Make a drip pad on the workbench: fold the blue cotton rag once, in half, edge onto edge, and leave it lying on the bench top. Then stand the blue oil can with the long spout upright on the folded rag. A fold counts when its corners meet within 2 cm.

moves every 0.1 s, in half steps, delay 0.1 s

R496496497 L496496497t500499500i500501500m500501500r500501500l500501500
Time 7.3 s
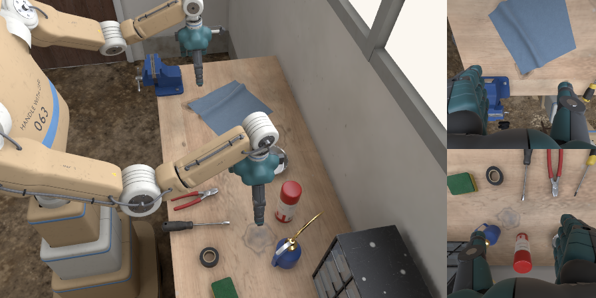C551 R524729391499600500483500599157t500404681i543593684m514593684r486593684l457593684e449686364 L476729539499600500517500402156t500597680i543407683m514407683r486407683l457407683e399691527

R496496497 L502498495500502500500t500494500i500506500m500506500r500506500l500506500
L508500494499506498500t500488500i500512500m500512500r500512500l500512500
L517504490499514498500t500488500i500512500m500512500r500512500l500512500
L524512486499522498500t500489500i500511500m500511500r500511500l500511500
L533516482499528498500t500490499i500511500m500511500r500511500l500511500
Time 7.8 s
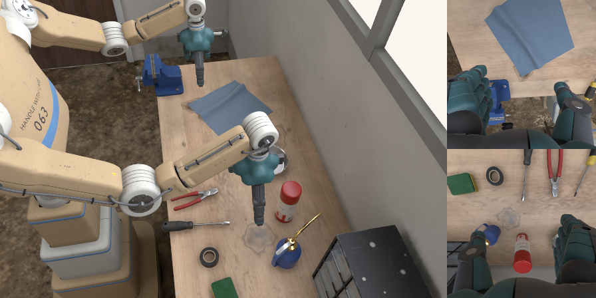C551 R524729391499600500483500599157t500404681i543593684m514593684r486593684l457593684e449686364 L480731537500600499507499400139t500585681i543420684m514420684r486420684l457420684e402691525

L540518477498532496500t500490500i500511500m500511500r500511500l500511500
L542520476500536496500t500490500i500511500m500511500r500511500l500511500
L540522472501536497500t500490500i500511500m500511500r500511500l500511500
L537520471501536497500t500490500i500510500m500510500r500510500l500510500
L536518469501536497500t500490500i500504500m500504500r500504500l500504500
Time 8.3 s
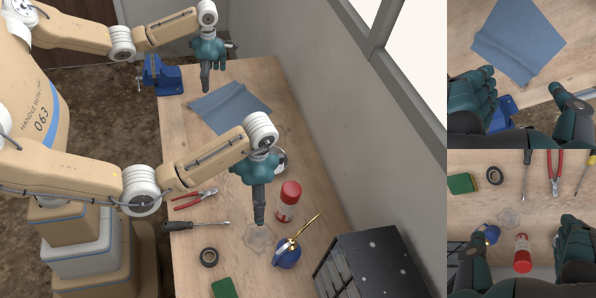C551 R525729391499600500483500599157t500404681i543593684m514593684r486593684l457593684e449686364 L492738531501600497475497403111t500572681i543435684m514435684r486435684l457435684e411689517

L531518467502536499500t500501500i500499500m500499500r500499500l500499500
L528518467502536499500t500491500i500504500m500504500r500504500l500504500
L528518467502536499500t500499500i500502500m500502500r500502500l500502500
L527518465502536499500t500497500
L525516464502534499500t500496500i500502500m500502500r500502500l500502500
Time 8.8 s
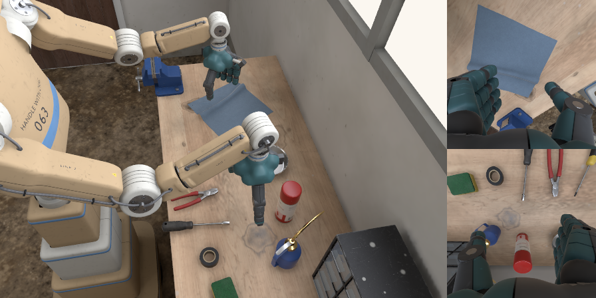C551 R525729391499600500483500599157t500404681i543593684m514593684r486593684l457593684e449686364 L501744523499600497444497417102t500566681i543439684m514439684r486439684l457439684e419687508

L522516463502534499500t500481499i500508500m500508500r500508500l500508500
L517512465502534499500t500499500i500500499m500500499r500500499l500500499
L512510470502530499500t500494500i500502500m500502500r500502500l500502500
L510506475502522499500t500507500i500496500m500496500r500496500l500496500
L503502483502514499500t500505499
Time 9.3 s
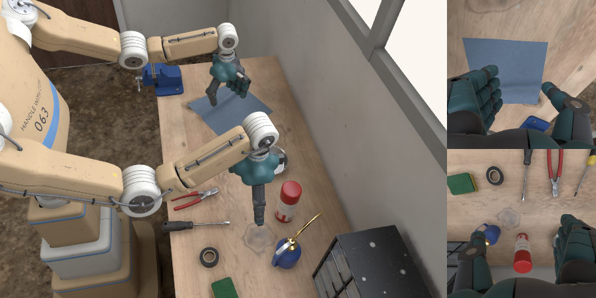C551 R525729391499600500483500599157t500404681i543593684m514593684r486593684l457593684e449686364 L506749515499600499423498437092t500559681i543441684m514441684r486441684l457441684e424684501

L499498489502508499500
hold
hold
Lt500501500
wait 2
L494492496
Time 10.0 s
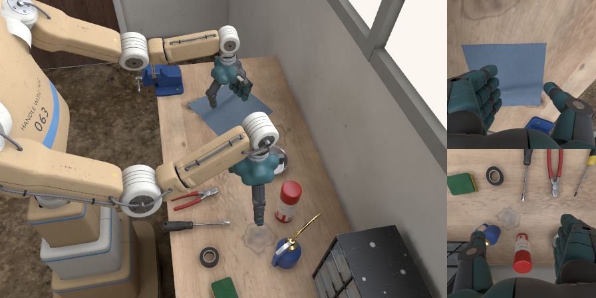C551 R524729391499600500483500599157t500404681i543593684m514593684r486593684l457593684e449686364 L507749514499600499420499440099t500564680i543439684m514439684r486439684l457439684e425685500

L491492495
hold
hold
hold
R496502497 L496500497
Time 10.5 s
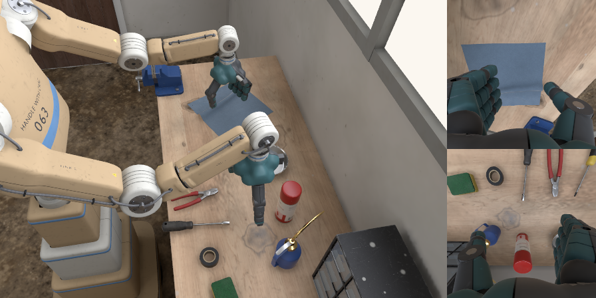C551 R524729391499600500483500599157t500404681i543593684m514593684r486593684l457593684e449686364 L506749514499600499420499439099t500564680i543439684m514439684r486439684l457439684e424685500

R496514497e509504505 L496512497e518496496
R496532497e509522505 L495528498e516514497
R496546497e509532505 L494544496e515526495
R497548499e507532505 L496546497e515524495
R496542500e507530505 L496542497500500500500e515522495
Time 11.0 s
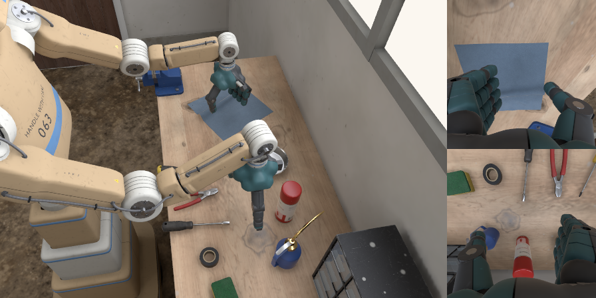C551 R525739391499600500483500599157t500404681i543593684m514593684r486593684l457593684e449695364 L507759514499600499420498439099t500564680i543439684m514439684r486439684l457439684e424693500

R495534498e509528505 L495532498e514522498
R496518497e512520503 L495516498e514518498
R496504497
hold
L496494497
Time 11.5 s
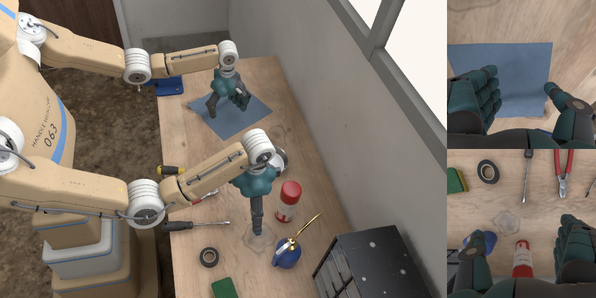C551 R525744391499600500483500599157t500404681i543593684m514593684r486593684l457593684e449701364 L507764514499600499420498439099t500564680i543439684m514439684r486439684l457439684e424700501

hold
hold
L496502497
L496508495
L496518495
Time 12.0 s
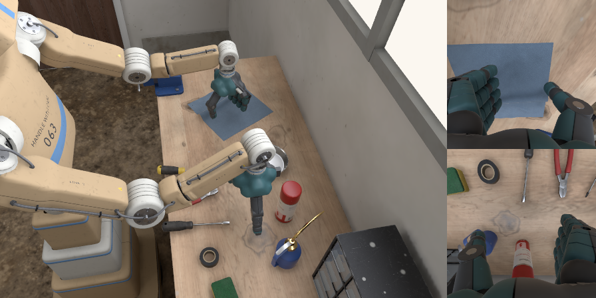C551 R525744391499600500483500599157t500404681i543593684m514593684r486593684l457593684e449701364 L507765514498600499420498439099t500564680i543439684m514439684r486439684l457439684e425700500

L494526496
L494528496499502498500
L494528496
L496520497
L496510497
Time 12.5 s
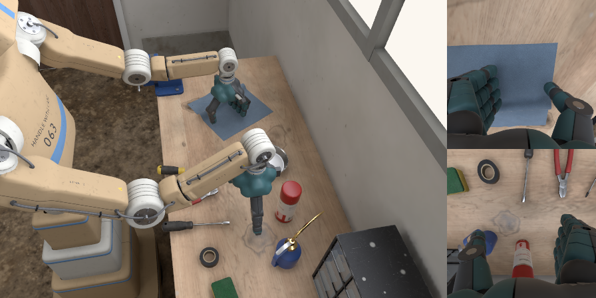C551 R524744391499600500483500599157t500404681i543593684m514593684r486593684l457593684e449701364 L507773513499600498420498440099t500564680i543439684m514439684r486439684l457439684e425700499

L496500495
hold
hold
hold
L495498498
L493502499
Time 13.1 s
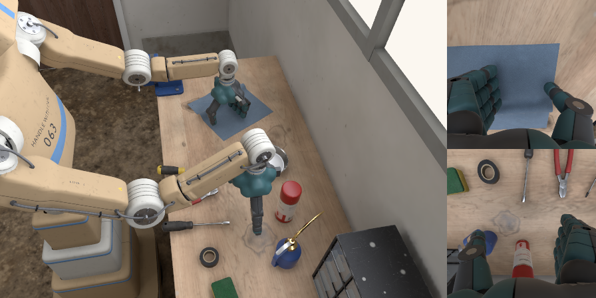C551 R524744391499600500483500599157t500404681i543593684m514593684r486593684l457593684e449701364 L507774513499600499420498440099t500564680i543439684m514439684r486439684l457439684e425700499

L493506499
L493506499501502502500
L494506496
L492494497500500500500
L492494497
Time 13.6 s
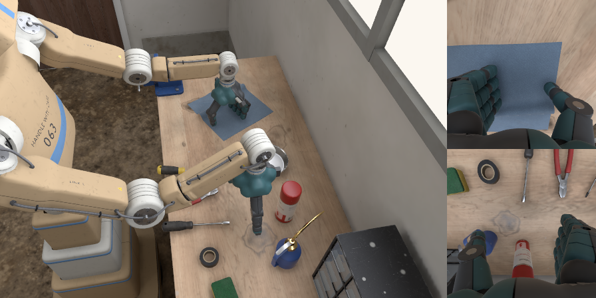C551 R524744391499600500483500599157t500404681i543593684m514593684r486593684l457593684e449701364 L507776513499600499419498441099t500564680i543439684m514439684r486439684l457439684e425700498

hold
L494494496
hold
hold
hold
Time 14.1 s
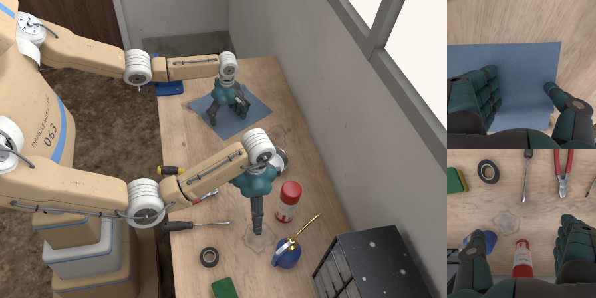C551 R525744391499600500483500599157t500404681i543593684m514593684r486593684l457593684e449701364 L506776513498600499420498441099t500564680i543439684m514439684r486439684l457439684e425700499

L494498496
L494500496
L494502496
L492502497
L487504495500506500500
L480504492501510502500
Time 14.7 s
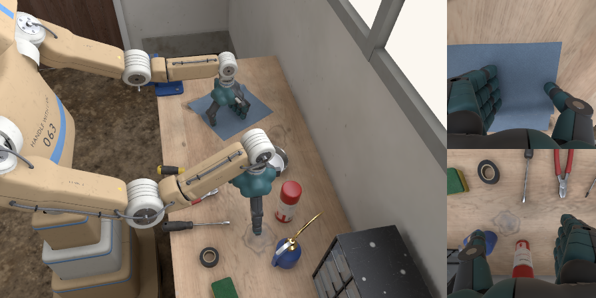C551 R524744391499600500483500599157t500404681i543593684m514593684r486593684l457593684e449701364 L506776513500600500419499442099t500564680i543439684m514439684r486439684l457439684e424701498

L470504488499518503500
L458504487499524503500
R495496498 L451504486499530503500
L450504484499532503500t500501500
L450504484499532503500
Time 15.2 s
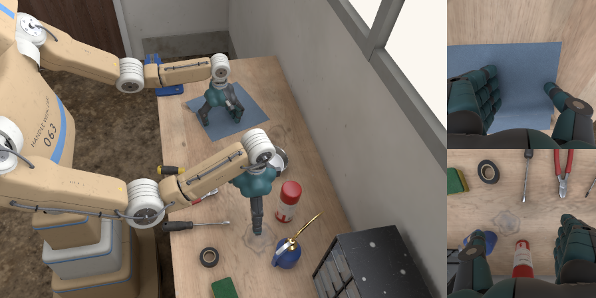C551 R524744391499600500483500599157t500404681i543593684m514593684r486593684l457593684e449701364 L498776510499600500408499461100t500564680i543438684m514438684r486438684l457438684e415712499

L450506484501532502500
L454506487501530502500
L456506488499526503500
L467506491499520503500
L477506493501514502500i500501499
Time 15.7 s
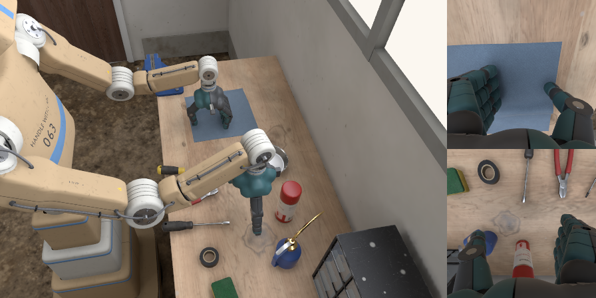C551 R524744391499600500483500599157t500404681i543593684m514593684r486593684l457593684e450701364 L488776507499600500401499485100t500564680i543438684m514438684r486438684l457438684e406720498

L485504496
hold
hold
L495496498t500499500i500502500m500502500r500502500l500502500
L493494499t500493500i500507500m500507500r500507500l500507500
L496488495t500488500i500512500m500512500r500512500l500512500
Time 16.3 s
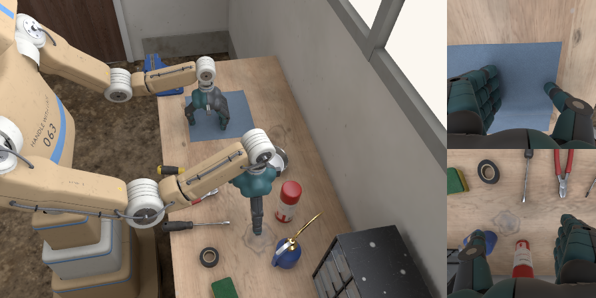C551 R524744391499600500483500599157t500404681i543593684m514593684r486593684l457593684e449701364 L487776507499600500401499488099t500564680i543439683m514439683r486439683l457439683e405720498

L501478493t500488500i500512500m500512500r500512500l500512500
L512468483t500488500i500512500m500512500r500512500l500512500
L518468473t500488500i500512500m500512500r500512500l500512500
L529474459t500488500i500512500m500512500r500512500l500512500
L537484451t500488500i500512500m500512500r500512500l500512500
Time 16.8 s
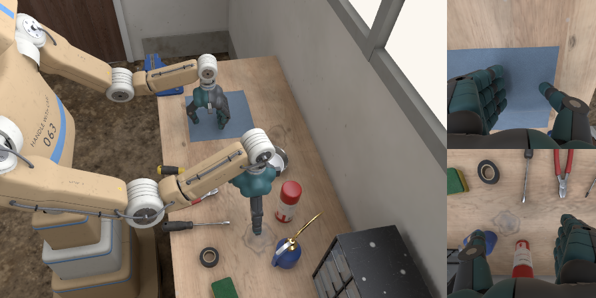C551 R524744391499600500483500599157t500404681i543593684m514593684r486593684l457593684e449701364 L490770503499600500401499488068t500550680i543456684m514456684r486456684l457456684e410718495

L542492449501500497500t500488500i500505500m500505500r500505500l500505500
L540498450500498496500t500495500i500505500m500505500r500505500l500505500
L531504459t500495500i500504500m500504500r500504500l500504500
L523506469t500499500i500501500m500501500r500501500l500501500
L515506480t500485497i500506499m500506499r500506499l500506499
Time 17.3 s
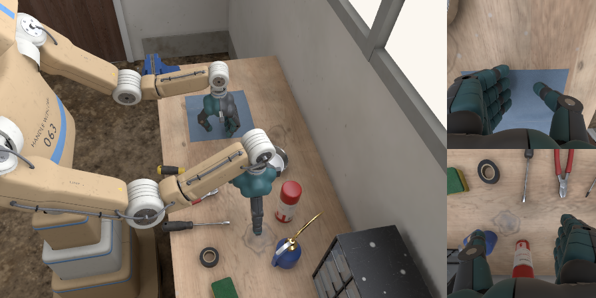C551 R524744391499600500483500599157t500404681i543593684m514593684r486593684l457593684e449701364 L501771491499600500401499487048t500540681i543466684m514466684r486466684l457466684e418713487

L507504488t500498500i500502500m500502500r500502500l500502500
Lt500491498i500504499m500504499r500504499l500504499
Lt500502500i500499500m500499500r500499500l500499500
Li500499500m500499500r500499500l500499500
Lt500503501
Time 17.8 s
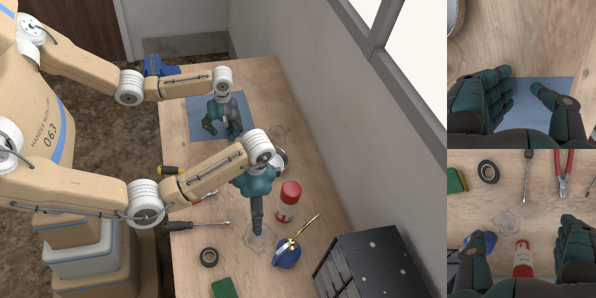C551 R524744391499600500483500599157t500404681i543593684m514593684r486593684l457593684e449701364 L503772489500600500401500487038t500533679i543469683m514469683r486469683l457469683e419712486

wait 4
L498496501
hold
L497496499
hold
L497498499
L502500499
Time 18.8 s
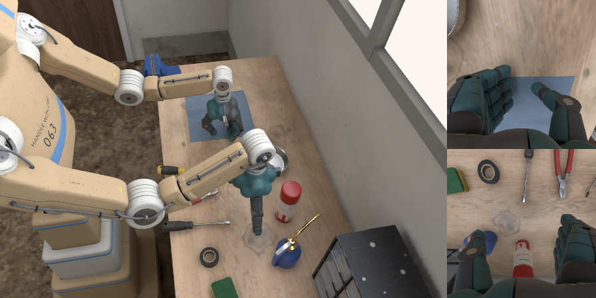C551 R524744391499600500483500599157t500404681i543593684m514593684r486593684l457593684e449701364 L503772489500600500401500487042t500536680i543468683m514468683r486468683l457468683e419712486

L504502500501500497500
L505504502
L505504502
L505502502
L503502501499500498500
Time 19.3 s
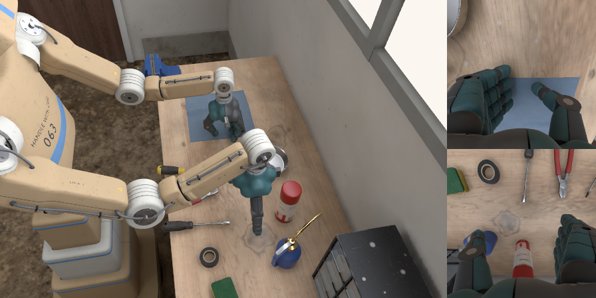C551 R524744391499600500483500599157t500404681i543593684m514593684r486593684l457593684e449701364 L505774489501600500401501487042t500536680i543468683m514468683r486468683l457468683e421710486

L502504499
L497506499
L496506497
L497508499
L496496500
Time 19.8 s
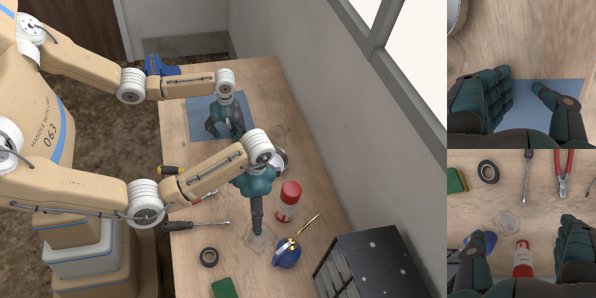C551 R524744391499600500483500599157t500404681i543593684m514593684r486593684l457593684e449701364 L506776489501600500401501487042t500536680i543468683m514468683r486468683l457468683e421709486

hold
hold
hold
hold
R495496498
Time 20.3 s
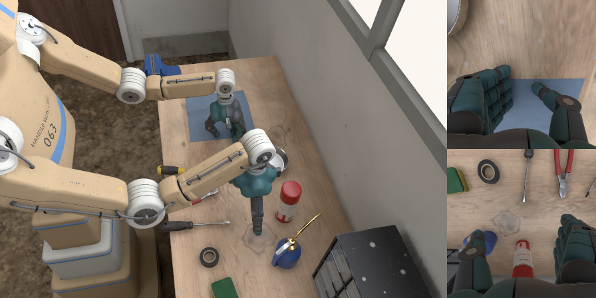C551 R524744391499600500483500599157t500404681i543593684m514593684r486593684l457593684e449701364 L506775490501600500401501487042t500536680i543468683m514468683r486468683l457468683e421710486

L497496499t500495500i500504500m500504500r500504500l500504500
L500496500
L502496499
L502496499t500495500i500504500m500504500r500504500l500504500
L502496499t500495500i500504500m500504500r500504500l500504500
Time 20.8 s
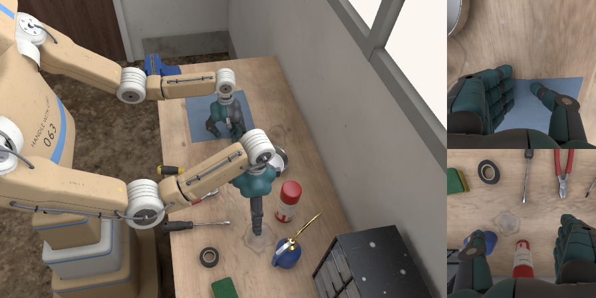C551 R524744391499600500483500599157t500404681i543593684m514593684r486593684l457593684e449701364 L507775490502600500401502487034t500532680i543472683m514472683r486472683l457472683e422709486

L503496501i500504500m500504500r500504500l500504500
L503496501t500495500i500504500m500504500r500504500l500504500
L502496499t500496500i500504500m500504500r500504500l500504500
L502496499t500496500i500504500m500504500r500504500l500504500
L502496499t500496500i500504500m500504500r500504500l500504500
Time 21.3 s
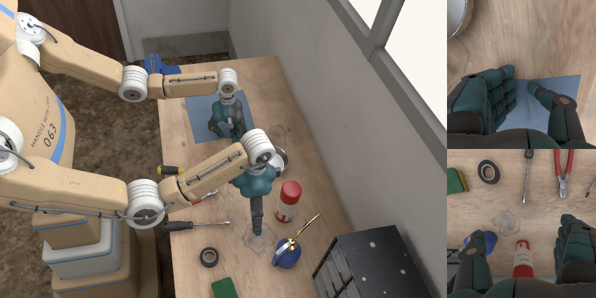C551 R524744391499600500483500599157t500404681i543593684m514593684r486593684l457593684e449701364 L508775490501600500401501487023t500526680i543477683m514477683r486477683l457477683e424707486

L501496502t500496500i500504500m500504500r500504500l500504500
L503496501t500496500i500504500m500504500r500504500l500504500
L502496499t500496500i500504500m500504500r500504500l500504500
L502496499t500496500i500504500m500504500r500504500l500504500
L500494500t500496500i500504500m500504500r500504500l500504500
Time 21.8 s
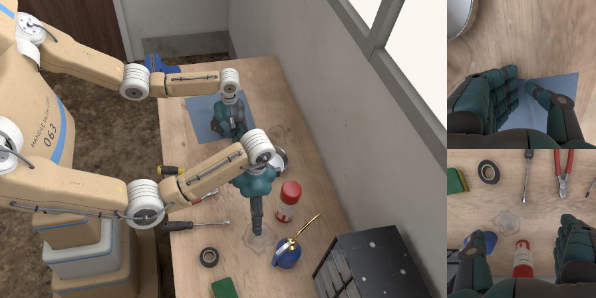C551 R524744391499600500483500599157t500404681i543593684m514593684r486593684l457593684e449701364 L510776490501600500401501487013t500522680i543483683m514483683r486483683l457483683e425705486

L500494500t500496500i500504500m500504500r500504500l500504500
L500496500t500496500i500504500m500504500r500504500l500504500
Lt500496500i500504500m500504500r500504500l500504500
Lt500496500i500504500m500504500r500504500l500504500
Lt500496500i500504500m500504500r500504500l500504500
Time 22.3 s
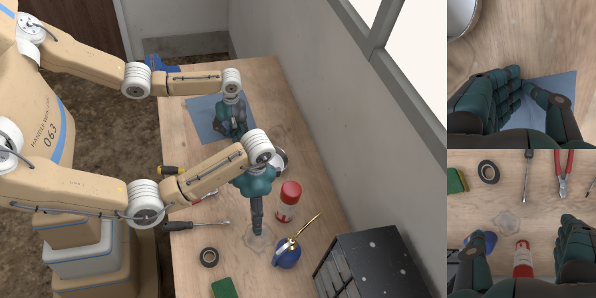C551 R524744391499600500483500599157t500404681i543593684m514593684r486593684l457593684e449701364 L511775490502600500401502487003t500517680i543489683m514489683r486489683l457489683e426704486

Lt500496500i500504500m500504500r500504500l500504500
Lt500496500i500504500m500504500r500504500l500504500
Lt500496500i500504500m500504500r500504500l500504500
Lt500496500i500504500m500504500r500504500l500504500
Lt500495500
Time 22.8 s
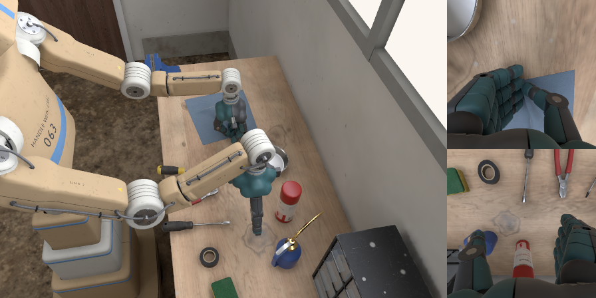C551 R524744391499600500483500599157t500404681i543593684m514593684r486593684l457593684e449701364 L511775490502600500401502487000t500514681i543494684m514494684r486494684l457494684e426704486

Lt500493497i500503499m500503499r500503499l500503499
Lt500478489i500509496m500509496r500509496l500509496
Lt500466480i500515493m500515493r500515493l500515493
Lt500464477i500517492m500517492r500517492l500517492
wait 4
L495488498
L495482498
L497470499
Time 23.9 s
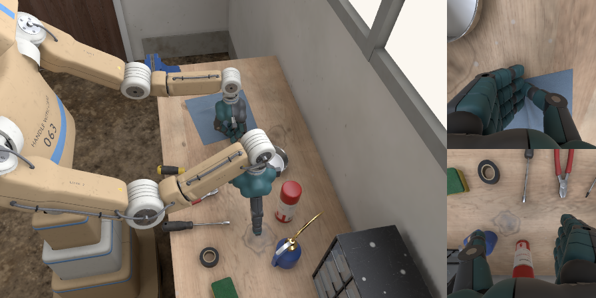C551 R524744391499600500483500599157t500404681i543593684m514593684r486593684l457593684e449701364 L511774490502600500401502487000t500511680i543495683m514495683r486495683l457495683e426704486

L497458499
L499444498501502497500
L498436496502502495500
L499430494501500493500
L500428491501500493500
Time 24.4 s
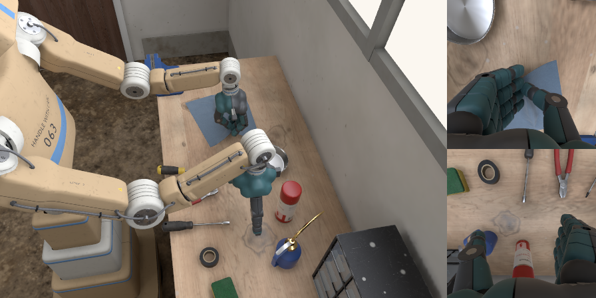C551 R524744391499600500483500599157t500404681i543593684m514593684r486593684l457593684e449701364 L512760489506600501401506488000t500512680i543495683m514495683r486495683l457495683e425705487

L502428490500500491500
L504432489502500490500
L503446492501500493500
L501460493502500495500
L494478496500500496500
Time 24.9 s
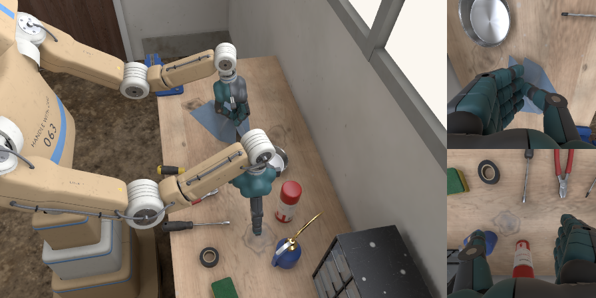C551 R524744391499600500483500599157t500404681i543593684m514593684r486593684l457593684e449701364 L514745487514599502402514488000t500512680i543495683m514495683r486495683l457495683e425705487

L486492498499502494500
L476506500500506491500
L464514499502510486500
R496496500 L453522498502512481500
L446528499500514478500
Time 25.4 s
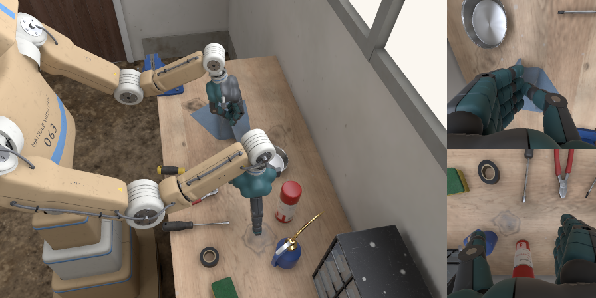C551 R524744391499600500483500599157t500404681i543593684m514593684r486593684l457593684e449701364 L507747487525597502403525494000t500511680i543495683m514495683r486495683l457495683e414716487

L444536498500516476500
L445540500500516476500
L449542500500516476500
L449544500499516474500
L451544499498516477500
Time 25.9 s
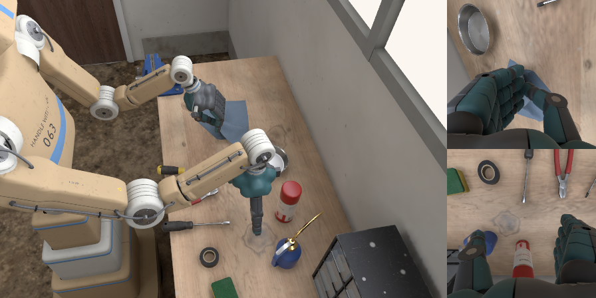C551 R524744391499600500483500599157t500404681i543593684m514593684r486593684l457593684e450701364 L494758487547588496412547507000t500511680i543495683m514495683r486495683l457495683e388734486

L451542499499514479500
L458538500498512481500
L459536497497510484500
L464530495498508486500
L470524488498508487500
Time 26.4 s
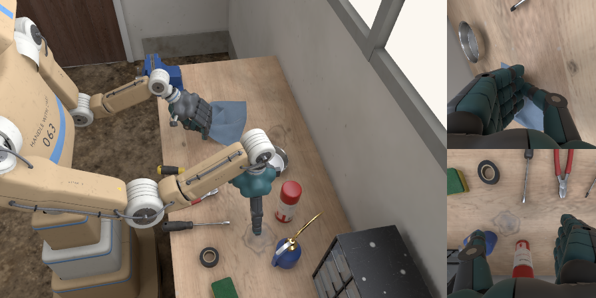C551 R524744391499600500483500599157t500404681i543593684m514593684r486593684l457593684e450701364 L483768487560579489422561515000t500511680i543495683m514495683r486495683l457496683e364740484

L476516478498506492500
L481508469
L488502466499502498500
L492500469
L495498476
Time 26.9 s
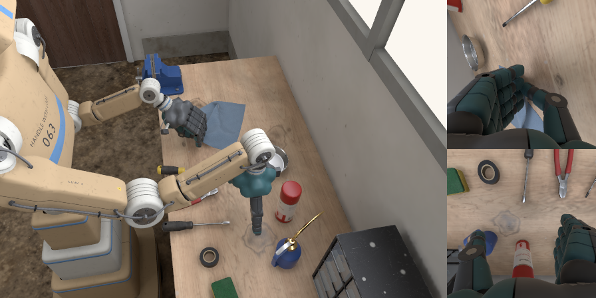C551 R524744391499600500483500599157t500404681i543593684m514593684r486593684l457593684e450701364 L479771480563576486426565517000t500511680i543495683m514495683r486495683l457496683e358741476

L497496484
L497498493
hold
hold
hold
Lt500471482i500511494m500511494r500511494l500511494
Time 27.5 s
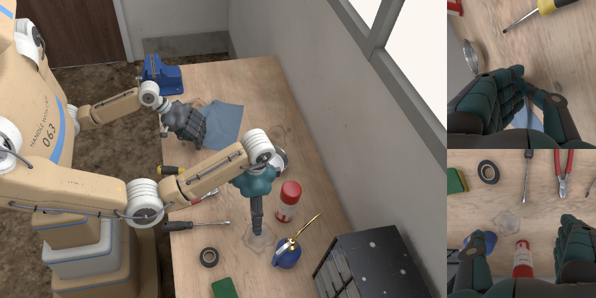C551 R524744391499600500483500599157t500404681i543593684m514593684r486593684l457593684e450701364 L479771478563576486425564517000t500511680i543495683m514495683r486495683l457495683e358742473

Lt500495494i500492499m500492499r500492499l500491499
Lt500523500i500474500m500477501r500477501l500474500
Lt500529501i500466500m500469501r500469501l500466500
Lt500537503i500472501m500475501r500475501l500472501
L497496499t500526502i500481500m500480500r500480500l500481500
Lt500515501r500490500
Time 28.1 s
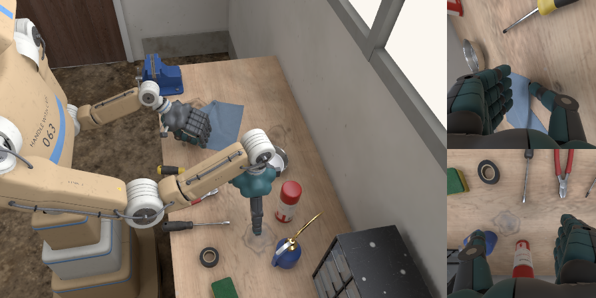C551 R524744391499600500483500599157t500404681i543593684m514593684r486593684l457593684e450701364 L479771478563576486426565517048t500537680i543463684m514463684r486463684l457463684e358742473

Lt500509500
Lt500509501m500498500
Lt500509501
Lt500510501
Lt500511501
Lt500512500
Lt500512500
Lt500512500
Lt500512501
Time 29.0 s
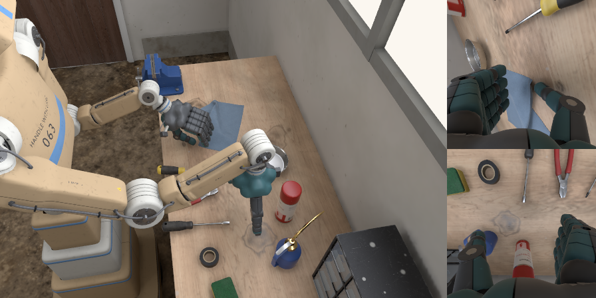C551 R524744391499600500483500599157t500404681i543593684m514593684r486593684l457593684e450701364 L479770477563576486426565517060t500544680i543458684m514458684r486458684l457458684e358742473

L494506501t500512501
Lt500513501
L492506502
L492504502t500513501
L486502502
L480500505t500512501
L476496505
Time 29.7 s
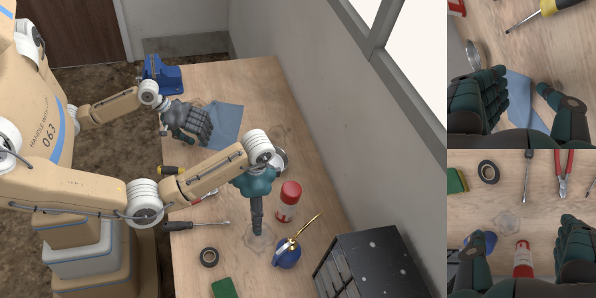C551 R524744391499600500483500599157t500404681i543593684m514593684r486593684l457593684e450701364 L478769478563576486426565517064t500548680i543458684m514458684r486458684l457458684e357742473

L472490507
L471482505t500507501
L476468505t500503501
L483458506501498502500t500495500
L493456512500496504500t500491500
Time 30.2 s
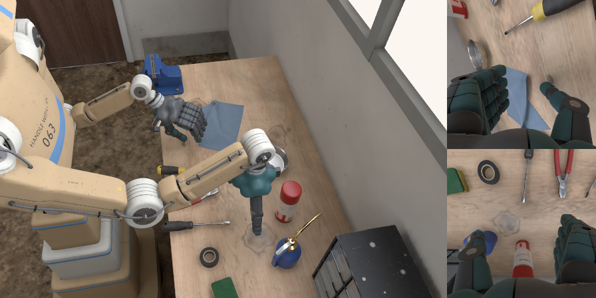C551 R524744391499600500483500599157t500404681i543593684m514593684r486593684l457593684e450701364 L472763480563577486425564517071t500555681i543458684m514458684r486458684l457458684e354742475

L505458520501494511500t500491499
L515464531500490518500
L523472544500486522500
L528480553500484527500
L532482558500484529500
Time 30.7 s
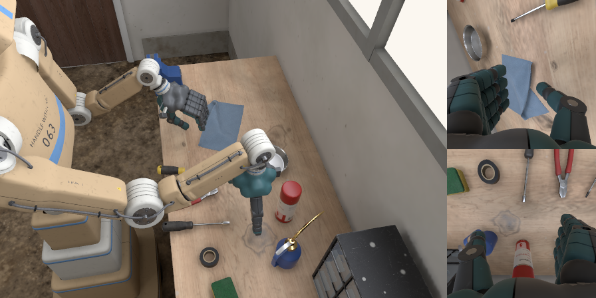C551 R524744391499600500483500599157t500404681i543593684m514593684r486593684l457593684e450701364 L476755489550586492414551508063t500547680i543458684m514458684r486458684l457458684e371738491

L535484563500482529500
L535488568501484526500t500499500
L535492570500484524500
L535494570500484524500
L538494570500484524500
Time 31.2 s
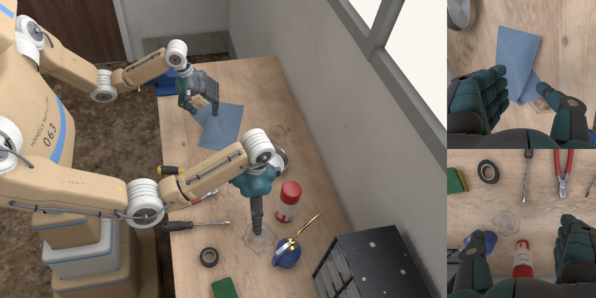C551 R524744391499600500483500599157t500404681i543593684m514593684r486593684l457593684e449701364 L486754508527596498404527494062t500546680i543458684m514458684r486458684l457458684e392725507

L539494572501486521500
L538496570501486521500
L534496566501486521500
L529494557502488519500
L523494544502490513500
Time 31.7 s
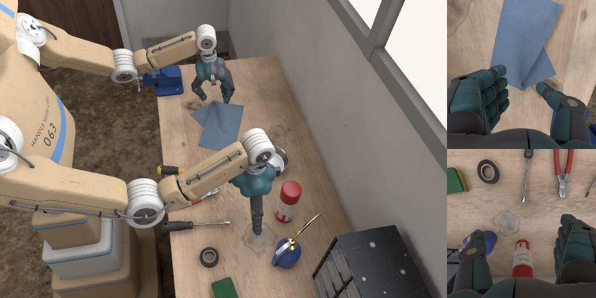C551 R524744391499600500483500599157t500404681i543593684m514593684r486593684l457593684e449701364 L496754527506600499402506482062t500546680i543458684m514458684r486458684l457458684e412707513

L516496528502494508500
L505498515
L500496504503500501500
hold
hold
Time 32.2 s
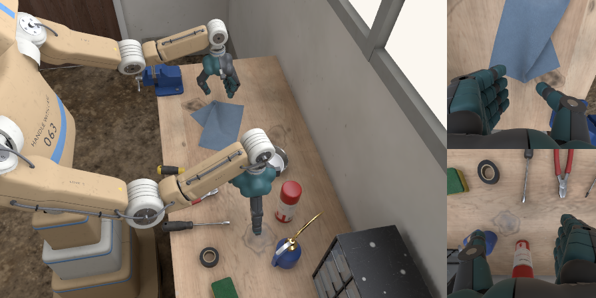C551 R524744391499600500483500599157t500404681i543593684m514593684r486593684l457593684e449701364 L499754531501600500402501479062t500546680i543458684m514458684r486458684l457458684e417701514

hold
R496502497 L496502497
R496514497e509504505 L496514497e511508495
R496532497e509522505 L496530497e513526494
R496546497e509534505 L496544495e513538494
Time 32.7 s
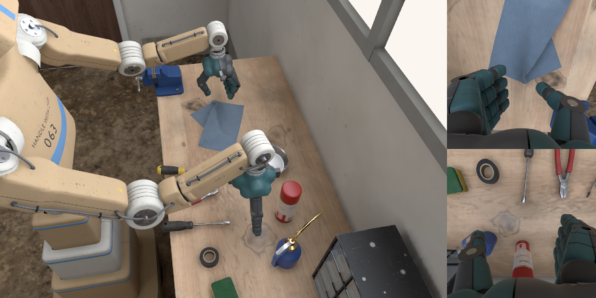C551 R524748391499600500483500599157t500404681i543593684m514593684r486593684l457593684e449705364 L498758531501600500402501479062t500546680i543458684m514458684r486458684l457458684e417705513

R499548498e507534505 L498546496e512538492
R496544497e507534505 L498544496e511536495
R495534498e509532505 L496534497e512534497
R496518497e511518504 L496518497e512520497
hold
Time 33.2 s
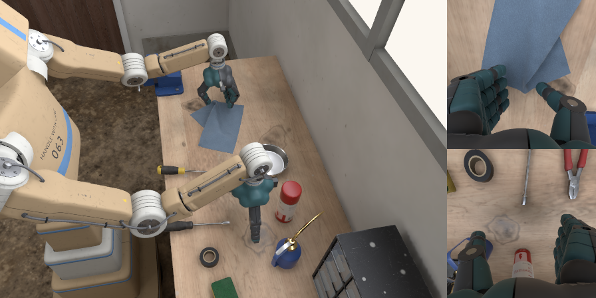C551 R524760391499600499483500599157t500404681i543593684m514593684r486593684l457593684e449717364 L498769531501600500402501479062t500546680i543458684m514458684r486458684l457458684e417716514

hold
L496494497
hold
hold
L496500497
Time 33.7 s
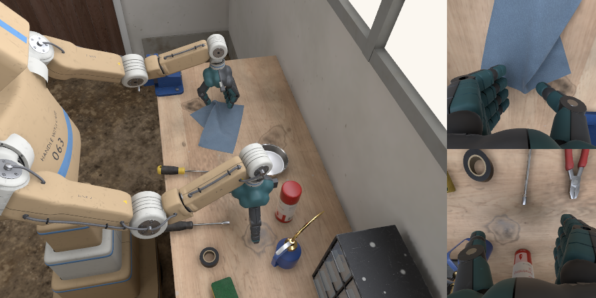C551 R524759391499600500483500599157t500404681i543593684m514593684r486593684l457593684e450716364 L499769531501600500402501479062t500546680i543458684m514458684r486458684l457458684e417716514

L496502497
L496506495502498499500
L496506495
L496506495
L498506496
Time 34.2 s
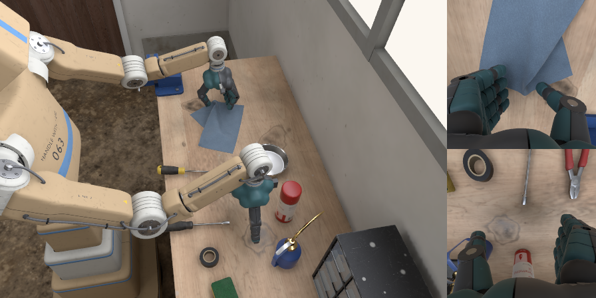C551 R524759391499600500483500599157t500404681i543593684m514593684r486593684l457593684e450716364 L498771531501600501402502478062t500546680i543458684m514458684r486458684l457458684e416717513

L498508496
L498506496
L496506497499498498500
L496506497
L496506497500500500500
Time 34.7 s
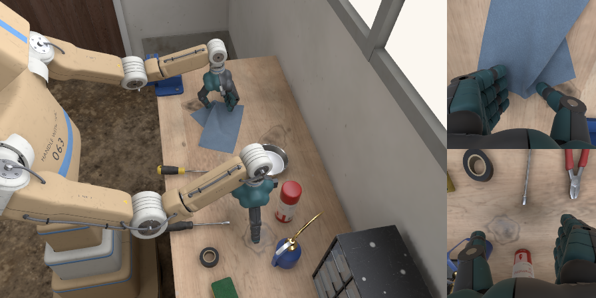C551 R524759391499600500483500599157t500404681i543593684m514593684r486593684l457593684e450716364 L499774531502600501403502477062t500546680i543458684m514458684r486458684l457458684e416718513

L496506495
L496506497
L496506497
L496496497
hold
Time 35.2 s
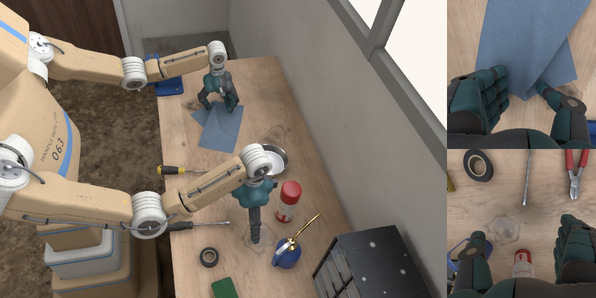C551 R524759391499600500483500599157t500404681i543593684m514593684r486593684l457593684e450716364 L498776531501600501403501478062t500546680i543458684m514458684r486458684l457458684e417718512

hold
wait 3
Lt500497500i500503500m500503500r500503500l500503500
L499496498t500495500i500506500m500506500r500506500l500506500
L502496499
L504496498t500495500i500506500m500506500r500506500l500506500
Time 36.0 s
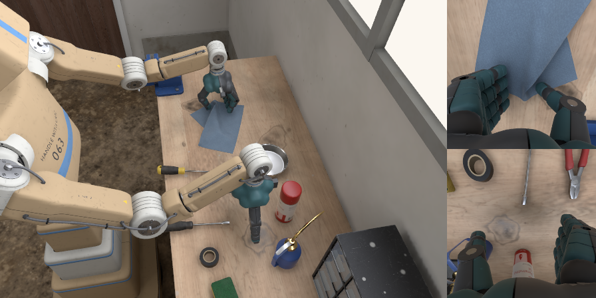C551 R524759391499600500483500599157t500404681i543593684m514593684r486593684l457593684e450716364 L499776531501600501403501477057t500544680i543461684m514461684r486461684l457461684e417718512

L504496498t500495500i500506500m500506500r500506500l500506500
L504496498t500495500i500506500m500506500r500506500l500506500
L504496498t500495500i500506500m500506500r500506500l500506500
L502496499t500495500i500506500m500506500r500506500l500506500
L502496499t500495500i500506500m500506500r500506500l500506500
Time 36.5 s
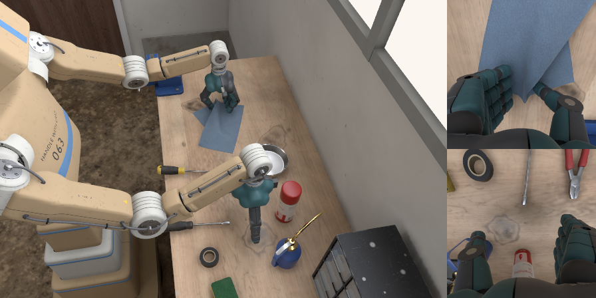C551 R524759391499600500483500599157t500404681i543593684m514593684r486593684l457593684e450716364 L501776531501600500403501478043t500539680i543469684m514469684r486469684l457469684e418716512

L504496498t500495500i500506500m500506500r500506500l500506500
L504496498t500495500i500506500m500506500r500506500l500506500
L503496496t500495500i500506500m500506500r500506500l500506500
L501496497t500495500i500506500m500506500r500506500l500506500
L502496499t500495500i500506500m500506500r500506500l500506500
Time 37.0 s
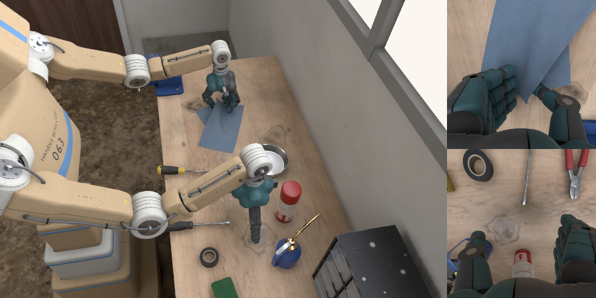C551 R524759391499600500483500599157t500404681i543593684m514593684r486593684l457593684e450716364 L502776531501600501403501478029t500533680i543478684m514478684r486478684l457478684e420714511

L502496499t500495500i500506500m500506500r500506500l500506500
L502496499t500495500i500506500m500506500r500506500l500506500
L502496499t500495500i500506500m500506500r500506500l500506500
L502496499t500495500i500506500m500506500r500506500l500506500
L503496496t500495500i500506500m500506500r500506500l500506500
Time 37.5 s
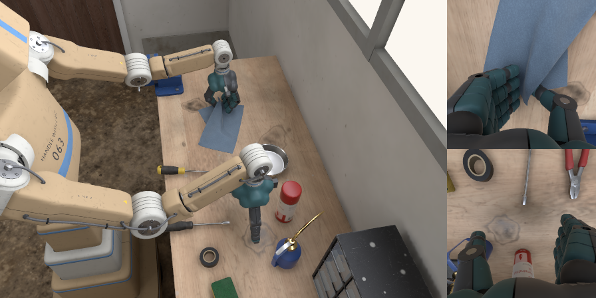C551 R524759391499600500483500599157t500404681i543593684m514593684r486593684l457593684e450716364 L504776532501600501403501478015t500527680i543487684m514487684r486487684l457487684e422712511

L503496496t500495500i500506500m500506500r500506500l500506500
L501496497t500495500i500506500m500506500r500506500l500506500
L502496499i500506500m500506500r500506500l500506500
L502498499t500495501
L501498497
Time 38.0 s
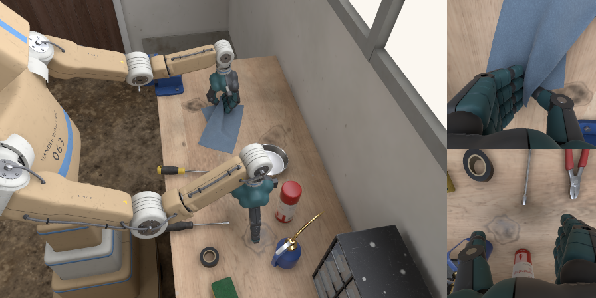C551 R524759391499600500483500599157t500404681i543593684m514593684r486593684l457593684e450716364 L505776532501600501403501478001t500522680i543495684m514495684r486495684l457495684e424710510

L501498497t500495500
L499500498t500494500
Lt500494500
Lt500499499
Lt500485494i500506497m500506497r500506497l500506497
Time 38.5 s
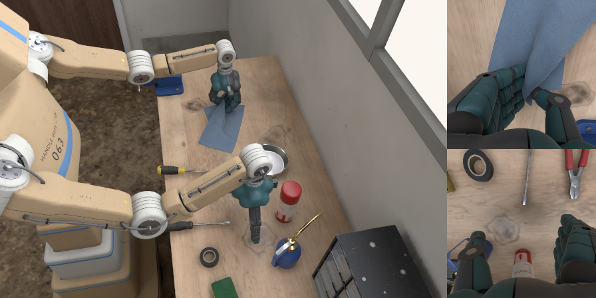C551 R524759391499600500483500599157t500404681i543593684m514593684r486593684l457593684e450716364 L506776532501600501403501478000t500517681i543496684m514496684r486496684l457496684e425709510

Lt500473486i500512494m500512494r500512494l500512494
Lt500463478i500517491m500517491r500517491l500517491
hold
L494498496t500465479
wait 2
L496490495
L496484495
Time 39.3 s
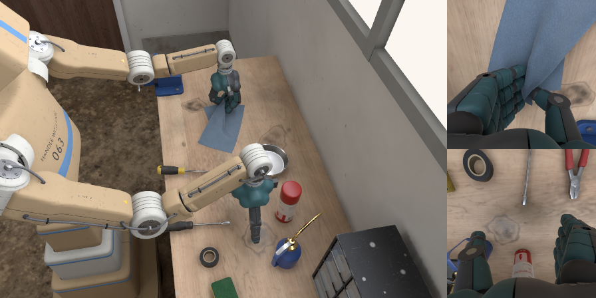C551 R524759391499600500483500599157t500404681i543593684m514593684r486593684l457593684e450716364 L506776532501600501403501478000t500516680i543497683m514497683r486497683l457497683e424709510

L498472496
L498462496
L499452494501500497500
L503446492500502496500
L506444490500504496500
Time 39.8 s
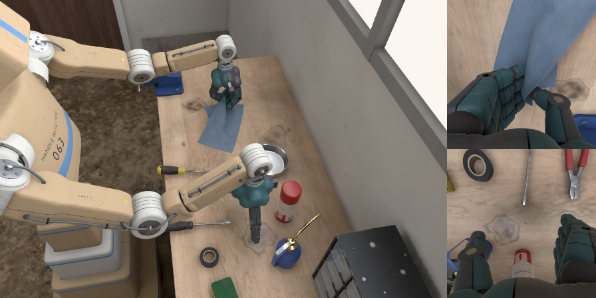C551 R524759391499600500483500599157t500404681i543593684m514593684r486593684l457593684e450717364 L507768532503600501403503478000t500516680i543497683m514497683r486497683l457497683e424708511

L513440489501506493500
L515440489503508488500
L514440487502510486500
L512446488501508488500
L511454490501508488500
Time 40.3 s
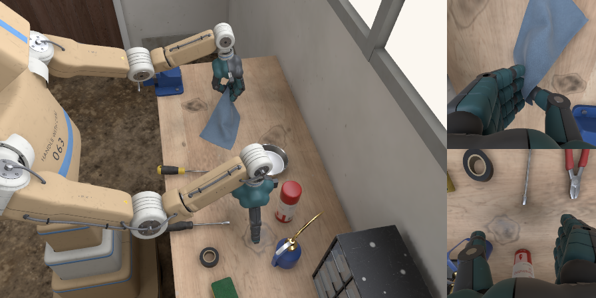C551 R524759391499600500483500599157t500404681i543593684m514593684r486593684l457593684e450716364 L512753530512599502402513485000t500516680i543497683m514497683r486497683l457497683e424707513

L507468492502506490500
L500484496500504491500
L495498498501502488500
L487512504503500483500
L480522509503500474500
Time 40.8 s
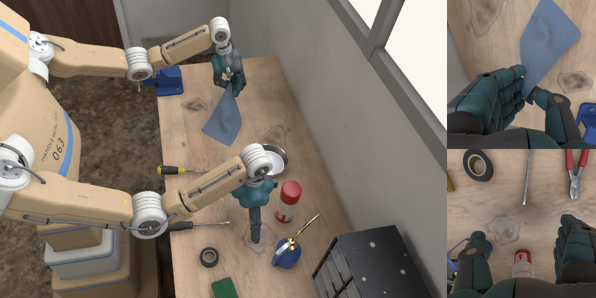C551 R524759391499600500483500599157t500404681i543593684m514593684r486593684l457593684e450716364 L513749529523597503403523489000t500516680i543497683m514497683r486497683l457497683e418713515

L473526513503502470500
L468524516502504468500
L463522515501504471500
L459520517502506472500
L458520518501506475500
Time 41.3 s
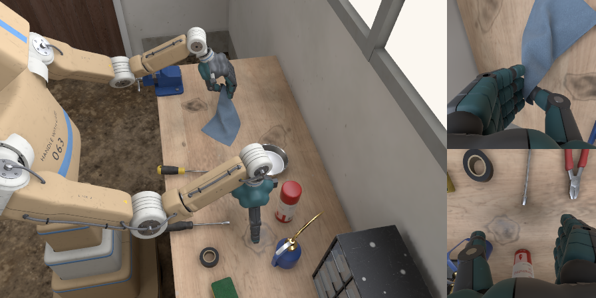C551 R524759391499600500483500599157t500404681i543593684m514593684r486593684l457593684e450716364 L506755533548588504413548492000t500516680i543497683m514497683r486497683l457497683e394728524

L458522518500506478500
L460524519500504482500
L463526520500504487500
L466526521501504488500
L469528519501504493500
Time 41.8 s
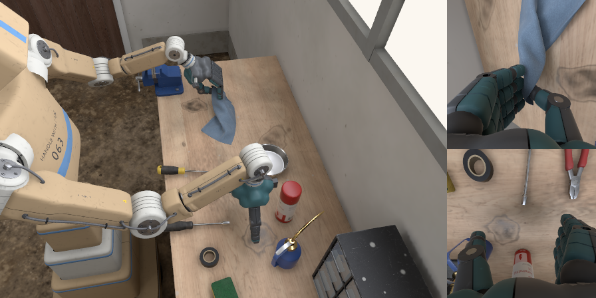C551 R524759391499600500483500599157t500404681i543593684m514593684r486593684l457593684e450716364 L496762539562578503422562496000t500516680i543497683m514497683r486497683l457497683e373732531

L472528520500504496500
L476526518
L481520516500502500500
L487512511
L489508505
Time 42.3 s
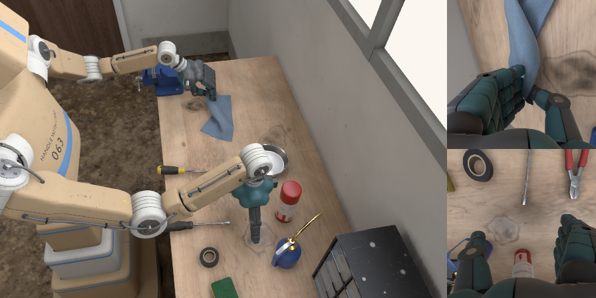C551 R524759391499600500483500599157t500404681i543593684m514593684r486593684l457593684e450716364 L490770544565576501424565498000t500516680i543497683m514497683r486497683l457497683e366732533

hold
hold
hold
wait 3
L500494496
hold
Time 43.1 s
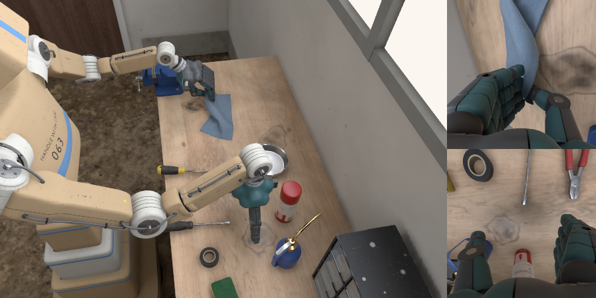C551 R524759391499600500483500599157t500404681i543593684m514593684r486593684l457593684e450716364 L489771545564577501423564498000t500516680i543497683m514497683r486497683l457497683e365732533

hold
hold
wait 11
L500496500502502499500
L505496502501504497500
L512496506499506498500
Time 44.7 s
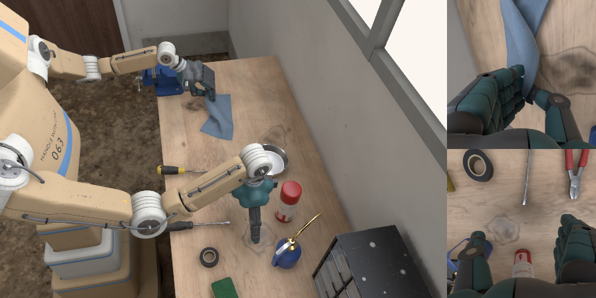C551 R524759391499600500483500599157t500404681i543593684m514593684r486593684l457593684e450716364 L490771545565576500424565500000t500516680i543497683m514497683r486497683l457497683e366732533

L516496510499510498500
L522496514499512498500
L525496515501512497500
L525496515502512499500
L525496515502512499500
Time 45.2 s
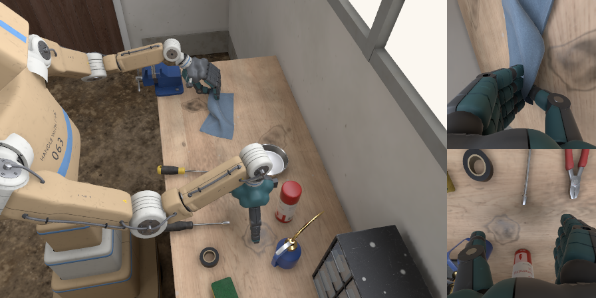C551 R524759391499600500483500599157t500404681i543593684m514593684r486593684l457593684e450716364 L497771549565575493425566507000t500516680i543497683m514497683r486497683l457497683e372729534

L525494515501512497500
L525496515501512497500
L522496514501512497500
L519496511499510498500
L512496507500506500500
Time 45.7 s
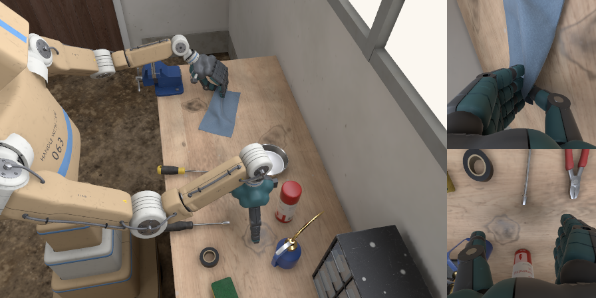C551 R524759391499600500483500599157t500404681i543593684m514593684r486593684l457593684e450716364 L504771553565574486427567515000t500516680i543497683m514497683r486497683l457497683e381725535

L506494504502504499500
L502494499
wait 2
Lt500466480i500515492m500515492r500515492l500515492
Lt500477488i500504496m500505496r500505496l500504496
Lt500501497i500485499m500492498r500492498l500484499
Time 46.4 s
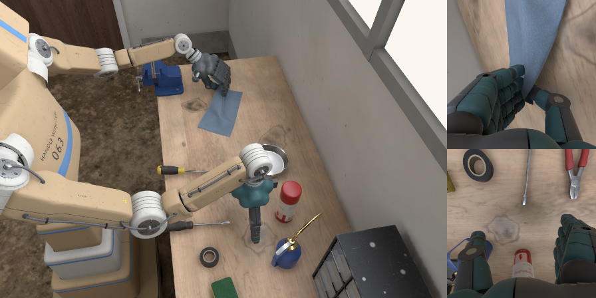C551 R524759391499600500483500599157t500404681i543593684m514593684r486593684l457593684e450716363 L505771554565574485428567517000t500516680i543497683m514497683r486497683l457497683e383724535

Lt500519500i500473500m500475500r500475500l500473500
Lt500524501i500477500m500476500r500476500l500477500
Lt500523503i500479501m500477501r500477501l500479501
Lt500513501i500488500m500488500r500488500l500488500
Lt500506501
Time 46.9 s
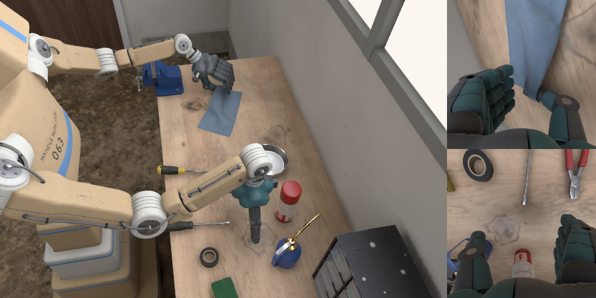C551 R524759391499600500483500599157t500404681i543593684m514593684r486593684l457593684e450716363 L505771554565574485428567517040t500535680i543469683m514469683r486469683l457469683e383724535

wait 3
Lt500503500
L497494499
L495494498
L493492499
L485490501
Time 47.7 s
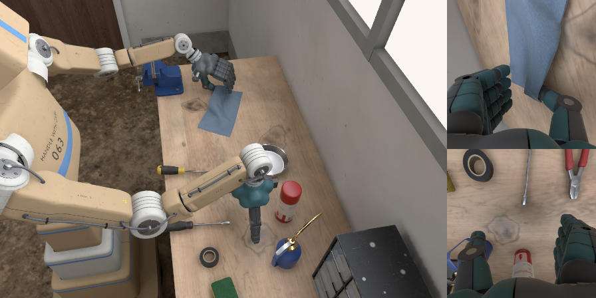C551 R524759391499600500483500599157t500404681i543593684m514593684r486593684l457593684e450716364 L505771554565574485428567517045t500537680i543466683m514466683r486466683l457466683e383724535

L479486501
L475480503t500500501
L475472503t500499500
L477462502
L481450498t500499500
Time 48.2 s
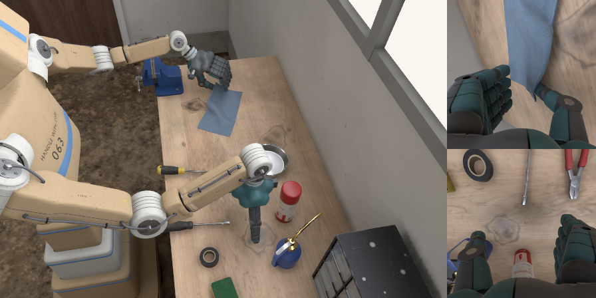C551 R524759391499600500483500599157t500404681i543593684m514593684r486593684l457593684e450716363 L499767555565574485428567517046t500538680i543466683m514466683r486466683l457466683e376722539

L482440495
L480432490
L477424484
L473420480
L472426478
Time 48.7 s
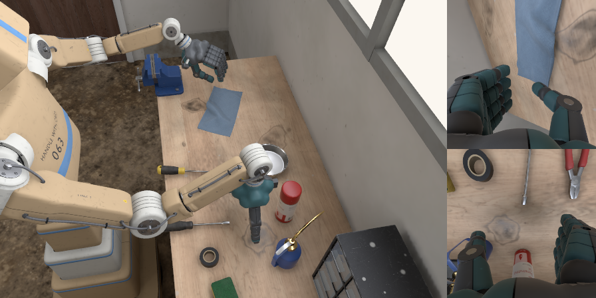C551 R524759391499600500483500599157t500404681i543593684m514593684r486593684l457593684e450716363 L494750553566574485428567517045t500537680i543466683m514466683r486466683l457466683e369714546

L474436479
L481452483
L488468488
L495482494
hold
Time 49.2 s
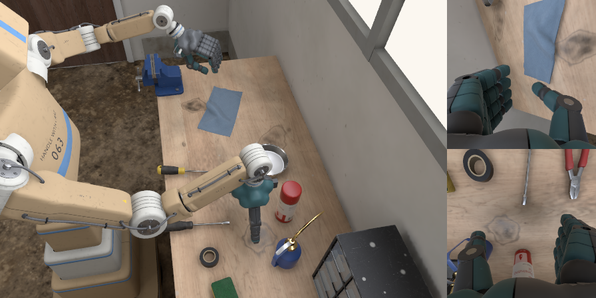C551 R524759391499600500483500599157t500404681i543593684m514593684r486593684l457593684e450716363 L489738549565574485428567517045t500537680i543466683m514466683r486466683l457466683e366708551

L496496497
hold
R494496496502500499500t500502500i500498500m500498500r500498500l500498500 L496496497t500503500i500497500m500497500r500497500l500497500
R491494495506502495500t500508500i500492500m500492500r500492500l500492500 L499498494496498500500t500509500i500491500m500491500r500491500l500491500
R488492493510504489500t500511500i500488500m500488500r500488500l500488500 L502502486492498502500t500515500i500486500m500486500r500486500l500486500
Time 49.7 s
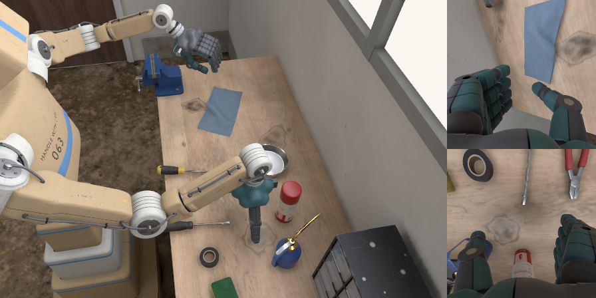C551 R524759391500600500483500599157t500405681i543592684m514592684r486592684l457592684e449718362 L489738549565574485428567517047t500538680i543465683m514465683r486465683l457465683e366708551

R487490491514506487500t500511500i500489500m500489500r500489500l500489500 L507510472487496504500t500519500i500483500m500483500r500483500l500483500
R485490492515506486500t500510499i500489500m500489500r500489500l500489500 L511514462480494505500t500521500i500481500m500481500r500481500l500481500
R482488491515514489500t500509499i500489500m500489500r500489500l500489500 L514518451475494508500t500521500i500481500m500481500r500481500l500481500
R479486488513522489500t500509499i500489499m500489499r500489499l500489499 L516520441471494509500t500516500
R479482488513530489500t500510499i500490499m500490499r500490499l500490499 L517520434468494511500
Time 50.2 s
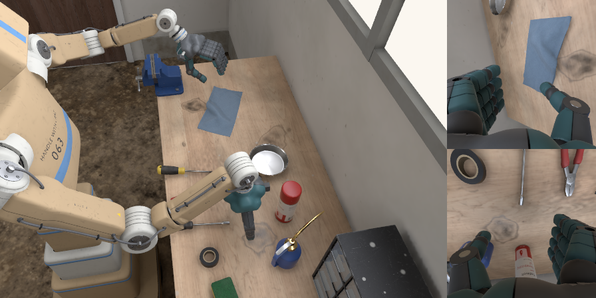C551 R521757389513599512492489599129t500420681i543575684m514575684r486575684l457575684e441728354 L493742540562574475424565502094t500561681i543440683m514440683r486440683l457440683e372715545

R476482487514534491500t500511500i500496500m500496500r500496500l500496500 L517518430468496511500
R476482487512534492500t500504500i500496500m500496500r500496500l500496500 L516516428470498512500
R476484487511534495500t500504500 L517512423470498512500
R476484487512534497500t500503500i500498500m500498500r500498500l500498500 L515510420469498515500
R477484484513534496500t500515501i500494501m500494501r500494501l500494501 L513508416469500515500
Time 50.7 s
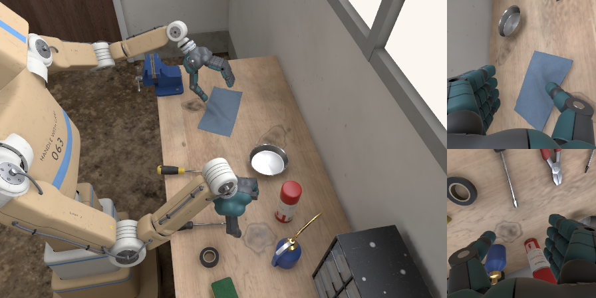C551 R515753387525595516522478595112t500429681i543566683m514566683r486566683l457566683e434735349 L498748520555570455417553481106t500568681i543435683m514435683r486435683l457435683e383723536

R479482484513534494500t500501500i500499500m500499500r500499500l500499500 L512506414470502516500
R478484482512534497500t500511500i500494500m500494500r500494500l500494500 L511502413470502516500
R479484484512534497500t500497499i500502499m500502499r500502499l500502499 L510500409470502516500
R479484484512532497500i500502500m500502500r500502500l500502500 L508496405473504517500
R479484484512532497500i500503500m500503500r500503500l500503500 L504494403473506517500
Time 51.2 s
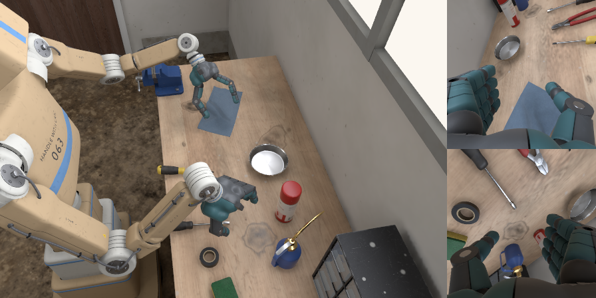C551 R510749383535592517550466580102t500436681i543563683m514563683r486563683l457563683e427739344 L501749497544563436410532470107t500568681i543435683m514435683r486435683l457435683e394728524

R482486480512534497500 L504490403474508519500
R483488479513534498500 L500488402474508519500
R484486481513532498500 L498482403476510518500
R484486481512534497500 L496484413479510517500
R484488481512534497500t500499500 L494484427485508514500
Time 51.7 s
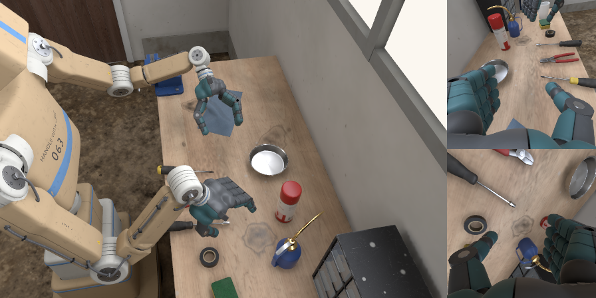C551 R506745378543589515570457556107t500433680i543565684m514565684r486565684l457565684e422742341 L502747471528552419404509473107t500568681i543435683m514435683r486435683l457435683e404730512

R484490481512534497500 L493486448489506510500
R487490482512534497500 L493490468492504506500
R489490481510534497500 L495494485
R491492480512534497500
R492492479513534498500 L498496501
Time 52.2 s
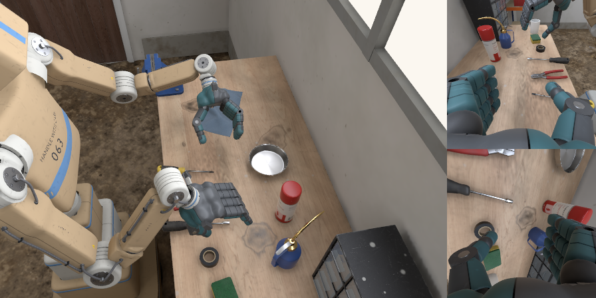C551 R503743373550586509582450526107t500432680i543565684m514565684r486565684l457565684e418744340 L501745460521547414403500476107t500568681i543435683m514435683r486435683l457435683e406731507

R492494479513534498500
R493494481513534498500
R493494481513534498500
R495494480515532495500
R497496479518530491500
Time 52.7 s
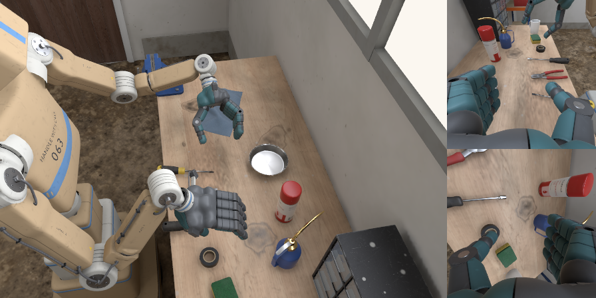C551 R502742367553585503584447492107t500432680i543565684m514565684r486565684l457565684e415745338 L501745460521547414403500476107t500568681i543435683m514435683r486435683l457435683e406731507

R497498479522528490500
R497498479521528488500
R497500479523528489500
R499500480523528489500
R499500480524528491500
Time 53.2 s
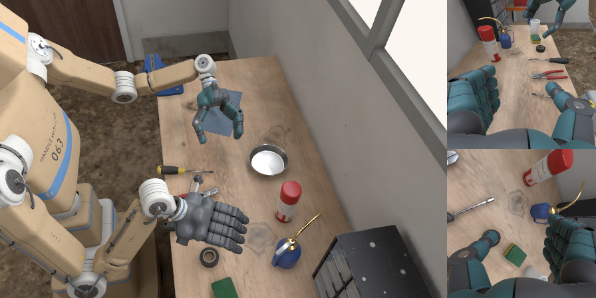C551 R502742362562578504572444459107t500432680i543565684m514565684r486565684l457565684e407747329 L501745460521547414403500476107t500568681i543435683m514435683r486435683l457435683e406731507

R500502482524526491500
R500502482526524490500
R500502482528524489500
R500502482528524489500
R501502484529524491500
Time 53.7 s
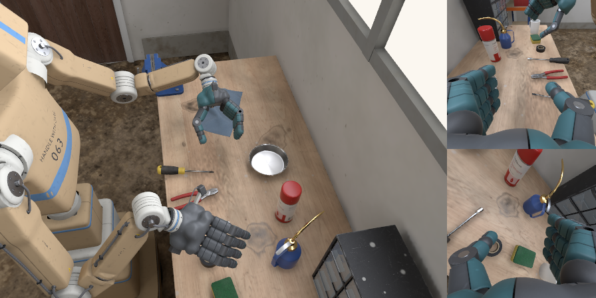C551 R503744357570571506554452431107t500432680i543565684m514565684r486565684l457565684e398747320 L501745460521547414403500476107t500568681i543435683m514435683r486435683l457435683e406731507

R502502486530522492500
R502502486530522492500
R502504486531520492500
R502504486531520492500
R503504488532518493500
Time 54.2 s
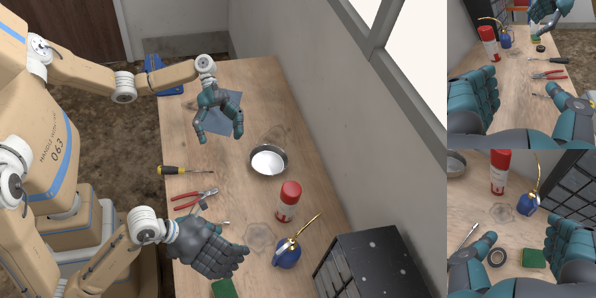C551 R504745353576564510535472410107t500432680i543565684m514565684r486565684l457565684e391745311 L501745460521547414403500476107t500568681i543435683m514435683r486435683l457435683e407731507

R503502488532516493500
R504502489531514494500
R502504490525512497500
R502502490519510498500
R501502493513506498500
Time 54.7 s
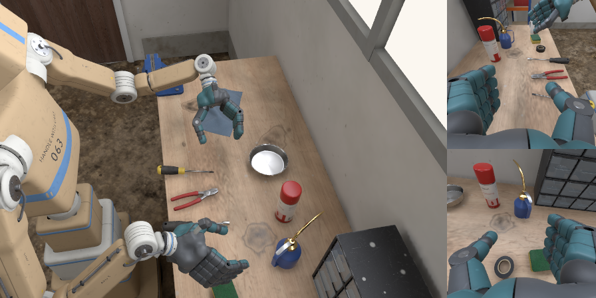C551 R506747350581557515520496402107t500432680i543565684m514565684r486565684l457565684e385741304 L501745460521547414403500476107t500568681i543435683m514435683r486435683l457435683e407731507

hold
R497496499
hold
hold
hold
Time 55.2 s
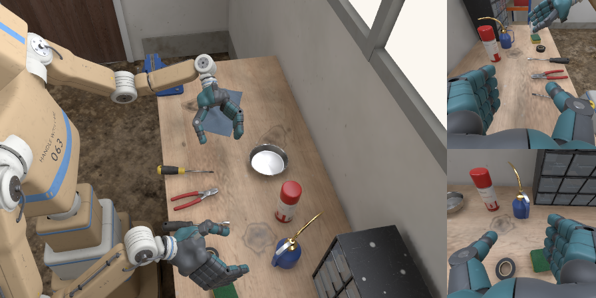C551 R506747349581556516519500402107t500432680i543565684m514565684r486565684l457565684e384741303 L501745460521547414403500476107t500568681i543435683m514435683r486435683l457435683e407731507

hold
L497498504
R496494502 L495498504
L495498504
R496494502
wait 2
R505498502501500497500
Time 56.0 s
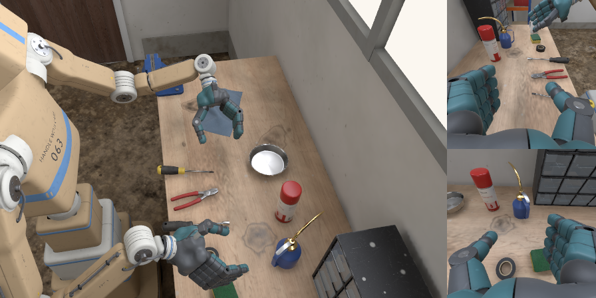C551 R506747349581556515519500402107t500432680i543565684m514565684r486565684l457565684e384741303 L501745461521547414403500476107t500568681i543435683m514435683r486435683l457435683e406731507

R515502504
R530506508500498496500
R545508512501498493500
R557514513502498490500
R564516514502498490500
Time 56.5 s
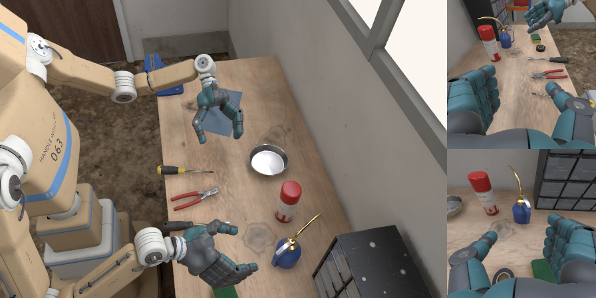C551 R516750351584552517520500402107t500432680i543565684m514565684r486565684l457565684e389744309 L501745461521547414403500476107t500568681i543435683m514435683r486435683l457435683e406731507

R560514514500498491500
R550510512501498493500
R535506508502498495500
R520502506
R508498503501500497500
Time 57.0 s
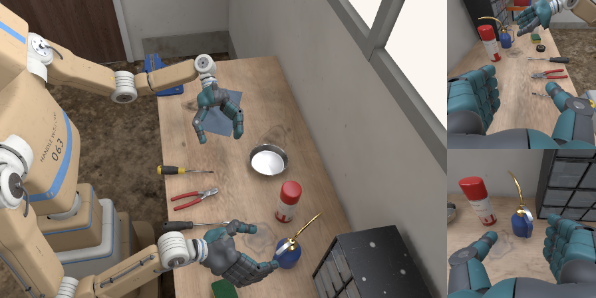C551 R529753354586547520522500403107t500432680i543565684m514565684r486565684l457565684e396746316 L501745461521547414403500476107t500568681i543435683m514435683r486435683l457435683e406731507

hold
hold
hold
R505500502
R513504505
R526510508
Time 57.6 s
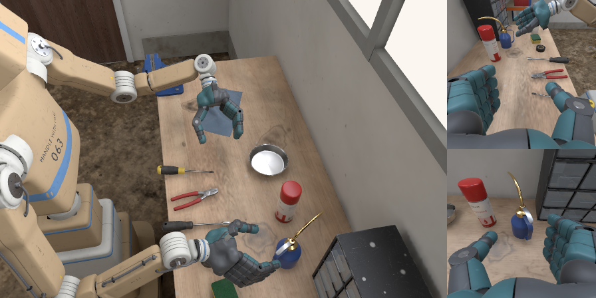C551 R530754354586547520522500403107t500432680i543565684m514565684r486565684l457565684e397746317 L501745461521547414403500476107t500568681i543435683m514435683r486435683l457435683e406731508

R538514511
R550518512
R555520514
R553522514
R550520512
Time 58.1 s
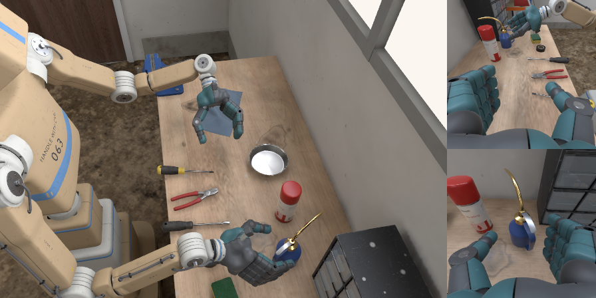C551 R543760357586547520523500403107t500432680i543565684m514565684r486565684l457565684e408745325 L501745461521547414403500476107t500568681i543435683m514435683r486435683l457435683e406731507

R543516511
R536512510
R526508508
R518504505
R510502502
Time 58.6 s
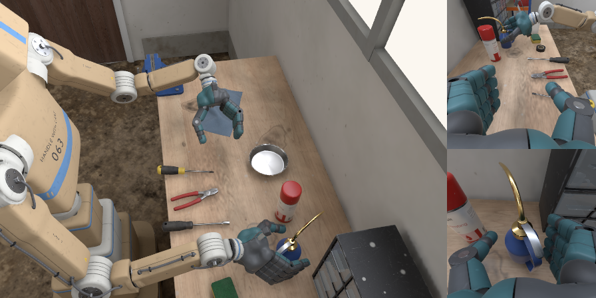C551 R553765359586547520522500403107t500432680i543565684m514565684r486565684l457565684e415743330 L501745461521547414403500476107t500568681i543435683m514435683r486435683l457435683e406731508

R506498504
R501498502
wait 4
R497496499
hold
hold
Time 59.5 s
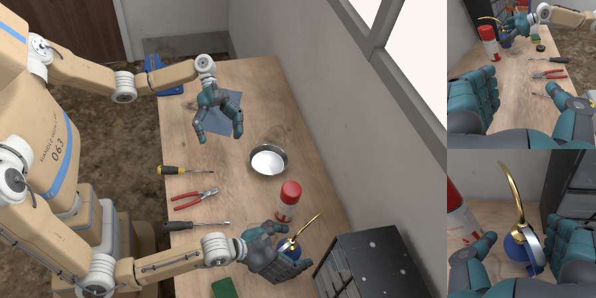C551 R555765360586547520522500403107t500432680i543565684m514565684r486565684l457565684e416743330 L501745461521547414403500476107t500568681i543435683m514435683r486435683l457435683e406731508

hold
Rt500506500i500495500m500495500r500495500l500495500
Rt500511500i500489500m500489500r500489500l500489500
Rt500512500i500488500m500488500r500488500l500488500
Rt500512500i500488500m500488500r500488500l500488500
Rt500512500i500488500m500488500r500488500l500488500
Rt500512500i500488500m500488500r500488500l500488500
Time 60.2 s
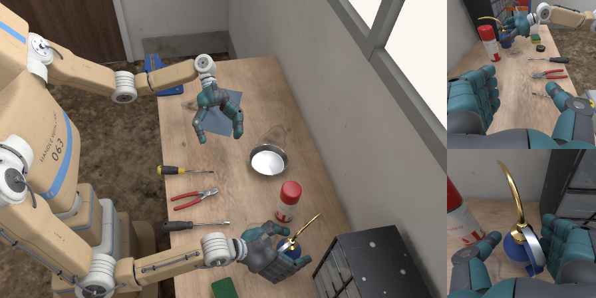C551 R555765360586547520522500403081t500444680i543551684m514551684r486551684l457551684e416743330 L501745461521547414403500476107t500568681i543435683m514435683r486435683l457435683e406731508

Rt500501500i500499500m500499500r500499500l500499500
Rt500505500i500499500m500499500r500499500l500499500
Rt500513498i500497499m500497499r500497499l500497499
Rt500523496i500492499m500492499r500492499l500492499
Ri500492499m500492499r500492499l500492499
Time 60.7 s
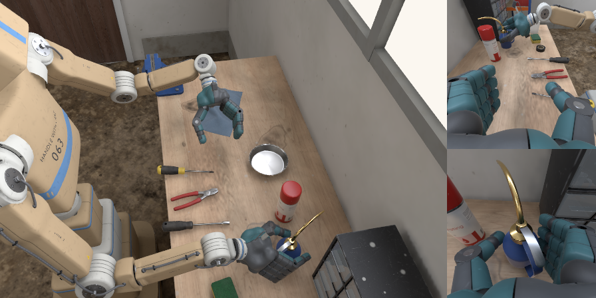C551 R555765360586547520522500403069t500452680i543546683m514546683r486546683l457546683e416743331 L501745461521547414403500476107t500568681i543435683m514435683r486435683l457435683e406731508

Rt500523496i500489499m500489499r500488499l500488499
Rr500487498l500487498
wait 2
R497492499r500488498
R496484500
R494472505
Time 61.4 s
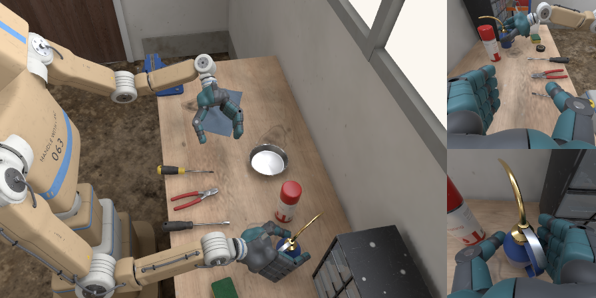C551 R555765359586547520522500402067t500453680i543545683m514545683r486545684l457545684e416743330 L501745461521547414403500476107t500568681i543435683m514435683r486435683l457435683e406731508

R488456512499498498500
R478446524500496500500
R469442533500494500500
R458448547500490500500
R451458559500486500500
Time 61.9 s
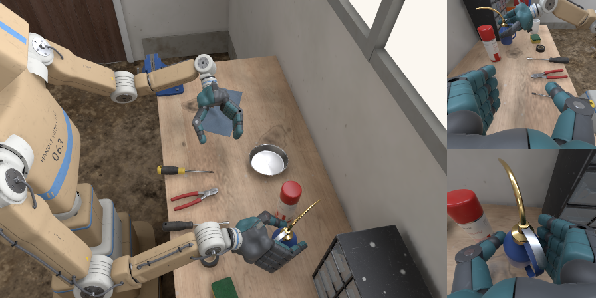C551 R548753366585547523526500404067t500453680i543545683m514545683r486545684l457545684e415744330 L501745461521547414403500476107t500568681i543435683m514435683r486435683l457435683e406731508

R443470567500482500500
R439482571500482500500
R435492573500482500500
R436494575502480499500
R436496575502480499500
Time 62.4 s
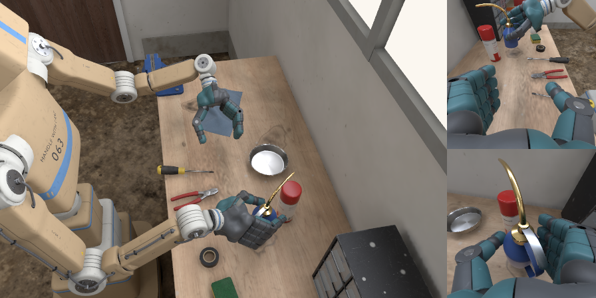C551 R533750385581547536541499409067t500453680i543545683m514545683r486545684l457545684e406750339 L501745461521547414403500476107t500568681i543435683m514435683r486435683l457435683e406731508

R438498574500480500500
R441504571500482500500
R446510563501484502500
R453518554503488501500
R460526546503490501500
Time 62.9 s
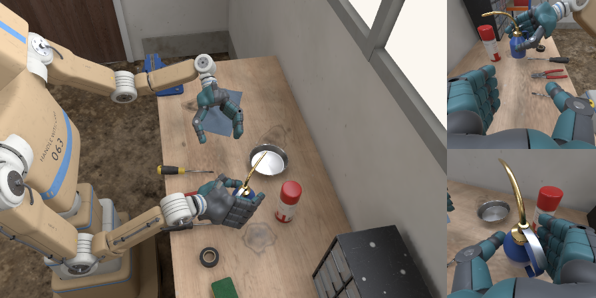C551 R518752402575547546553499415067t500453680i543545683m514545683r486545684l457545684e395754354 L501745461521547414403500476107t500568681i543435683m514435683r486435683l457435683e406731508

R469532533
R477532522500496500500
R487530511
R495526503
R497518499
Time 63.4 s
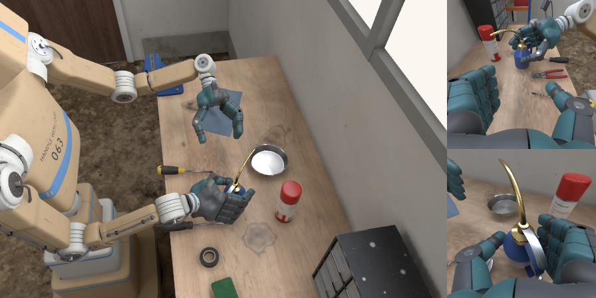C551 R514761408574547549555499417067t500453680i543545683m514545683r486545684l457545684e387756361 L501745461521547414403500476107t500568681i543435683m514435683r486435683l457435683e406731508

R496510497
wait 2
R497494499
hold
R497496499
R497500499
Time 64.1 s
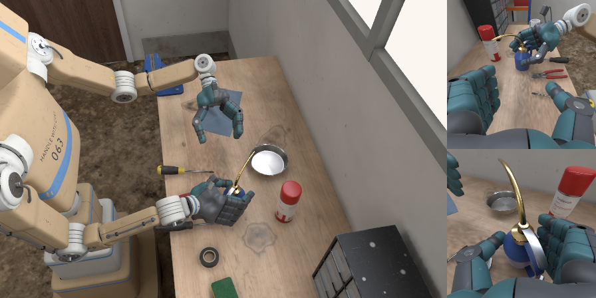C551 R514763408574547549556500417067t500453680i543545683m514545683r486545684l457545684e387756361 L501745461521547414403500476107t500568681i543435683m514435683r486435683l457435683e406731508

R497504499
R497504499
R497504499
R498504496
R498506496
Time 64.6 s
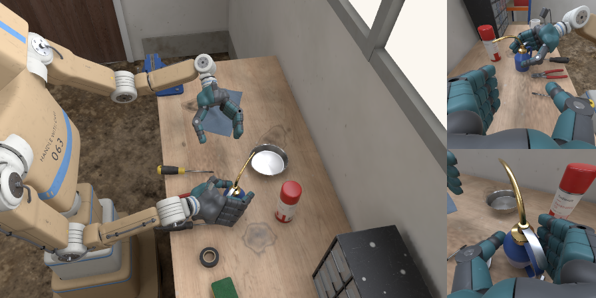C551 R514765408574547549556500417067t500453680i543545683m514545683r486545684l457545683e386756361 L501745461521547414403500476107t500568681i543435683m514435683r486435683l457435683e406731508

R496496497
hold
hold
hold
hold
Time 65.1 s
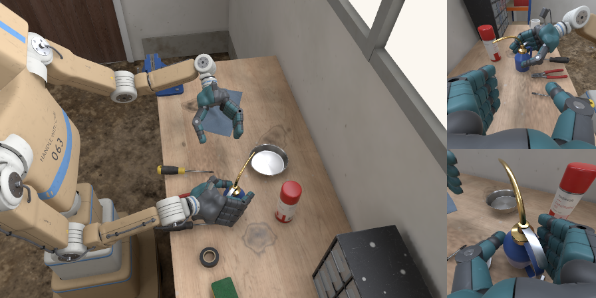C551 R514765408573547549556500417067t500453680i543545683m514545683r486545684l457545684e386756361 L501745461521547414403500476107t500568681i543435683m514435683r486435683l457435683e406731507

hold
Rt500512498i500494499m500494499r500494499l500494499
Rt500501500i500499500m500499500r500499500l500499500
Rt500499500i500501500m500501500r500501500l500501500
Rt500499500i500502500m500502500r500502500l500502500
Rt500499500i500503500m500503500r500503500l500503500
Rt500498500i500503500m500503500r500503500l500503500
Rt500492500i500508500m500507500r500508500l500508500
Rt500485500i500512500m500512500r500513500l500513500
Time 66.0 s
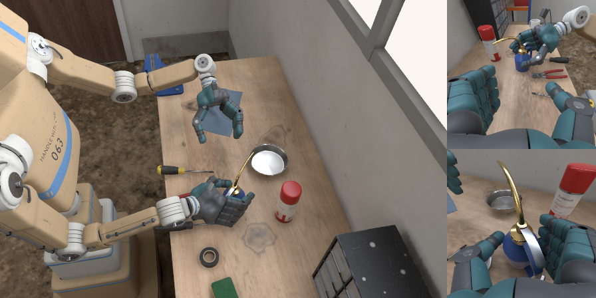C551 R514765408574547549556500417076t500448680i543550684m514550684r486550684l457550684e386756361 L501745461521547414403500476107t500568681i543435683m514435683r486435683l457435683e406731508

R499498498t500480500i500516500m500516500r500516500l500516500
R499498498t500486500
Rt500492500
hold
hold
hold
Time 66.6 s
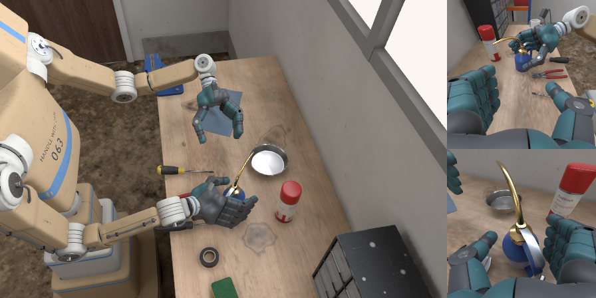C551 R514765408573547549556500417108t500432680i543565684m514565684r486565684l457565684e386756361 L501745461521547414403500476107t500568681i543435683m514435683r486435683l457435683e406731508

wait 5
R498498496
hold
hold
hold
R495494498
R489492496
R482488491
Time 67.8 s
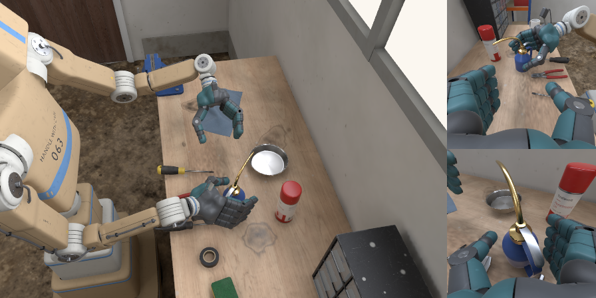C551 R513765408573547549556500417108t500432680i543565684m514565684r486565684l457565684e386756361 L501745461521547414403500476107t500568681i543435683m514435683r486435683l457435683e406731507

R474482483
R464476475
R454472469
R444468462500498500500
R440466458501496497500
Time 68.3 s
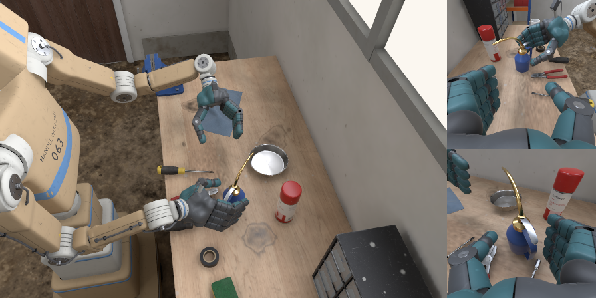C551 R503759401573547549556499417108t500432680i543565684m514565684r486565684l457565684e378757357 L501745461521547414403500476107t500568681i543435683m514435683r486435683l457435683e406731507

R440468453505492496500
R438472450506488495500
R444478452507484492500
R452482456509484491500
R467488467507488492500
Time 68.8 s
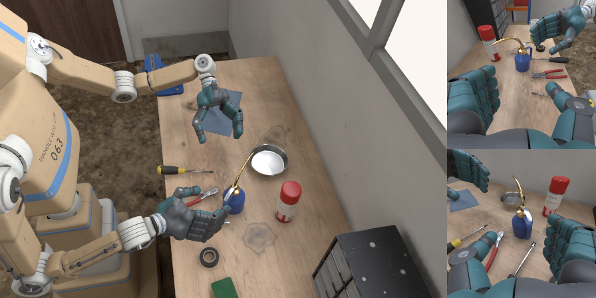C551 R488752389570540559564500423108t500432680i543565684m514565684r486565684l457565684e366754331 L501745461521547414403500476107t500568681i543435683m514435683r486435683l457435683e406731507

R479492479505492496500
R489494492
R495496498500498500500
hold
R498498501
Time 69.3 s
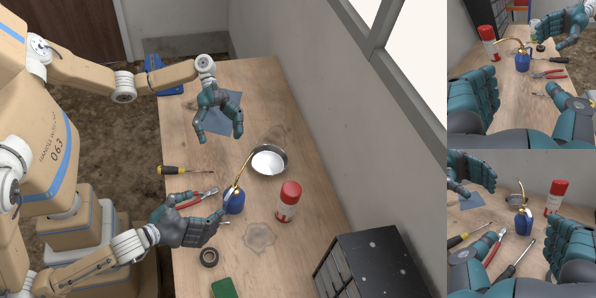C551 R485751386569538562567500426108t500432680i543565684m514565684r486565684l457565684e364751322 L501745461521547414403500476107t500568681i543435683m514435683r486435683l457435683e407731507

hold
L500498504504500500500
L505500511509498500500
L511502519516498501500
L515504526525498501500
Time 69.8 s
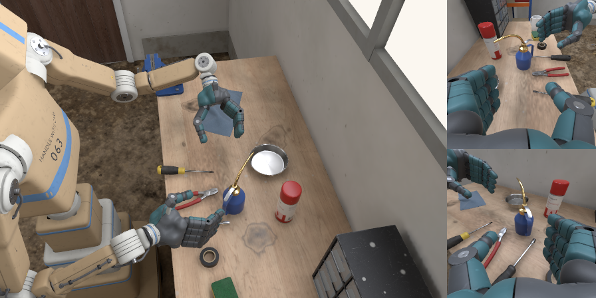C551 R485751386569538562567500426108t500432680i543565684m514565684r486565684l457565684e364751323 L502746463521553418403501476107t500568681i543435683m514435683r486435683l457435683e408729508

L520506533532496502500
L524510535535494503500
L526510536537496502500
L524510537537496502500
L525510539538494502500
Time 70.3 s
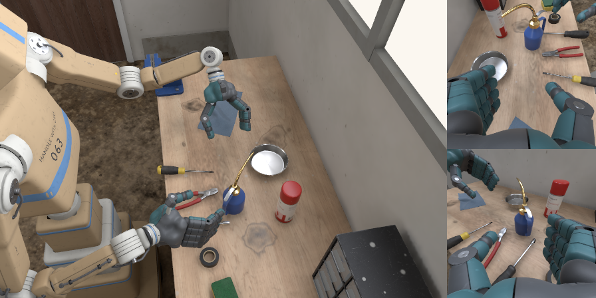C551 R485751386569538562567500426108t500432680i543565684m514565684r486565684l457565684e364751323 L509750473522576438404507473107t500568681i543435683m514435683r486435683l457435683e416723506

L525512539538494502500
R497496499 L526510536538496502500
L526510536538496502500
L526514536538496502500
L525520534537496502500
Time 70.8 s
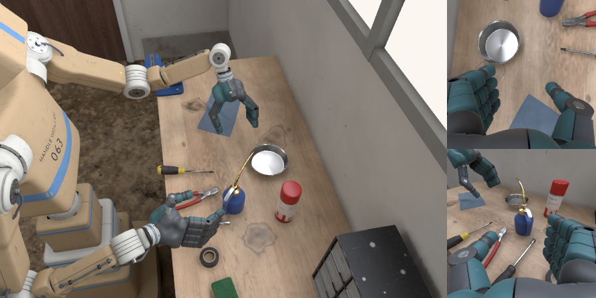C551 R485751386569538562567500426108t500432680i543565684m514565684r486565684l457565684e364751322 L517755484522592469405514473107t500568681i543435683m514435683r486435683l457435683e423718500

L525526534538494502500
L525532530538494502500
L524536526534496502500
L519538522529498501500
L513534514521498499500
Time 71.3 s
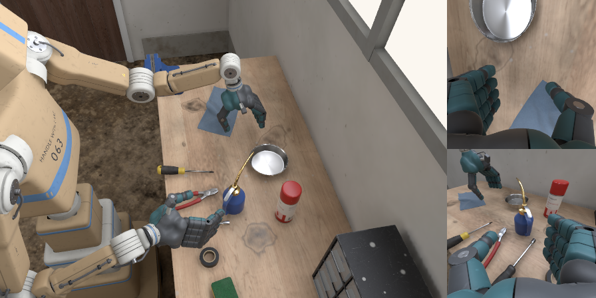C551 R485751386569538562567500426108t500432680i543565684m514565684r486565684l457565684e364751322 L524764492520598499405519474107t500568681i543435683m514435683r486435683l457435683e429714490

L506528508513498498500
L502516504506500499500
L499508503
hold
hold
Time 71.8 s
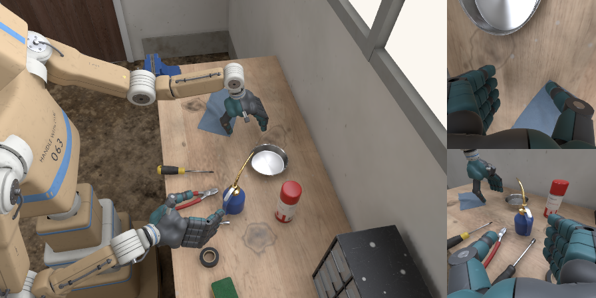C551 R485751386569538562567500426108t500432680i543565684m514565684r486565684l457565684e364751322 L526769494520598505405521475107t500568681i543435683m514435683r486435683l457435683e430714488

L496498500
hold
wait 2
L496498500
L496502500
L495504503
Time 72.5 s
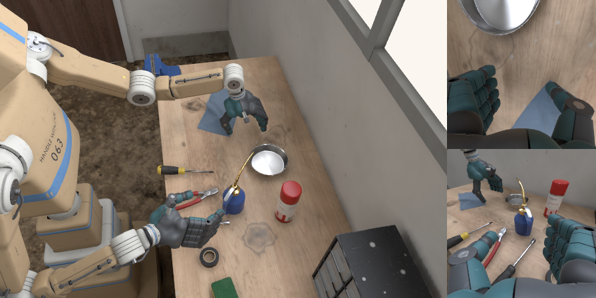C551 R485751386569538562567500426108t500432680i543565684m514565684r486565684l457565684e364751322 L526769494520598505405521475107t500568681i543435683m514435683r486435683l457435683e430714487

L495504503
L496504502
L496502502
L496500502
L496500500
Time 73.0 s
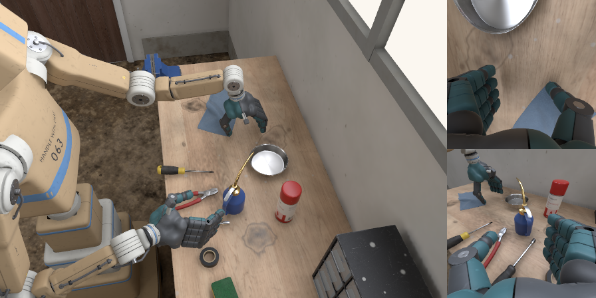C551 R485751386569538562567500426108t500432680i543565684m514565684r486565684l457565684e364751322 L525771494520598505405521475107t500568681i543435683m514435683r486435683l457435683e429714487

L496502500
L496502500
L496500502
L496502500
L496496502
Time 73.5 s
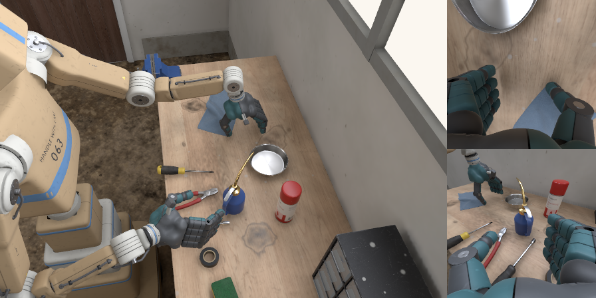C551 R485751386569538562567500426108t500432680i543565684m514565684r486565684l457565684e364751322 L525772494520598505405521475107t500568681i543435683m514435683r486435683l457435683e429714487

hold
hold
hold
L496496500
hold
hold
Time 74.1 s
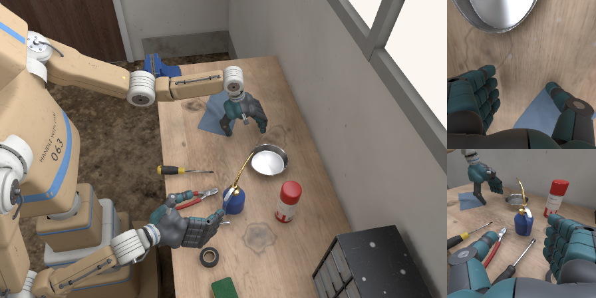C551 R485751386569538562567501426108t500432680i543565684m514565684r486565684l457565684e364751322 L525772494520598505405521475107t500568681i543435683m514435683r486435683l457435683e429715487

L497498499
L496498500
L494500501
L488500503
L483500506
L479500508
L477502509
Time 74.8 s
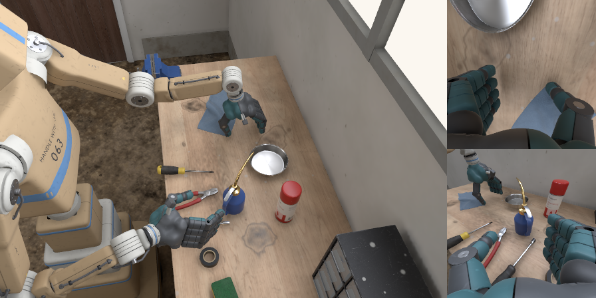C551 R485751386569538562567501426108t500432680i543565684m514565684r486565684l457565684e364751322 L524772494520598505405521475107t500568681i543435683m514435683r486435683l457435683e427717488

L477502507
L475502508t500501499
L475504508
L477504509t500502499
L484504508t500503500
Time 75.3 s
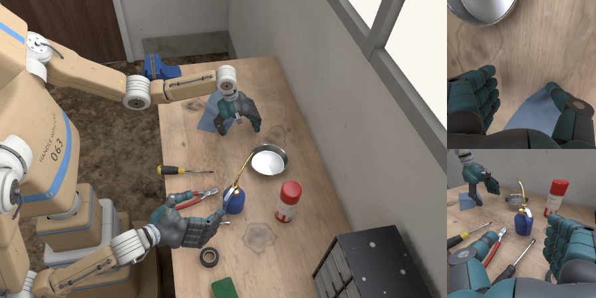C551 R485751386569538562567501426108t500432680i543565684m514565684r486565684l457565684e364751322 L518772495520598505405521475106t500567680i543435683m514435683r486435683l457435683e423722490

L489502505
hold
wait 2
L495502504t500502500
L497502508
L502500513
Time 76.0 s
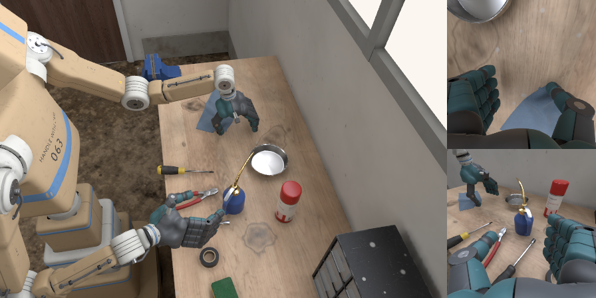C551 R485751386569538562567501426108t500432680i543565684m514565684r486565684l457565684e364751322 L517772496519598505405520475107t500569680i543435683m514435683r486435683l457435683e423722490

L505500515
L507498519
L507498519t500500501
L508496516
L506496513t500499501
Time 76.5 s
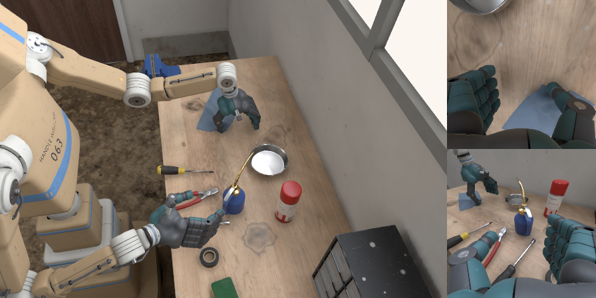C551 R485751386569538562567501426108t500432680i543565684m514565684r486565684l457565684e364751322 L520772500519598505405520475109t500571680i543435683m514435683r486435683l457435683e425719492

L503498510
L500498509t500498500
L501496506
Lt500497500
L498498501
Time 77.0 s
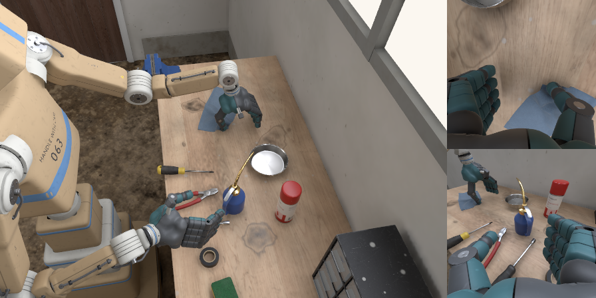C551 R485751386569538562567500426108t500432680i543565684m514565684r486565684l457565684e364751322 L521772502519598505405520475108t500570680i543435683m514435683r486435683l457435683e426718493

hold
hold
hold
L493498499
L487498500
L485498501
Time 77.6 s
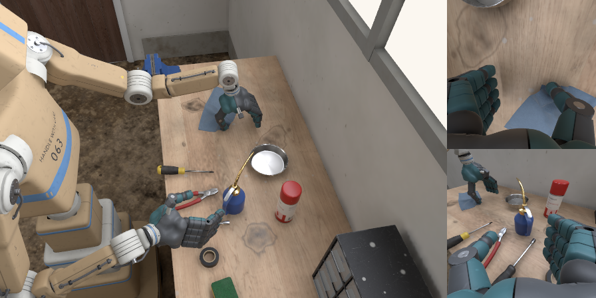C551 R485751386569538562567501426108t500432680i543565684m514565684r486565684l457565684e364751322 L520772502520598505405520475107t500568680i543435683m514435683r486435683l457435683e425719493

L485498501
L489494501
L496490500
L498486501
L498486501t500501500
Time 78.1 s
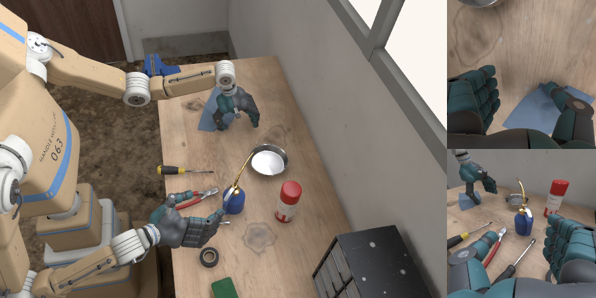C551 R485751386569538562567500426108t500432680i543565684m514565684r486565684l457565684e364751322 L518771502520598505405521475106t500568680i543435683m514435683r486435683l457435683e423720493

hold
hold
hold
hold
L500496500
L503496501
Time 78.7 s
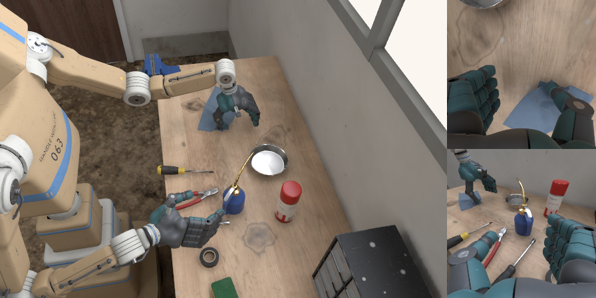C551 R485751386569538562567500426108t500432680i543565684m514565684r486565684l457565684e364751322 L519770502520598505405521475107t500568681i543435683m514435683r486435683l457435683e424720493

L507496501499498503500
L509496500
L509496500499500503500
L507498501499500503500
L506498504499500503500
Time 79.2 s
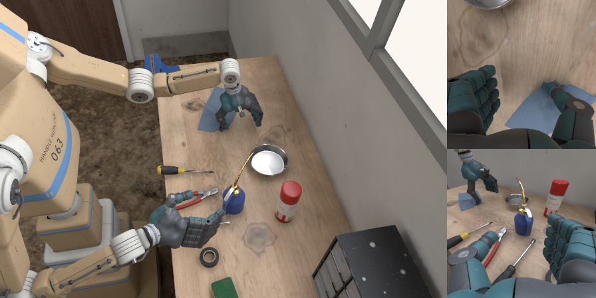C551 R485751386569538562567500426108t500432680i543565684m514565684r486565684l457565684e364751322 L522771502517598505405518474107t500568681i543435683m514435683r486435683l457435683e428715493

L506498504499500503500
L508500503499500503500
L508500503500500504500
L504502505498500505500
L504500505
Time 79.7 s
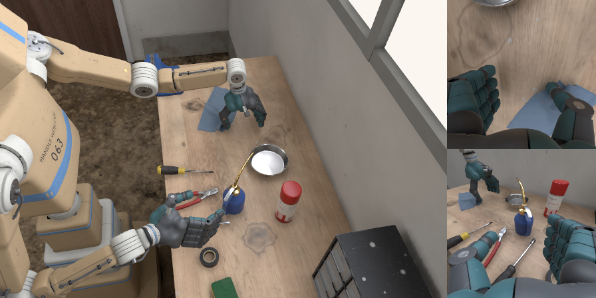C551 R485751386569538562567500426108t500432680i543565684m514565684r486565684l457565684e364751322 L525772503513599504404513474107t500568681i543435683m514435683r486435683l457435683e433706492

L502500504499500503500
L496500502
L494500501
L494502501
L496500500
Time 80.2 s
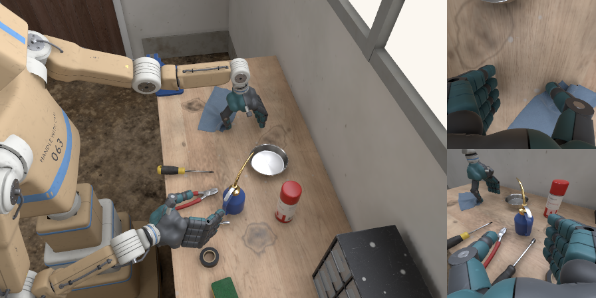C551 R485751386569538562567500426108t500432680i543565684m514565684r486565684l457565684e364751322 L526773503511599503404512474107t500568681i543435683m514435683r486435683l457435683e435703491

L493500499
L493500499
L493500499
L493496499
hold
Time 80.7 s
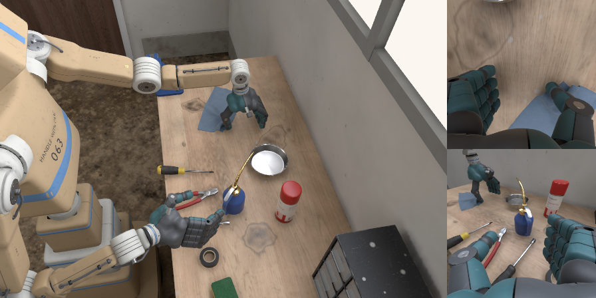C551 R485751386569538562567500426108t500432680i543565684m514565684r486565684l457565684e364751322 L525774503511599503404512474107t500568681i543435683m514435683r486435683l457435683e435702491

hold
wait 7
L494498496
L495498494
L493498486t500501499
L495498480
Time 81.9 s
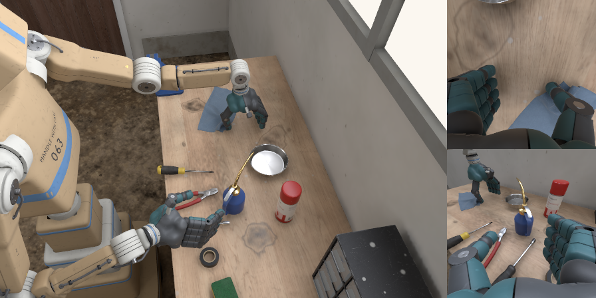C551 R485751386569538562567500426108t500432680i543565684m514565684r486565684l457565684e364751322 L526774502511599503404512474107t500568680i543435683m514435683r486435683l457435683e435703490

L494498474
L493498472t500501500
L493498472
L493498472
L495500471
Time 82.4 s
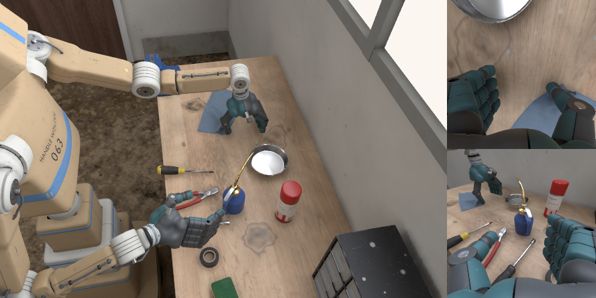C551 R485751386569538562567501426108t500432680i543565684m514565684r486565684l457565684e364751322 L525774495511599503404512474108t500569680i543435683m514435683r486435683l457435683e435706487

L494500474
L493500477
L493500481t500499501
L495498489
L496498497
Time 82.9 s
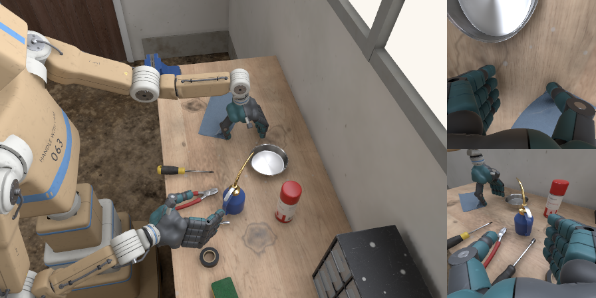C551 R485751386569538562567501426108t500432680i543565684m514565684r486565684l457565684e364751322 L525774489511599503404511474108t500569680i543435683m514435683r486435683l457435683e434707484

hold
hold
L496494500
L496490500t500499500
L496482500502498495500
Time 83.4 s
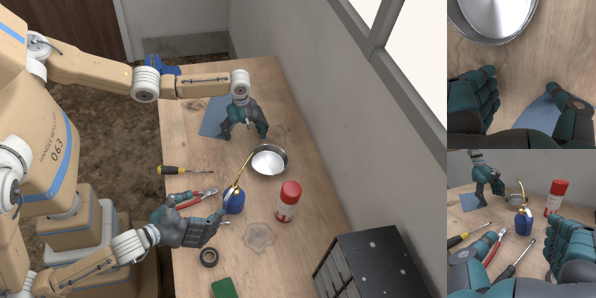C551 R485751386569538562567501426108t500432680i543565684m514565684r486565684l457565684e364751322 L525774489511599503404511474108t500569681i543435683m514435683r486435683l457435683e434707484

L494470501501500493500
L490462498501500488500
L489460496502500486500
L488468494503500488500
L493474495503500492500
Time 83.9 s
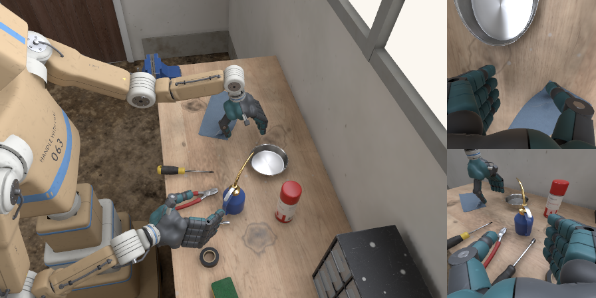C551 R485751386569538562567501426108t500432680i543565684m514565684r486565684l457565684e364751322 L524766488520598505406521474107t500568681i543435683m514435683r486435683l457435683e428717485

L495486498
hold
L496498502500500500500
hold
hold
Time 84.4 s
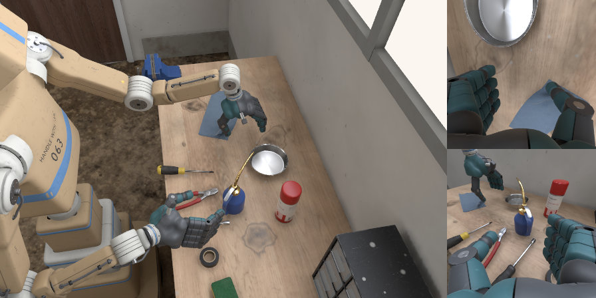C551 R485751386569538562567501426108t500432680i543565684m514565684r486565684l457565684e364751322 L524764488523597506406524474107t500568681i543435683m514435683r486435683l457435683e428718485

L490496507
L482494518
L473494531498500501500
L469494537
L471500536
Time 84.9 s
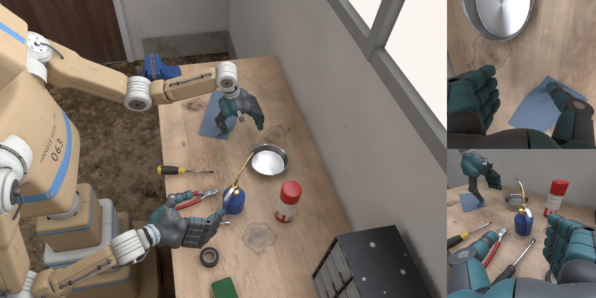C551 R485751386569538562567501426108t500432680i543565684m514565684r486565684l457565684e364751322 L520763492523597506406523474107t500568681i543435683m514435683r486435683l457435683e424721489

L476510529501502502500
L486518518
L496520506
L501520497
L504520494
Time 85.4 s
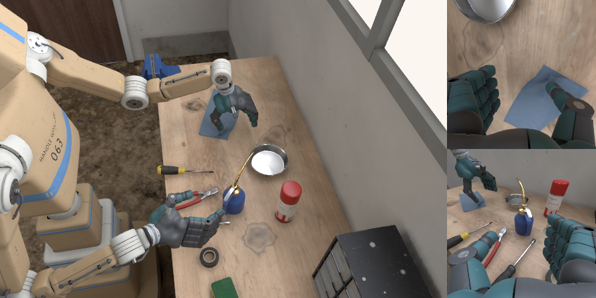C551 R485751386569538562567500426108t500432680i543565684m514565684r486565684l457565684e364751322 L517767497522597506406523475107t500568681i543435683m514435683r486435683l457435683e422723491

L504514494
L501506497
L497496499
L497486499
L496472497
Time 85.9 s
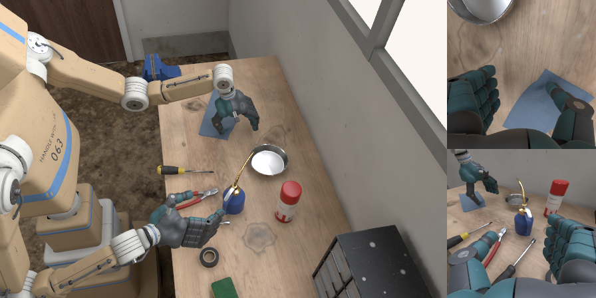C551 R485751386569538562567501426108t500432680i543565684m514565684r486565684l457565684e364751322 L518770496522597506406523475107t500568681i543435683m514435683r486435683l457435683e422723490

L497460495
L499458494
L499462494
L498476496
L497490499
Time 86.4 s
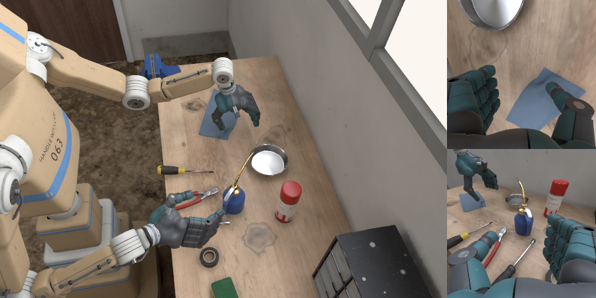C551 R485751386569538562567501426108t500432680i543565684m514565684r486565684l457565684e364751322 L518761494522597506406523475107t500568681i543435683m514435683r486435683l457435683e424721490

hold
hold
L494494496496500500500
L491490491489500501500
L485486483482502500500
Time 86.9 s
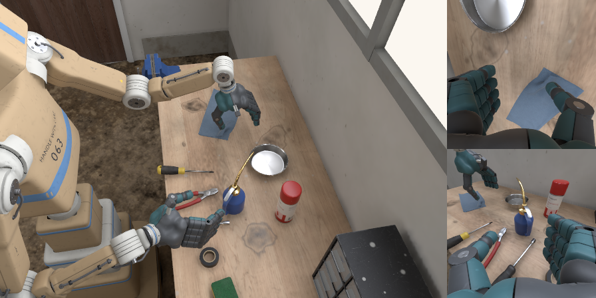C551 R485751386569538562567501426108t500432680i543565684m514565684r486565684l457565684e364751322 L518761493522598504406522475107t500568681i543435683m514435683r486435683l457435683e424721491

L480482472477504498500
L476480463470504497500
L474478459463504498500
L475478457462504498500
L474482455462504498500
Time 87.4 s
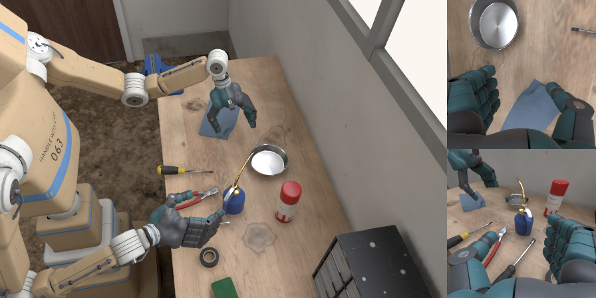C551 R485751386569538562567501426108t500432680i543565684m514565684r486565684l457565684e364751322 L512756484523595478405517473107t500568681i543435683m514435683r486435683l457435683e419724497

L476486449462504498500
L478488449462504498500
L478490444461506497500
L480492443461506497500
L483496442462504498500
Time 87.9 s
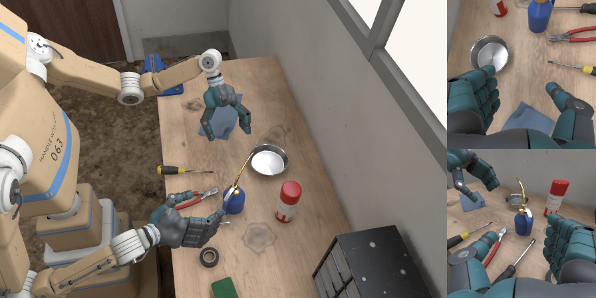C551 R485751386569538562567500426108t500432680i543565684m514565684r486565684l457565684e364751322 L507753469524581447404510472107t500568681i543435683m514435683r486435683l457435683e413728501

L489502439462504498500
L494508436461504497500
L497512437463504498500
L498512441466504498500
L498512450471504499500
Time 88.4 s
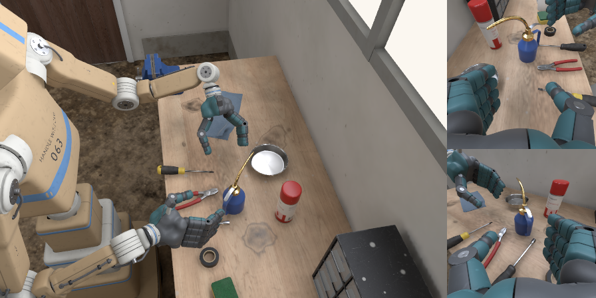C551 R485751386569538562567500426108t500432680i543565684m514565684r486565684l457565684e364751322 L505755452522558422404502474107t500568681i543435683m514435683r486435683l457435683e410733497

L499508465479502499500
L499504479488500497500
L497500488495500498500
hold
hold
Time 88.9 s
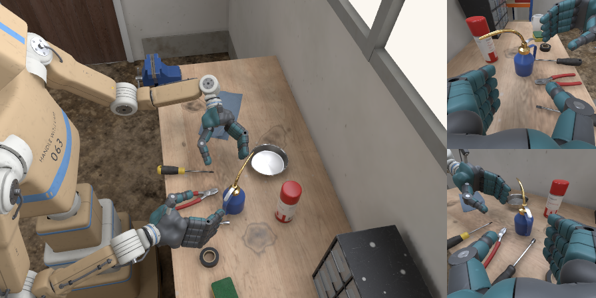C551 R485751386569538562567500426108t500432680i543565684m514565684r486565684l457565684e364751322 L506757445522547414403500475107t500568681i543435683m514435683r486435683l457435683e409734494

hold
L499498494
L501500484
L503504470
L505506455
L508508443
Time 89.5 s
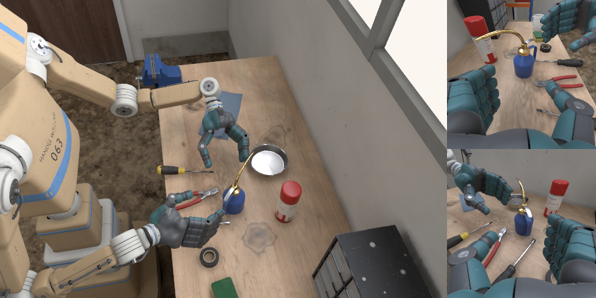C551 R485751386569538562567500426108t500432680i543565684m514565684r486565684l457565684e364751322 L507758440522547414403499475107t500568681i543435683m514435683r486435683l457435683e410735490

L509512436
L510512433
L510512433499500498500
L510510438
L511510444
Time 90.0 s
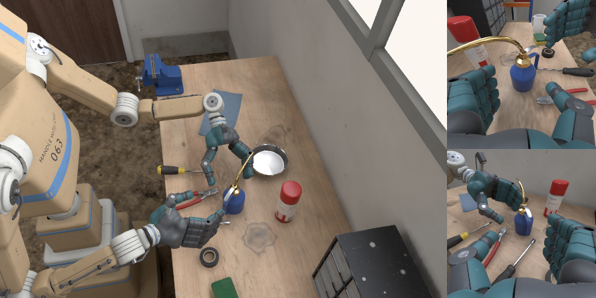C551 R485751386569538562567501426108t500432680i543565684m514565684r486565684l457565684e364751322 L510762423521546414403500476107t500568681i543435683m514435683r486435683l457435683e413734478

L509508449
L507508459
L505504469
L503500479
L500500487
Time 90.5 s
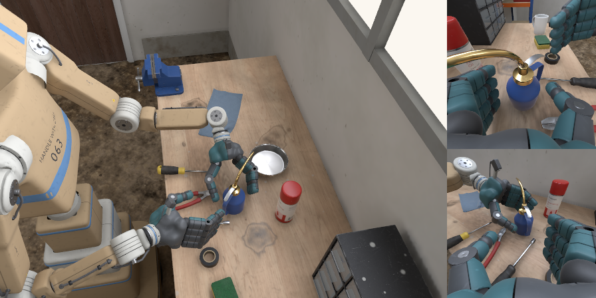C551 R485751386569538562567501426108t500432680i543565684m514565684r486565684l457565684e364751323 L513765411521547414403500476107t500568681i543435683m514435683r486435683l457435683e416732471

L499498494
hold
hold
hold
Lt500495500i500506500m500506500r500506500l500506500
Lt500489500i500512500m500512500r500512500l500512500
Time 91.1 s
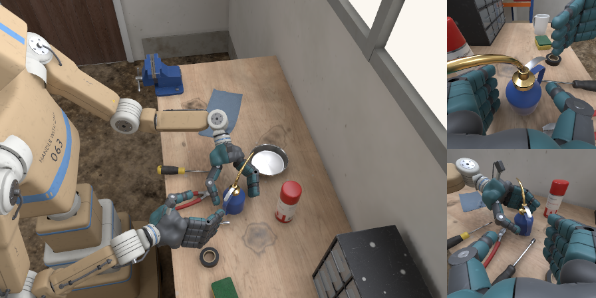C551 R485751386569538562567501426108t500432680i543565684m514565684r486565684l457565684e364751323 L513765409522547414403500475106t500568681i543436683m514436683r486436683l457436683e416732471

Lt500488500i500513500m500513500r500513500l500513500
Lt500488500i500512500m500512500r500512500l500512500
Lt500488500i500512500m500512500r500512500l500512500
Lt500488500i500511500m500511500r500511500l500511500
Lt500488500i500505500m500505500r500505500l500505500
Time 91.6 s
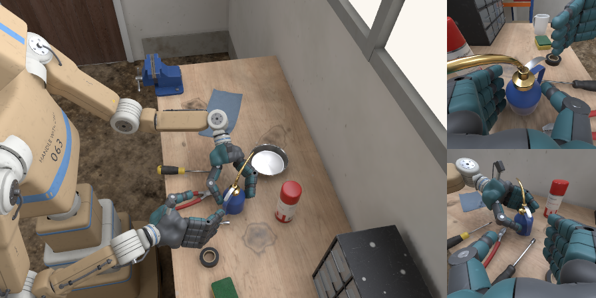C551 R485751386569538562567501426108t500432680i543565684m514565684r486565684l457565684e364751323 L513765409522547414403500475074t500554681i543454683m514454683r486454683l457454683e416732471

L498496501t500502500i500505500m500505500r500505500l500505500
Lt500493499i500502500m500502500r500502500l500502500
Lt500484497i500506499m500506499r500506499l500506499
Lt500475496i500508499m500508499r500508499l500508499
hold
Lt500476496i500510499m500510499r500511499l500511499
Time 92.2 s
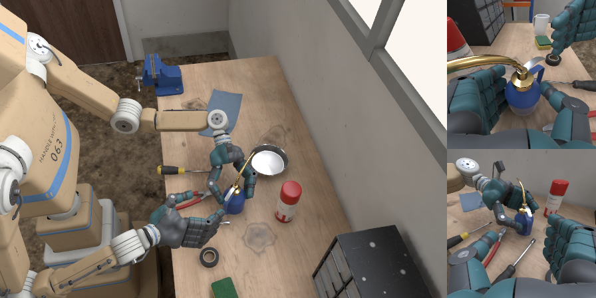C551 R485751386569538562567501426108t500432680i543565684m514565684r486565684l457565684e364751323 L513765409522547414403500475069t500551680i543456683m514456683r486456683l457456683e416732471

hold
Lr500511498l500511498
Li500510498m500510498
hold
L496494502
L497488504
L496478506
L494462512500498500500
L492452524500496500500
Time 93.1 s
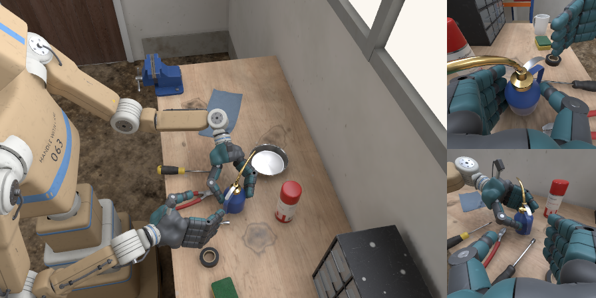C551 R486751386569538562567501426108t500432680i543565684m514565684r486565684l457565684e364751323 L513763410522547414403500475068t500551680i543457683m514457683r486457683l457457683e415733471

L490444540500492500500
L490446558499484498500
L490454571499478498500
L486468582498472501500
L486478587497468499500
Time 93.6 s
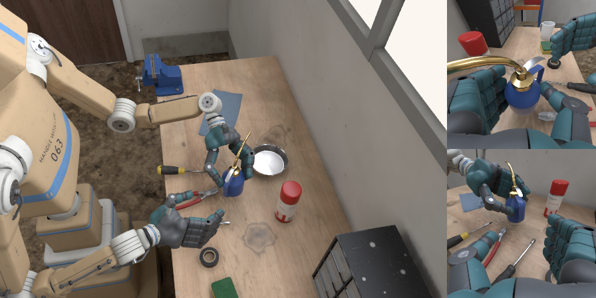C551 R485751386569538562567501426108t500432680i543565684m514565684r486565684l457565684e364751323 L512751424534547419408500461068t500551680i543457683m514457683r486457683l457457683e407739479

L486490591499464498500
L486496591499464498500
L488496590498464501500
L488496590498464501500
L488496590499462498500
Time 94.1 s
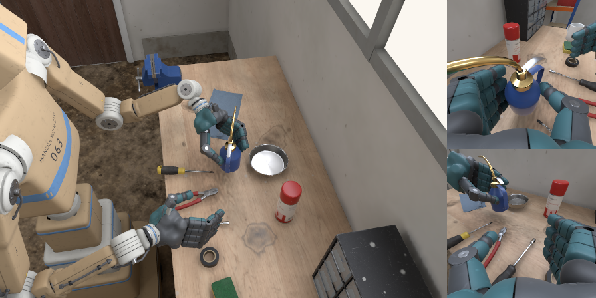C551 R485751386569538562567501426108t500432680i543565684m514565684r486565684l457565684e364751322 L509749448559547434426500433068t500551680i543457683m514457683r486457683l457457683e391747489

L488496590499462498500
L488496590500464500500
L489496592502462499500
L490496591501462497500
L489496589499462498500
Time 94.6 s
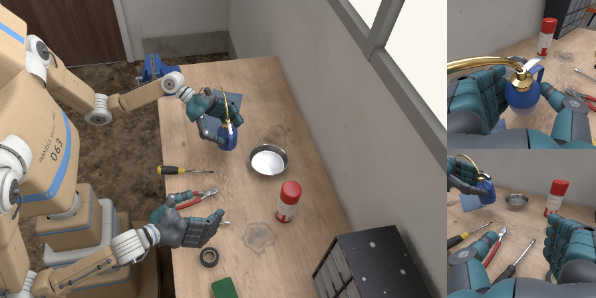C551 R485751386569538562567501426108t500432680i543565684m514565684r486565684l457565684e364751322 L506749473578547458453500412068t500551680i543457683m514457683r486457683l457457683e377750498

L489496589500462500500
L489496589502462499500
L489496589502462499500
L490498591500462500500
L491498588502464499500
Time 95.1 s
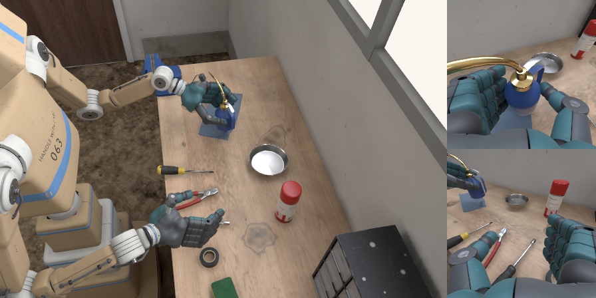C551 R485751386569538562567500426108t500432680i543565684m514565684r486565684l457565684e364751322 L504750497587547487485500401068t500551680i543457683m514457683r486457683l457457683e369749505

L490502587502468499500
L491508578502474499500
L492516572502482499500
L494524558502488499500
L495530545
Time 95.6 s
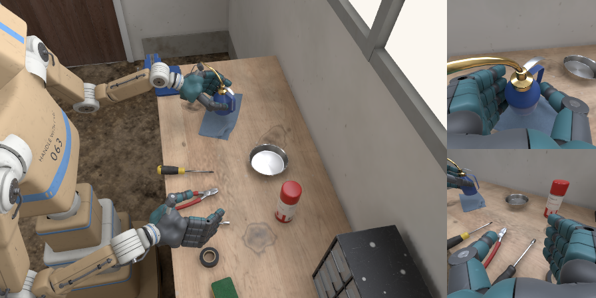C551 R485751386569538562567500426108t500432680i543565684m514565684r486565684l457565684e364751322 L502753519588547507508500400068t500551680i543457683m514457683r486457683l457457683e365747512

L495530527500496500500
L496528511
L496522502
L497512499
L497506499
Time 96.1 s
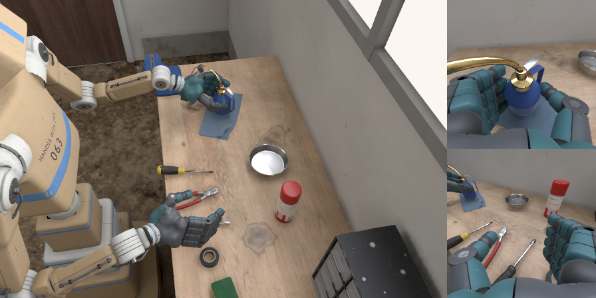C551 R485751387569538562567500426108t500432680i543565684m514565684r486565684l457565684e364751322 L502761524588547509510500401068t500551680i543457683m514457683r486457683l457457683e363747511

hold
hold
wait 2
L498494496
L500494496
L500492496
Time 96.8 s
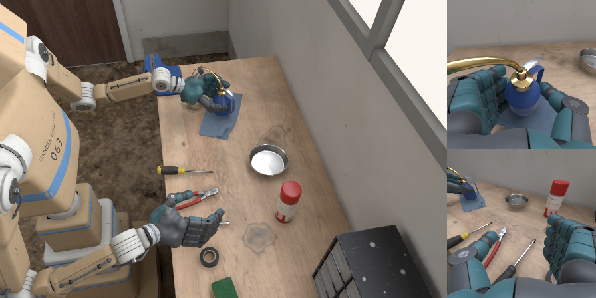C551 R485751387569538562567500426108t500432680i543565684m514565684r486565684l457565684e364751322 L502762524588547509510500401068t500551680i543457683m514457683r486457683l457457683e363747511

hold
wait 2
L497498499
L497502499
L496504497
L496504497
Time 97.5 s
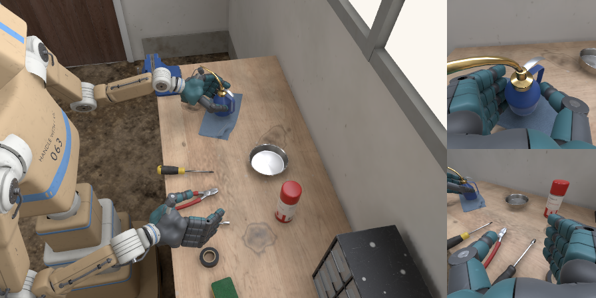C551 R485751386569538562567500426108t500432680i543565684m514565684r486565684l457565684e364751322 L502763524588547509510500401068t500551680i543457683m514457683r486457683l457457683e363748510

L497504499
L497504499
L498504496
L498504496
L497504499
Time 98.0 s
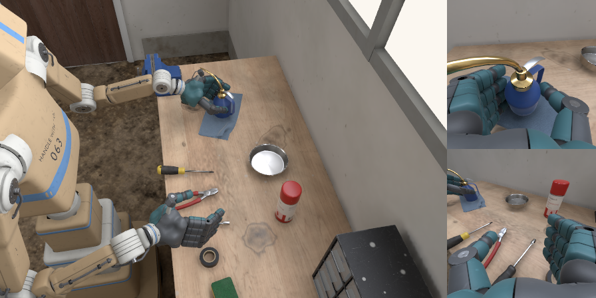C551 R485751387569538562567500426108t500432680i543565684m514565684r486565684l457565684e364751322 L502765524588547509510500401068t500551680i543457683m514457683r486457683l457457683e363748509

L497494499
hold
hold
hold
hold
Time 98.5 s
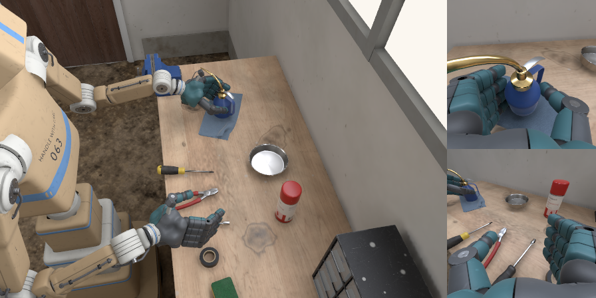C551 R485751386569538562567500426108t500432680i543565684m514565684r486565684l457565684e365751322 L502765524588547509510500401068t500551680i543457683m514457683r486457683l457457683e363748509

hold
L497496499t500486498i500506499m500506499r500507499l500506499
Lt500498500i500501500m500501500r500501500l500501500
Lt500501500i500499500m500499500r500499500l500499500
Lt500501500i500498500m500498500r500498500l500498500
Lt500501500i500498500m500498500r500498500l500498500
Lt500502500i500497500m500497500r500497500l500497500
Lt500507500i500491500m500491500r500490500l500491500
Lt500514500i500486500m500486500r500484500l500486500
Lt500518500i500482500m500482500r500482500l500482500
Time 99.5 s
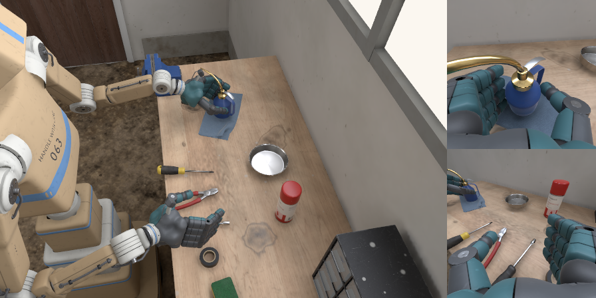C551 R485751386569538562567500426108t500432680i543565684m514565684r486565684l457565684e364751322 L502765524588547509510500401084t500558680i543448684m514448684r486448684l457448684e363748509

Lt500512500
Lt500506500
hold
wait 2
L495496498
L490496498
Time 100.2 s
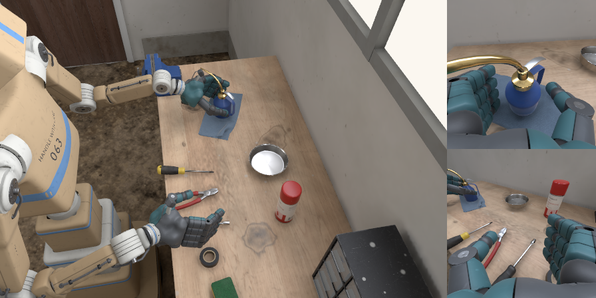C551 R485751386569538562567500426108t500432680i543565684m514565684r486565684l457565684e365751322 L502765524588547509510500401108t500569680i543435684m514435684r486435684l457435684e363748510

L481494498
L473490495
L462488494
L453486494
L442484494
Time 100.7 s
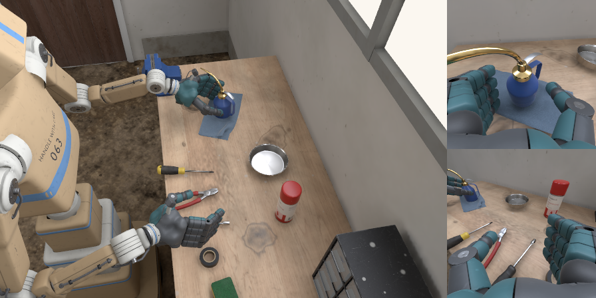C551 R485751386569538562567500426108t500432680i543565684m514565684r486565684l457565684e364751322 L494763523588547509511500401108t500569680i543435684m514435684r486435684l457435684e355748511

L435482493
L429482492
L424480490
L422480491
L422480491
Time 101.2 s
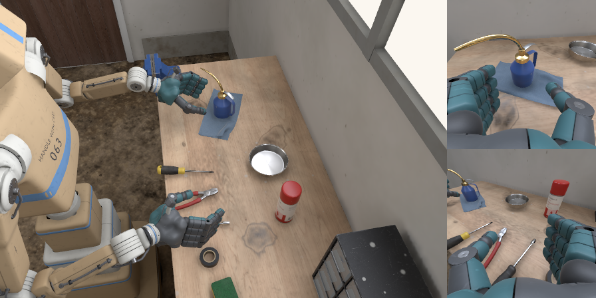C551 R485751386569538562567500426108t500432680i543565684m514565684r486565684l457565684e365751322 L475758521588547509511500401108t500569680i543435684m514435684r486435684l457435684e336744515

L429482492
L443484492
L459486493
L473490495
L486494498
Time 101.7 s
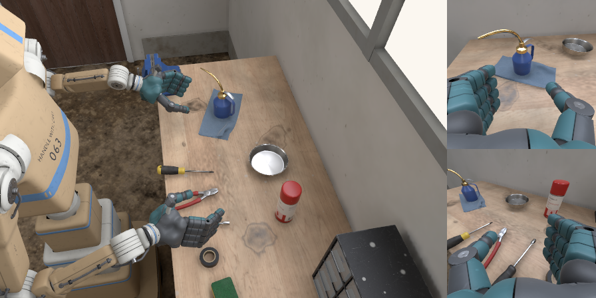C551 R485751387569538562567500426108t500432680i543565684m514565684r486565684l457565684e365751323 L461755519588547509511500401108t500569680i543435684m514435684r486435684l457435684e322737519

hold
hold
hold
hold
hold
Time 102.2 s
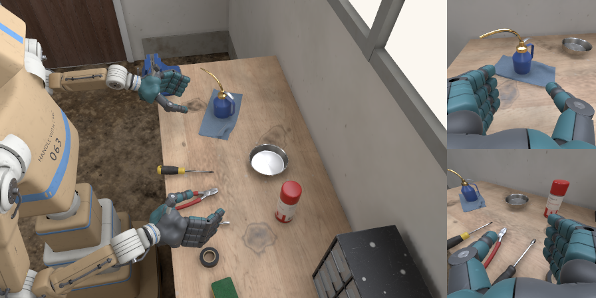C551 R485751387569538562567500426108t500432680i543565684m514565684r486565684l457565684e365751323 L461755519588547509511500401108t500569680i543435684m514435684r486435684l457435684e321737520

hold
hold
hold
hold
hold
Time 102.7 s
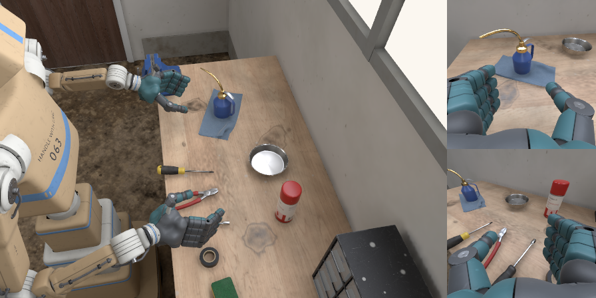C551 R485751387569538562567500426108t500432680i543565684m514565684r486565684l457565684e365751323 L461755519588547509510500401108t500569680i543435684m514435684r486435684l457435684e321737520

done
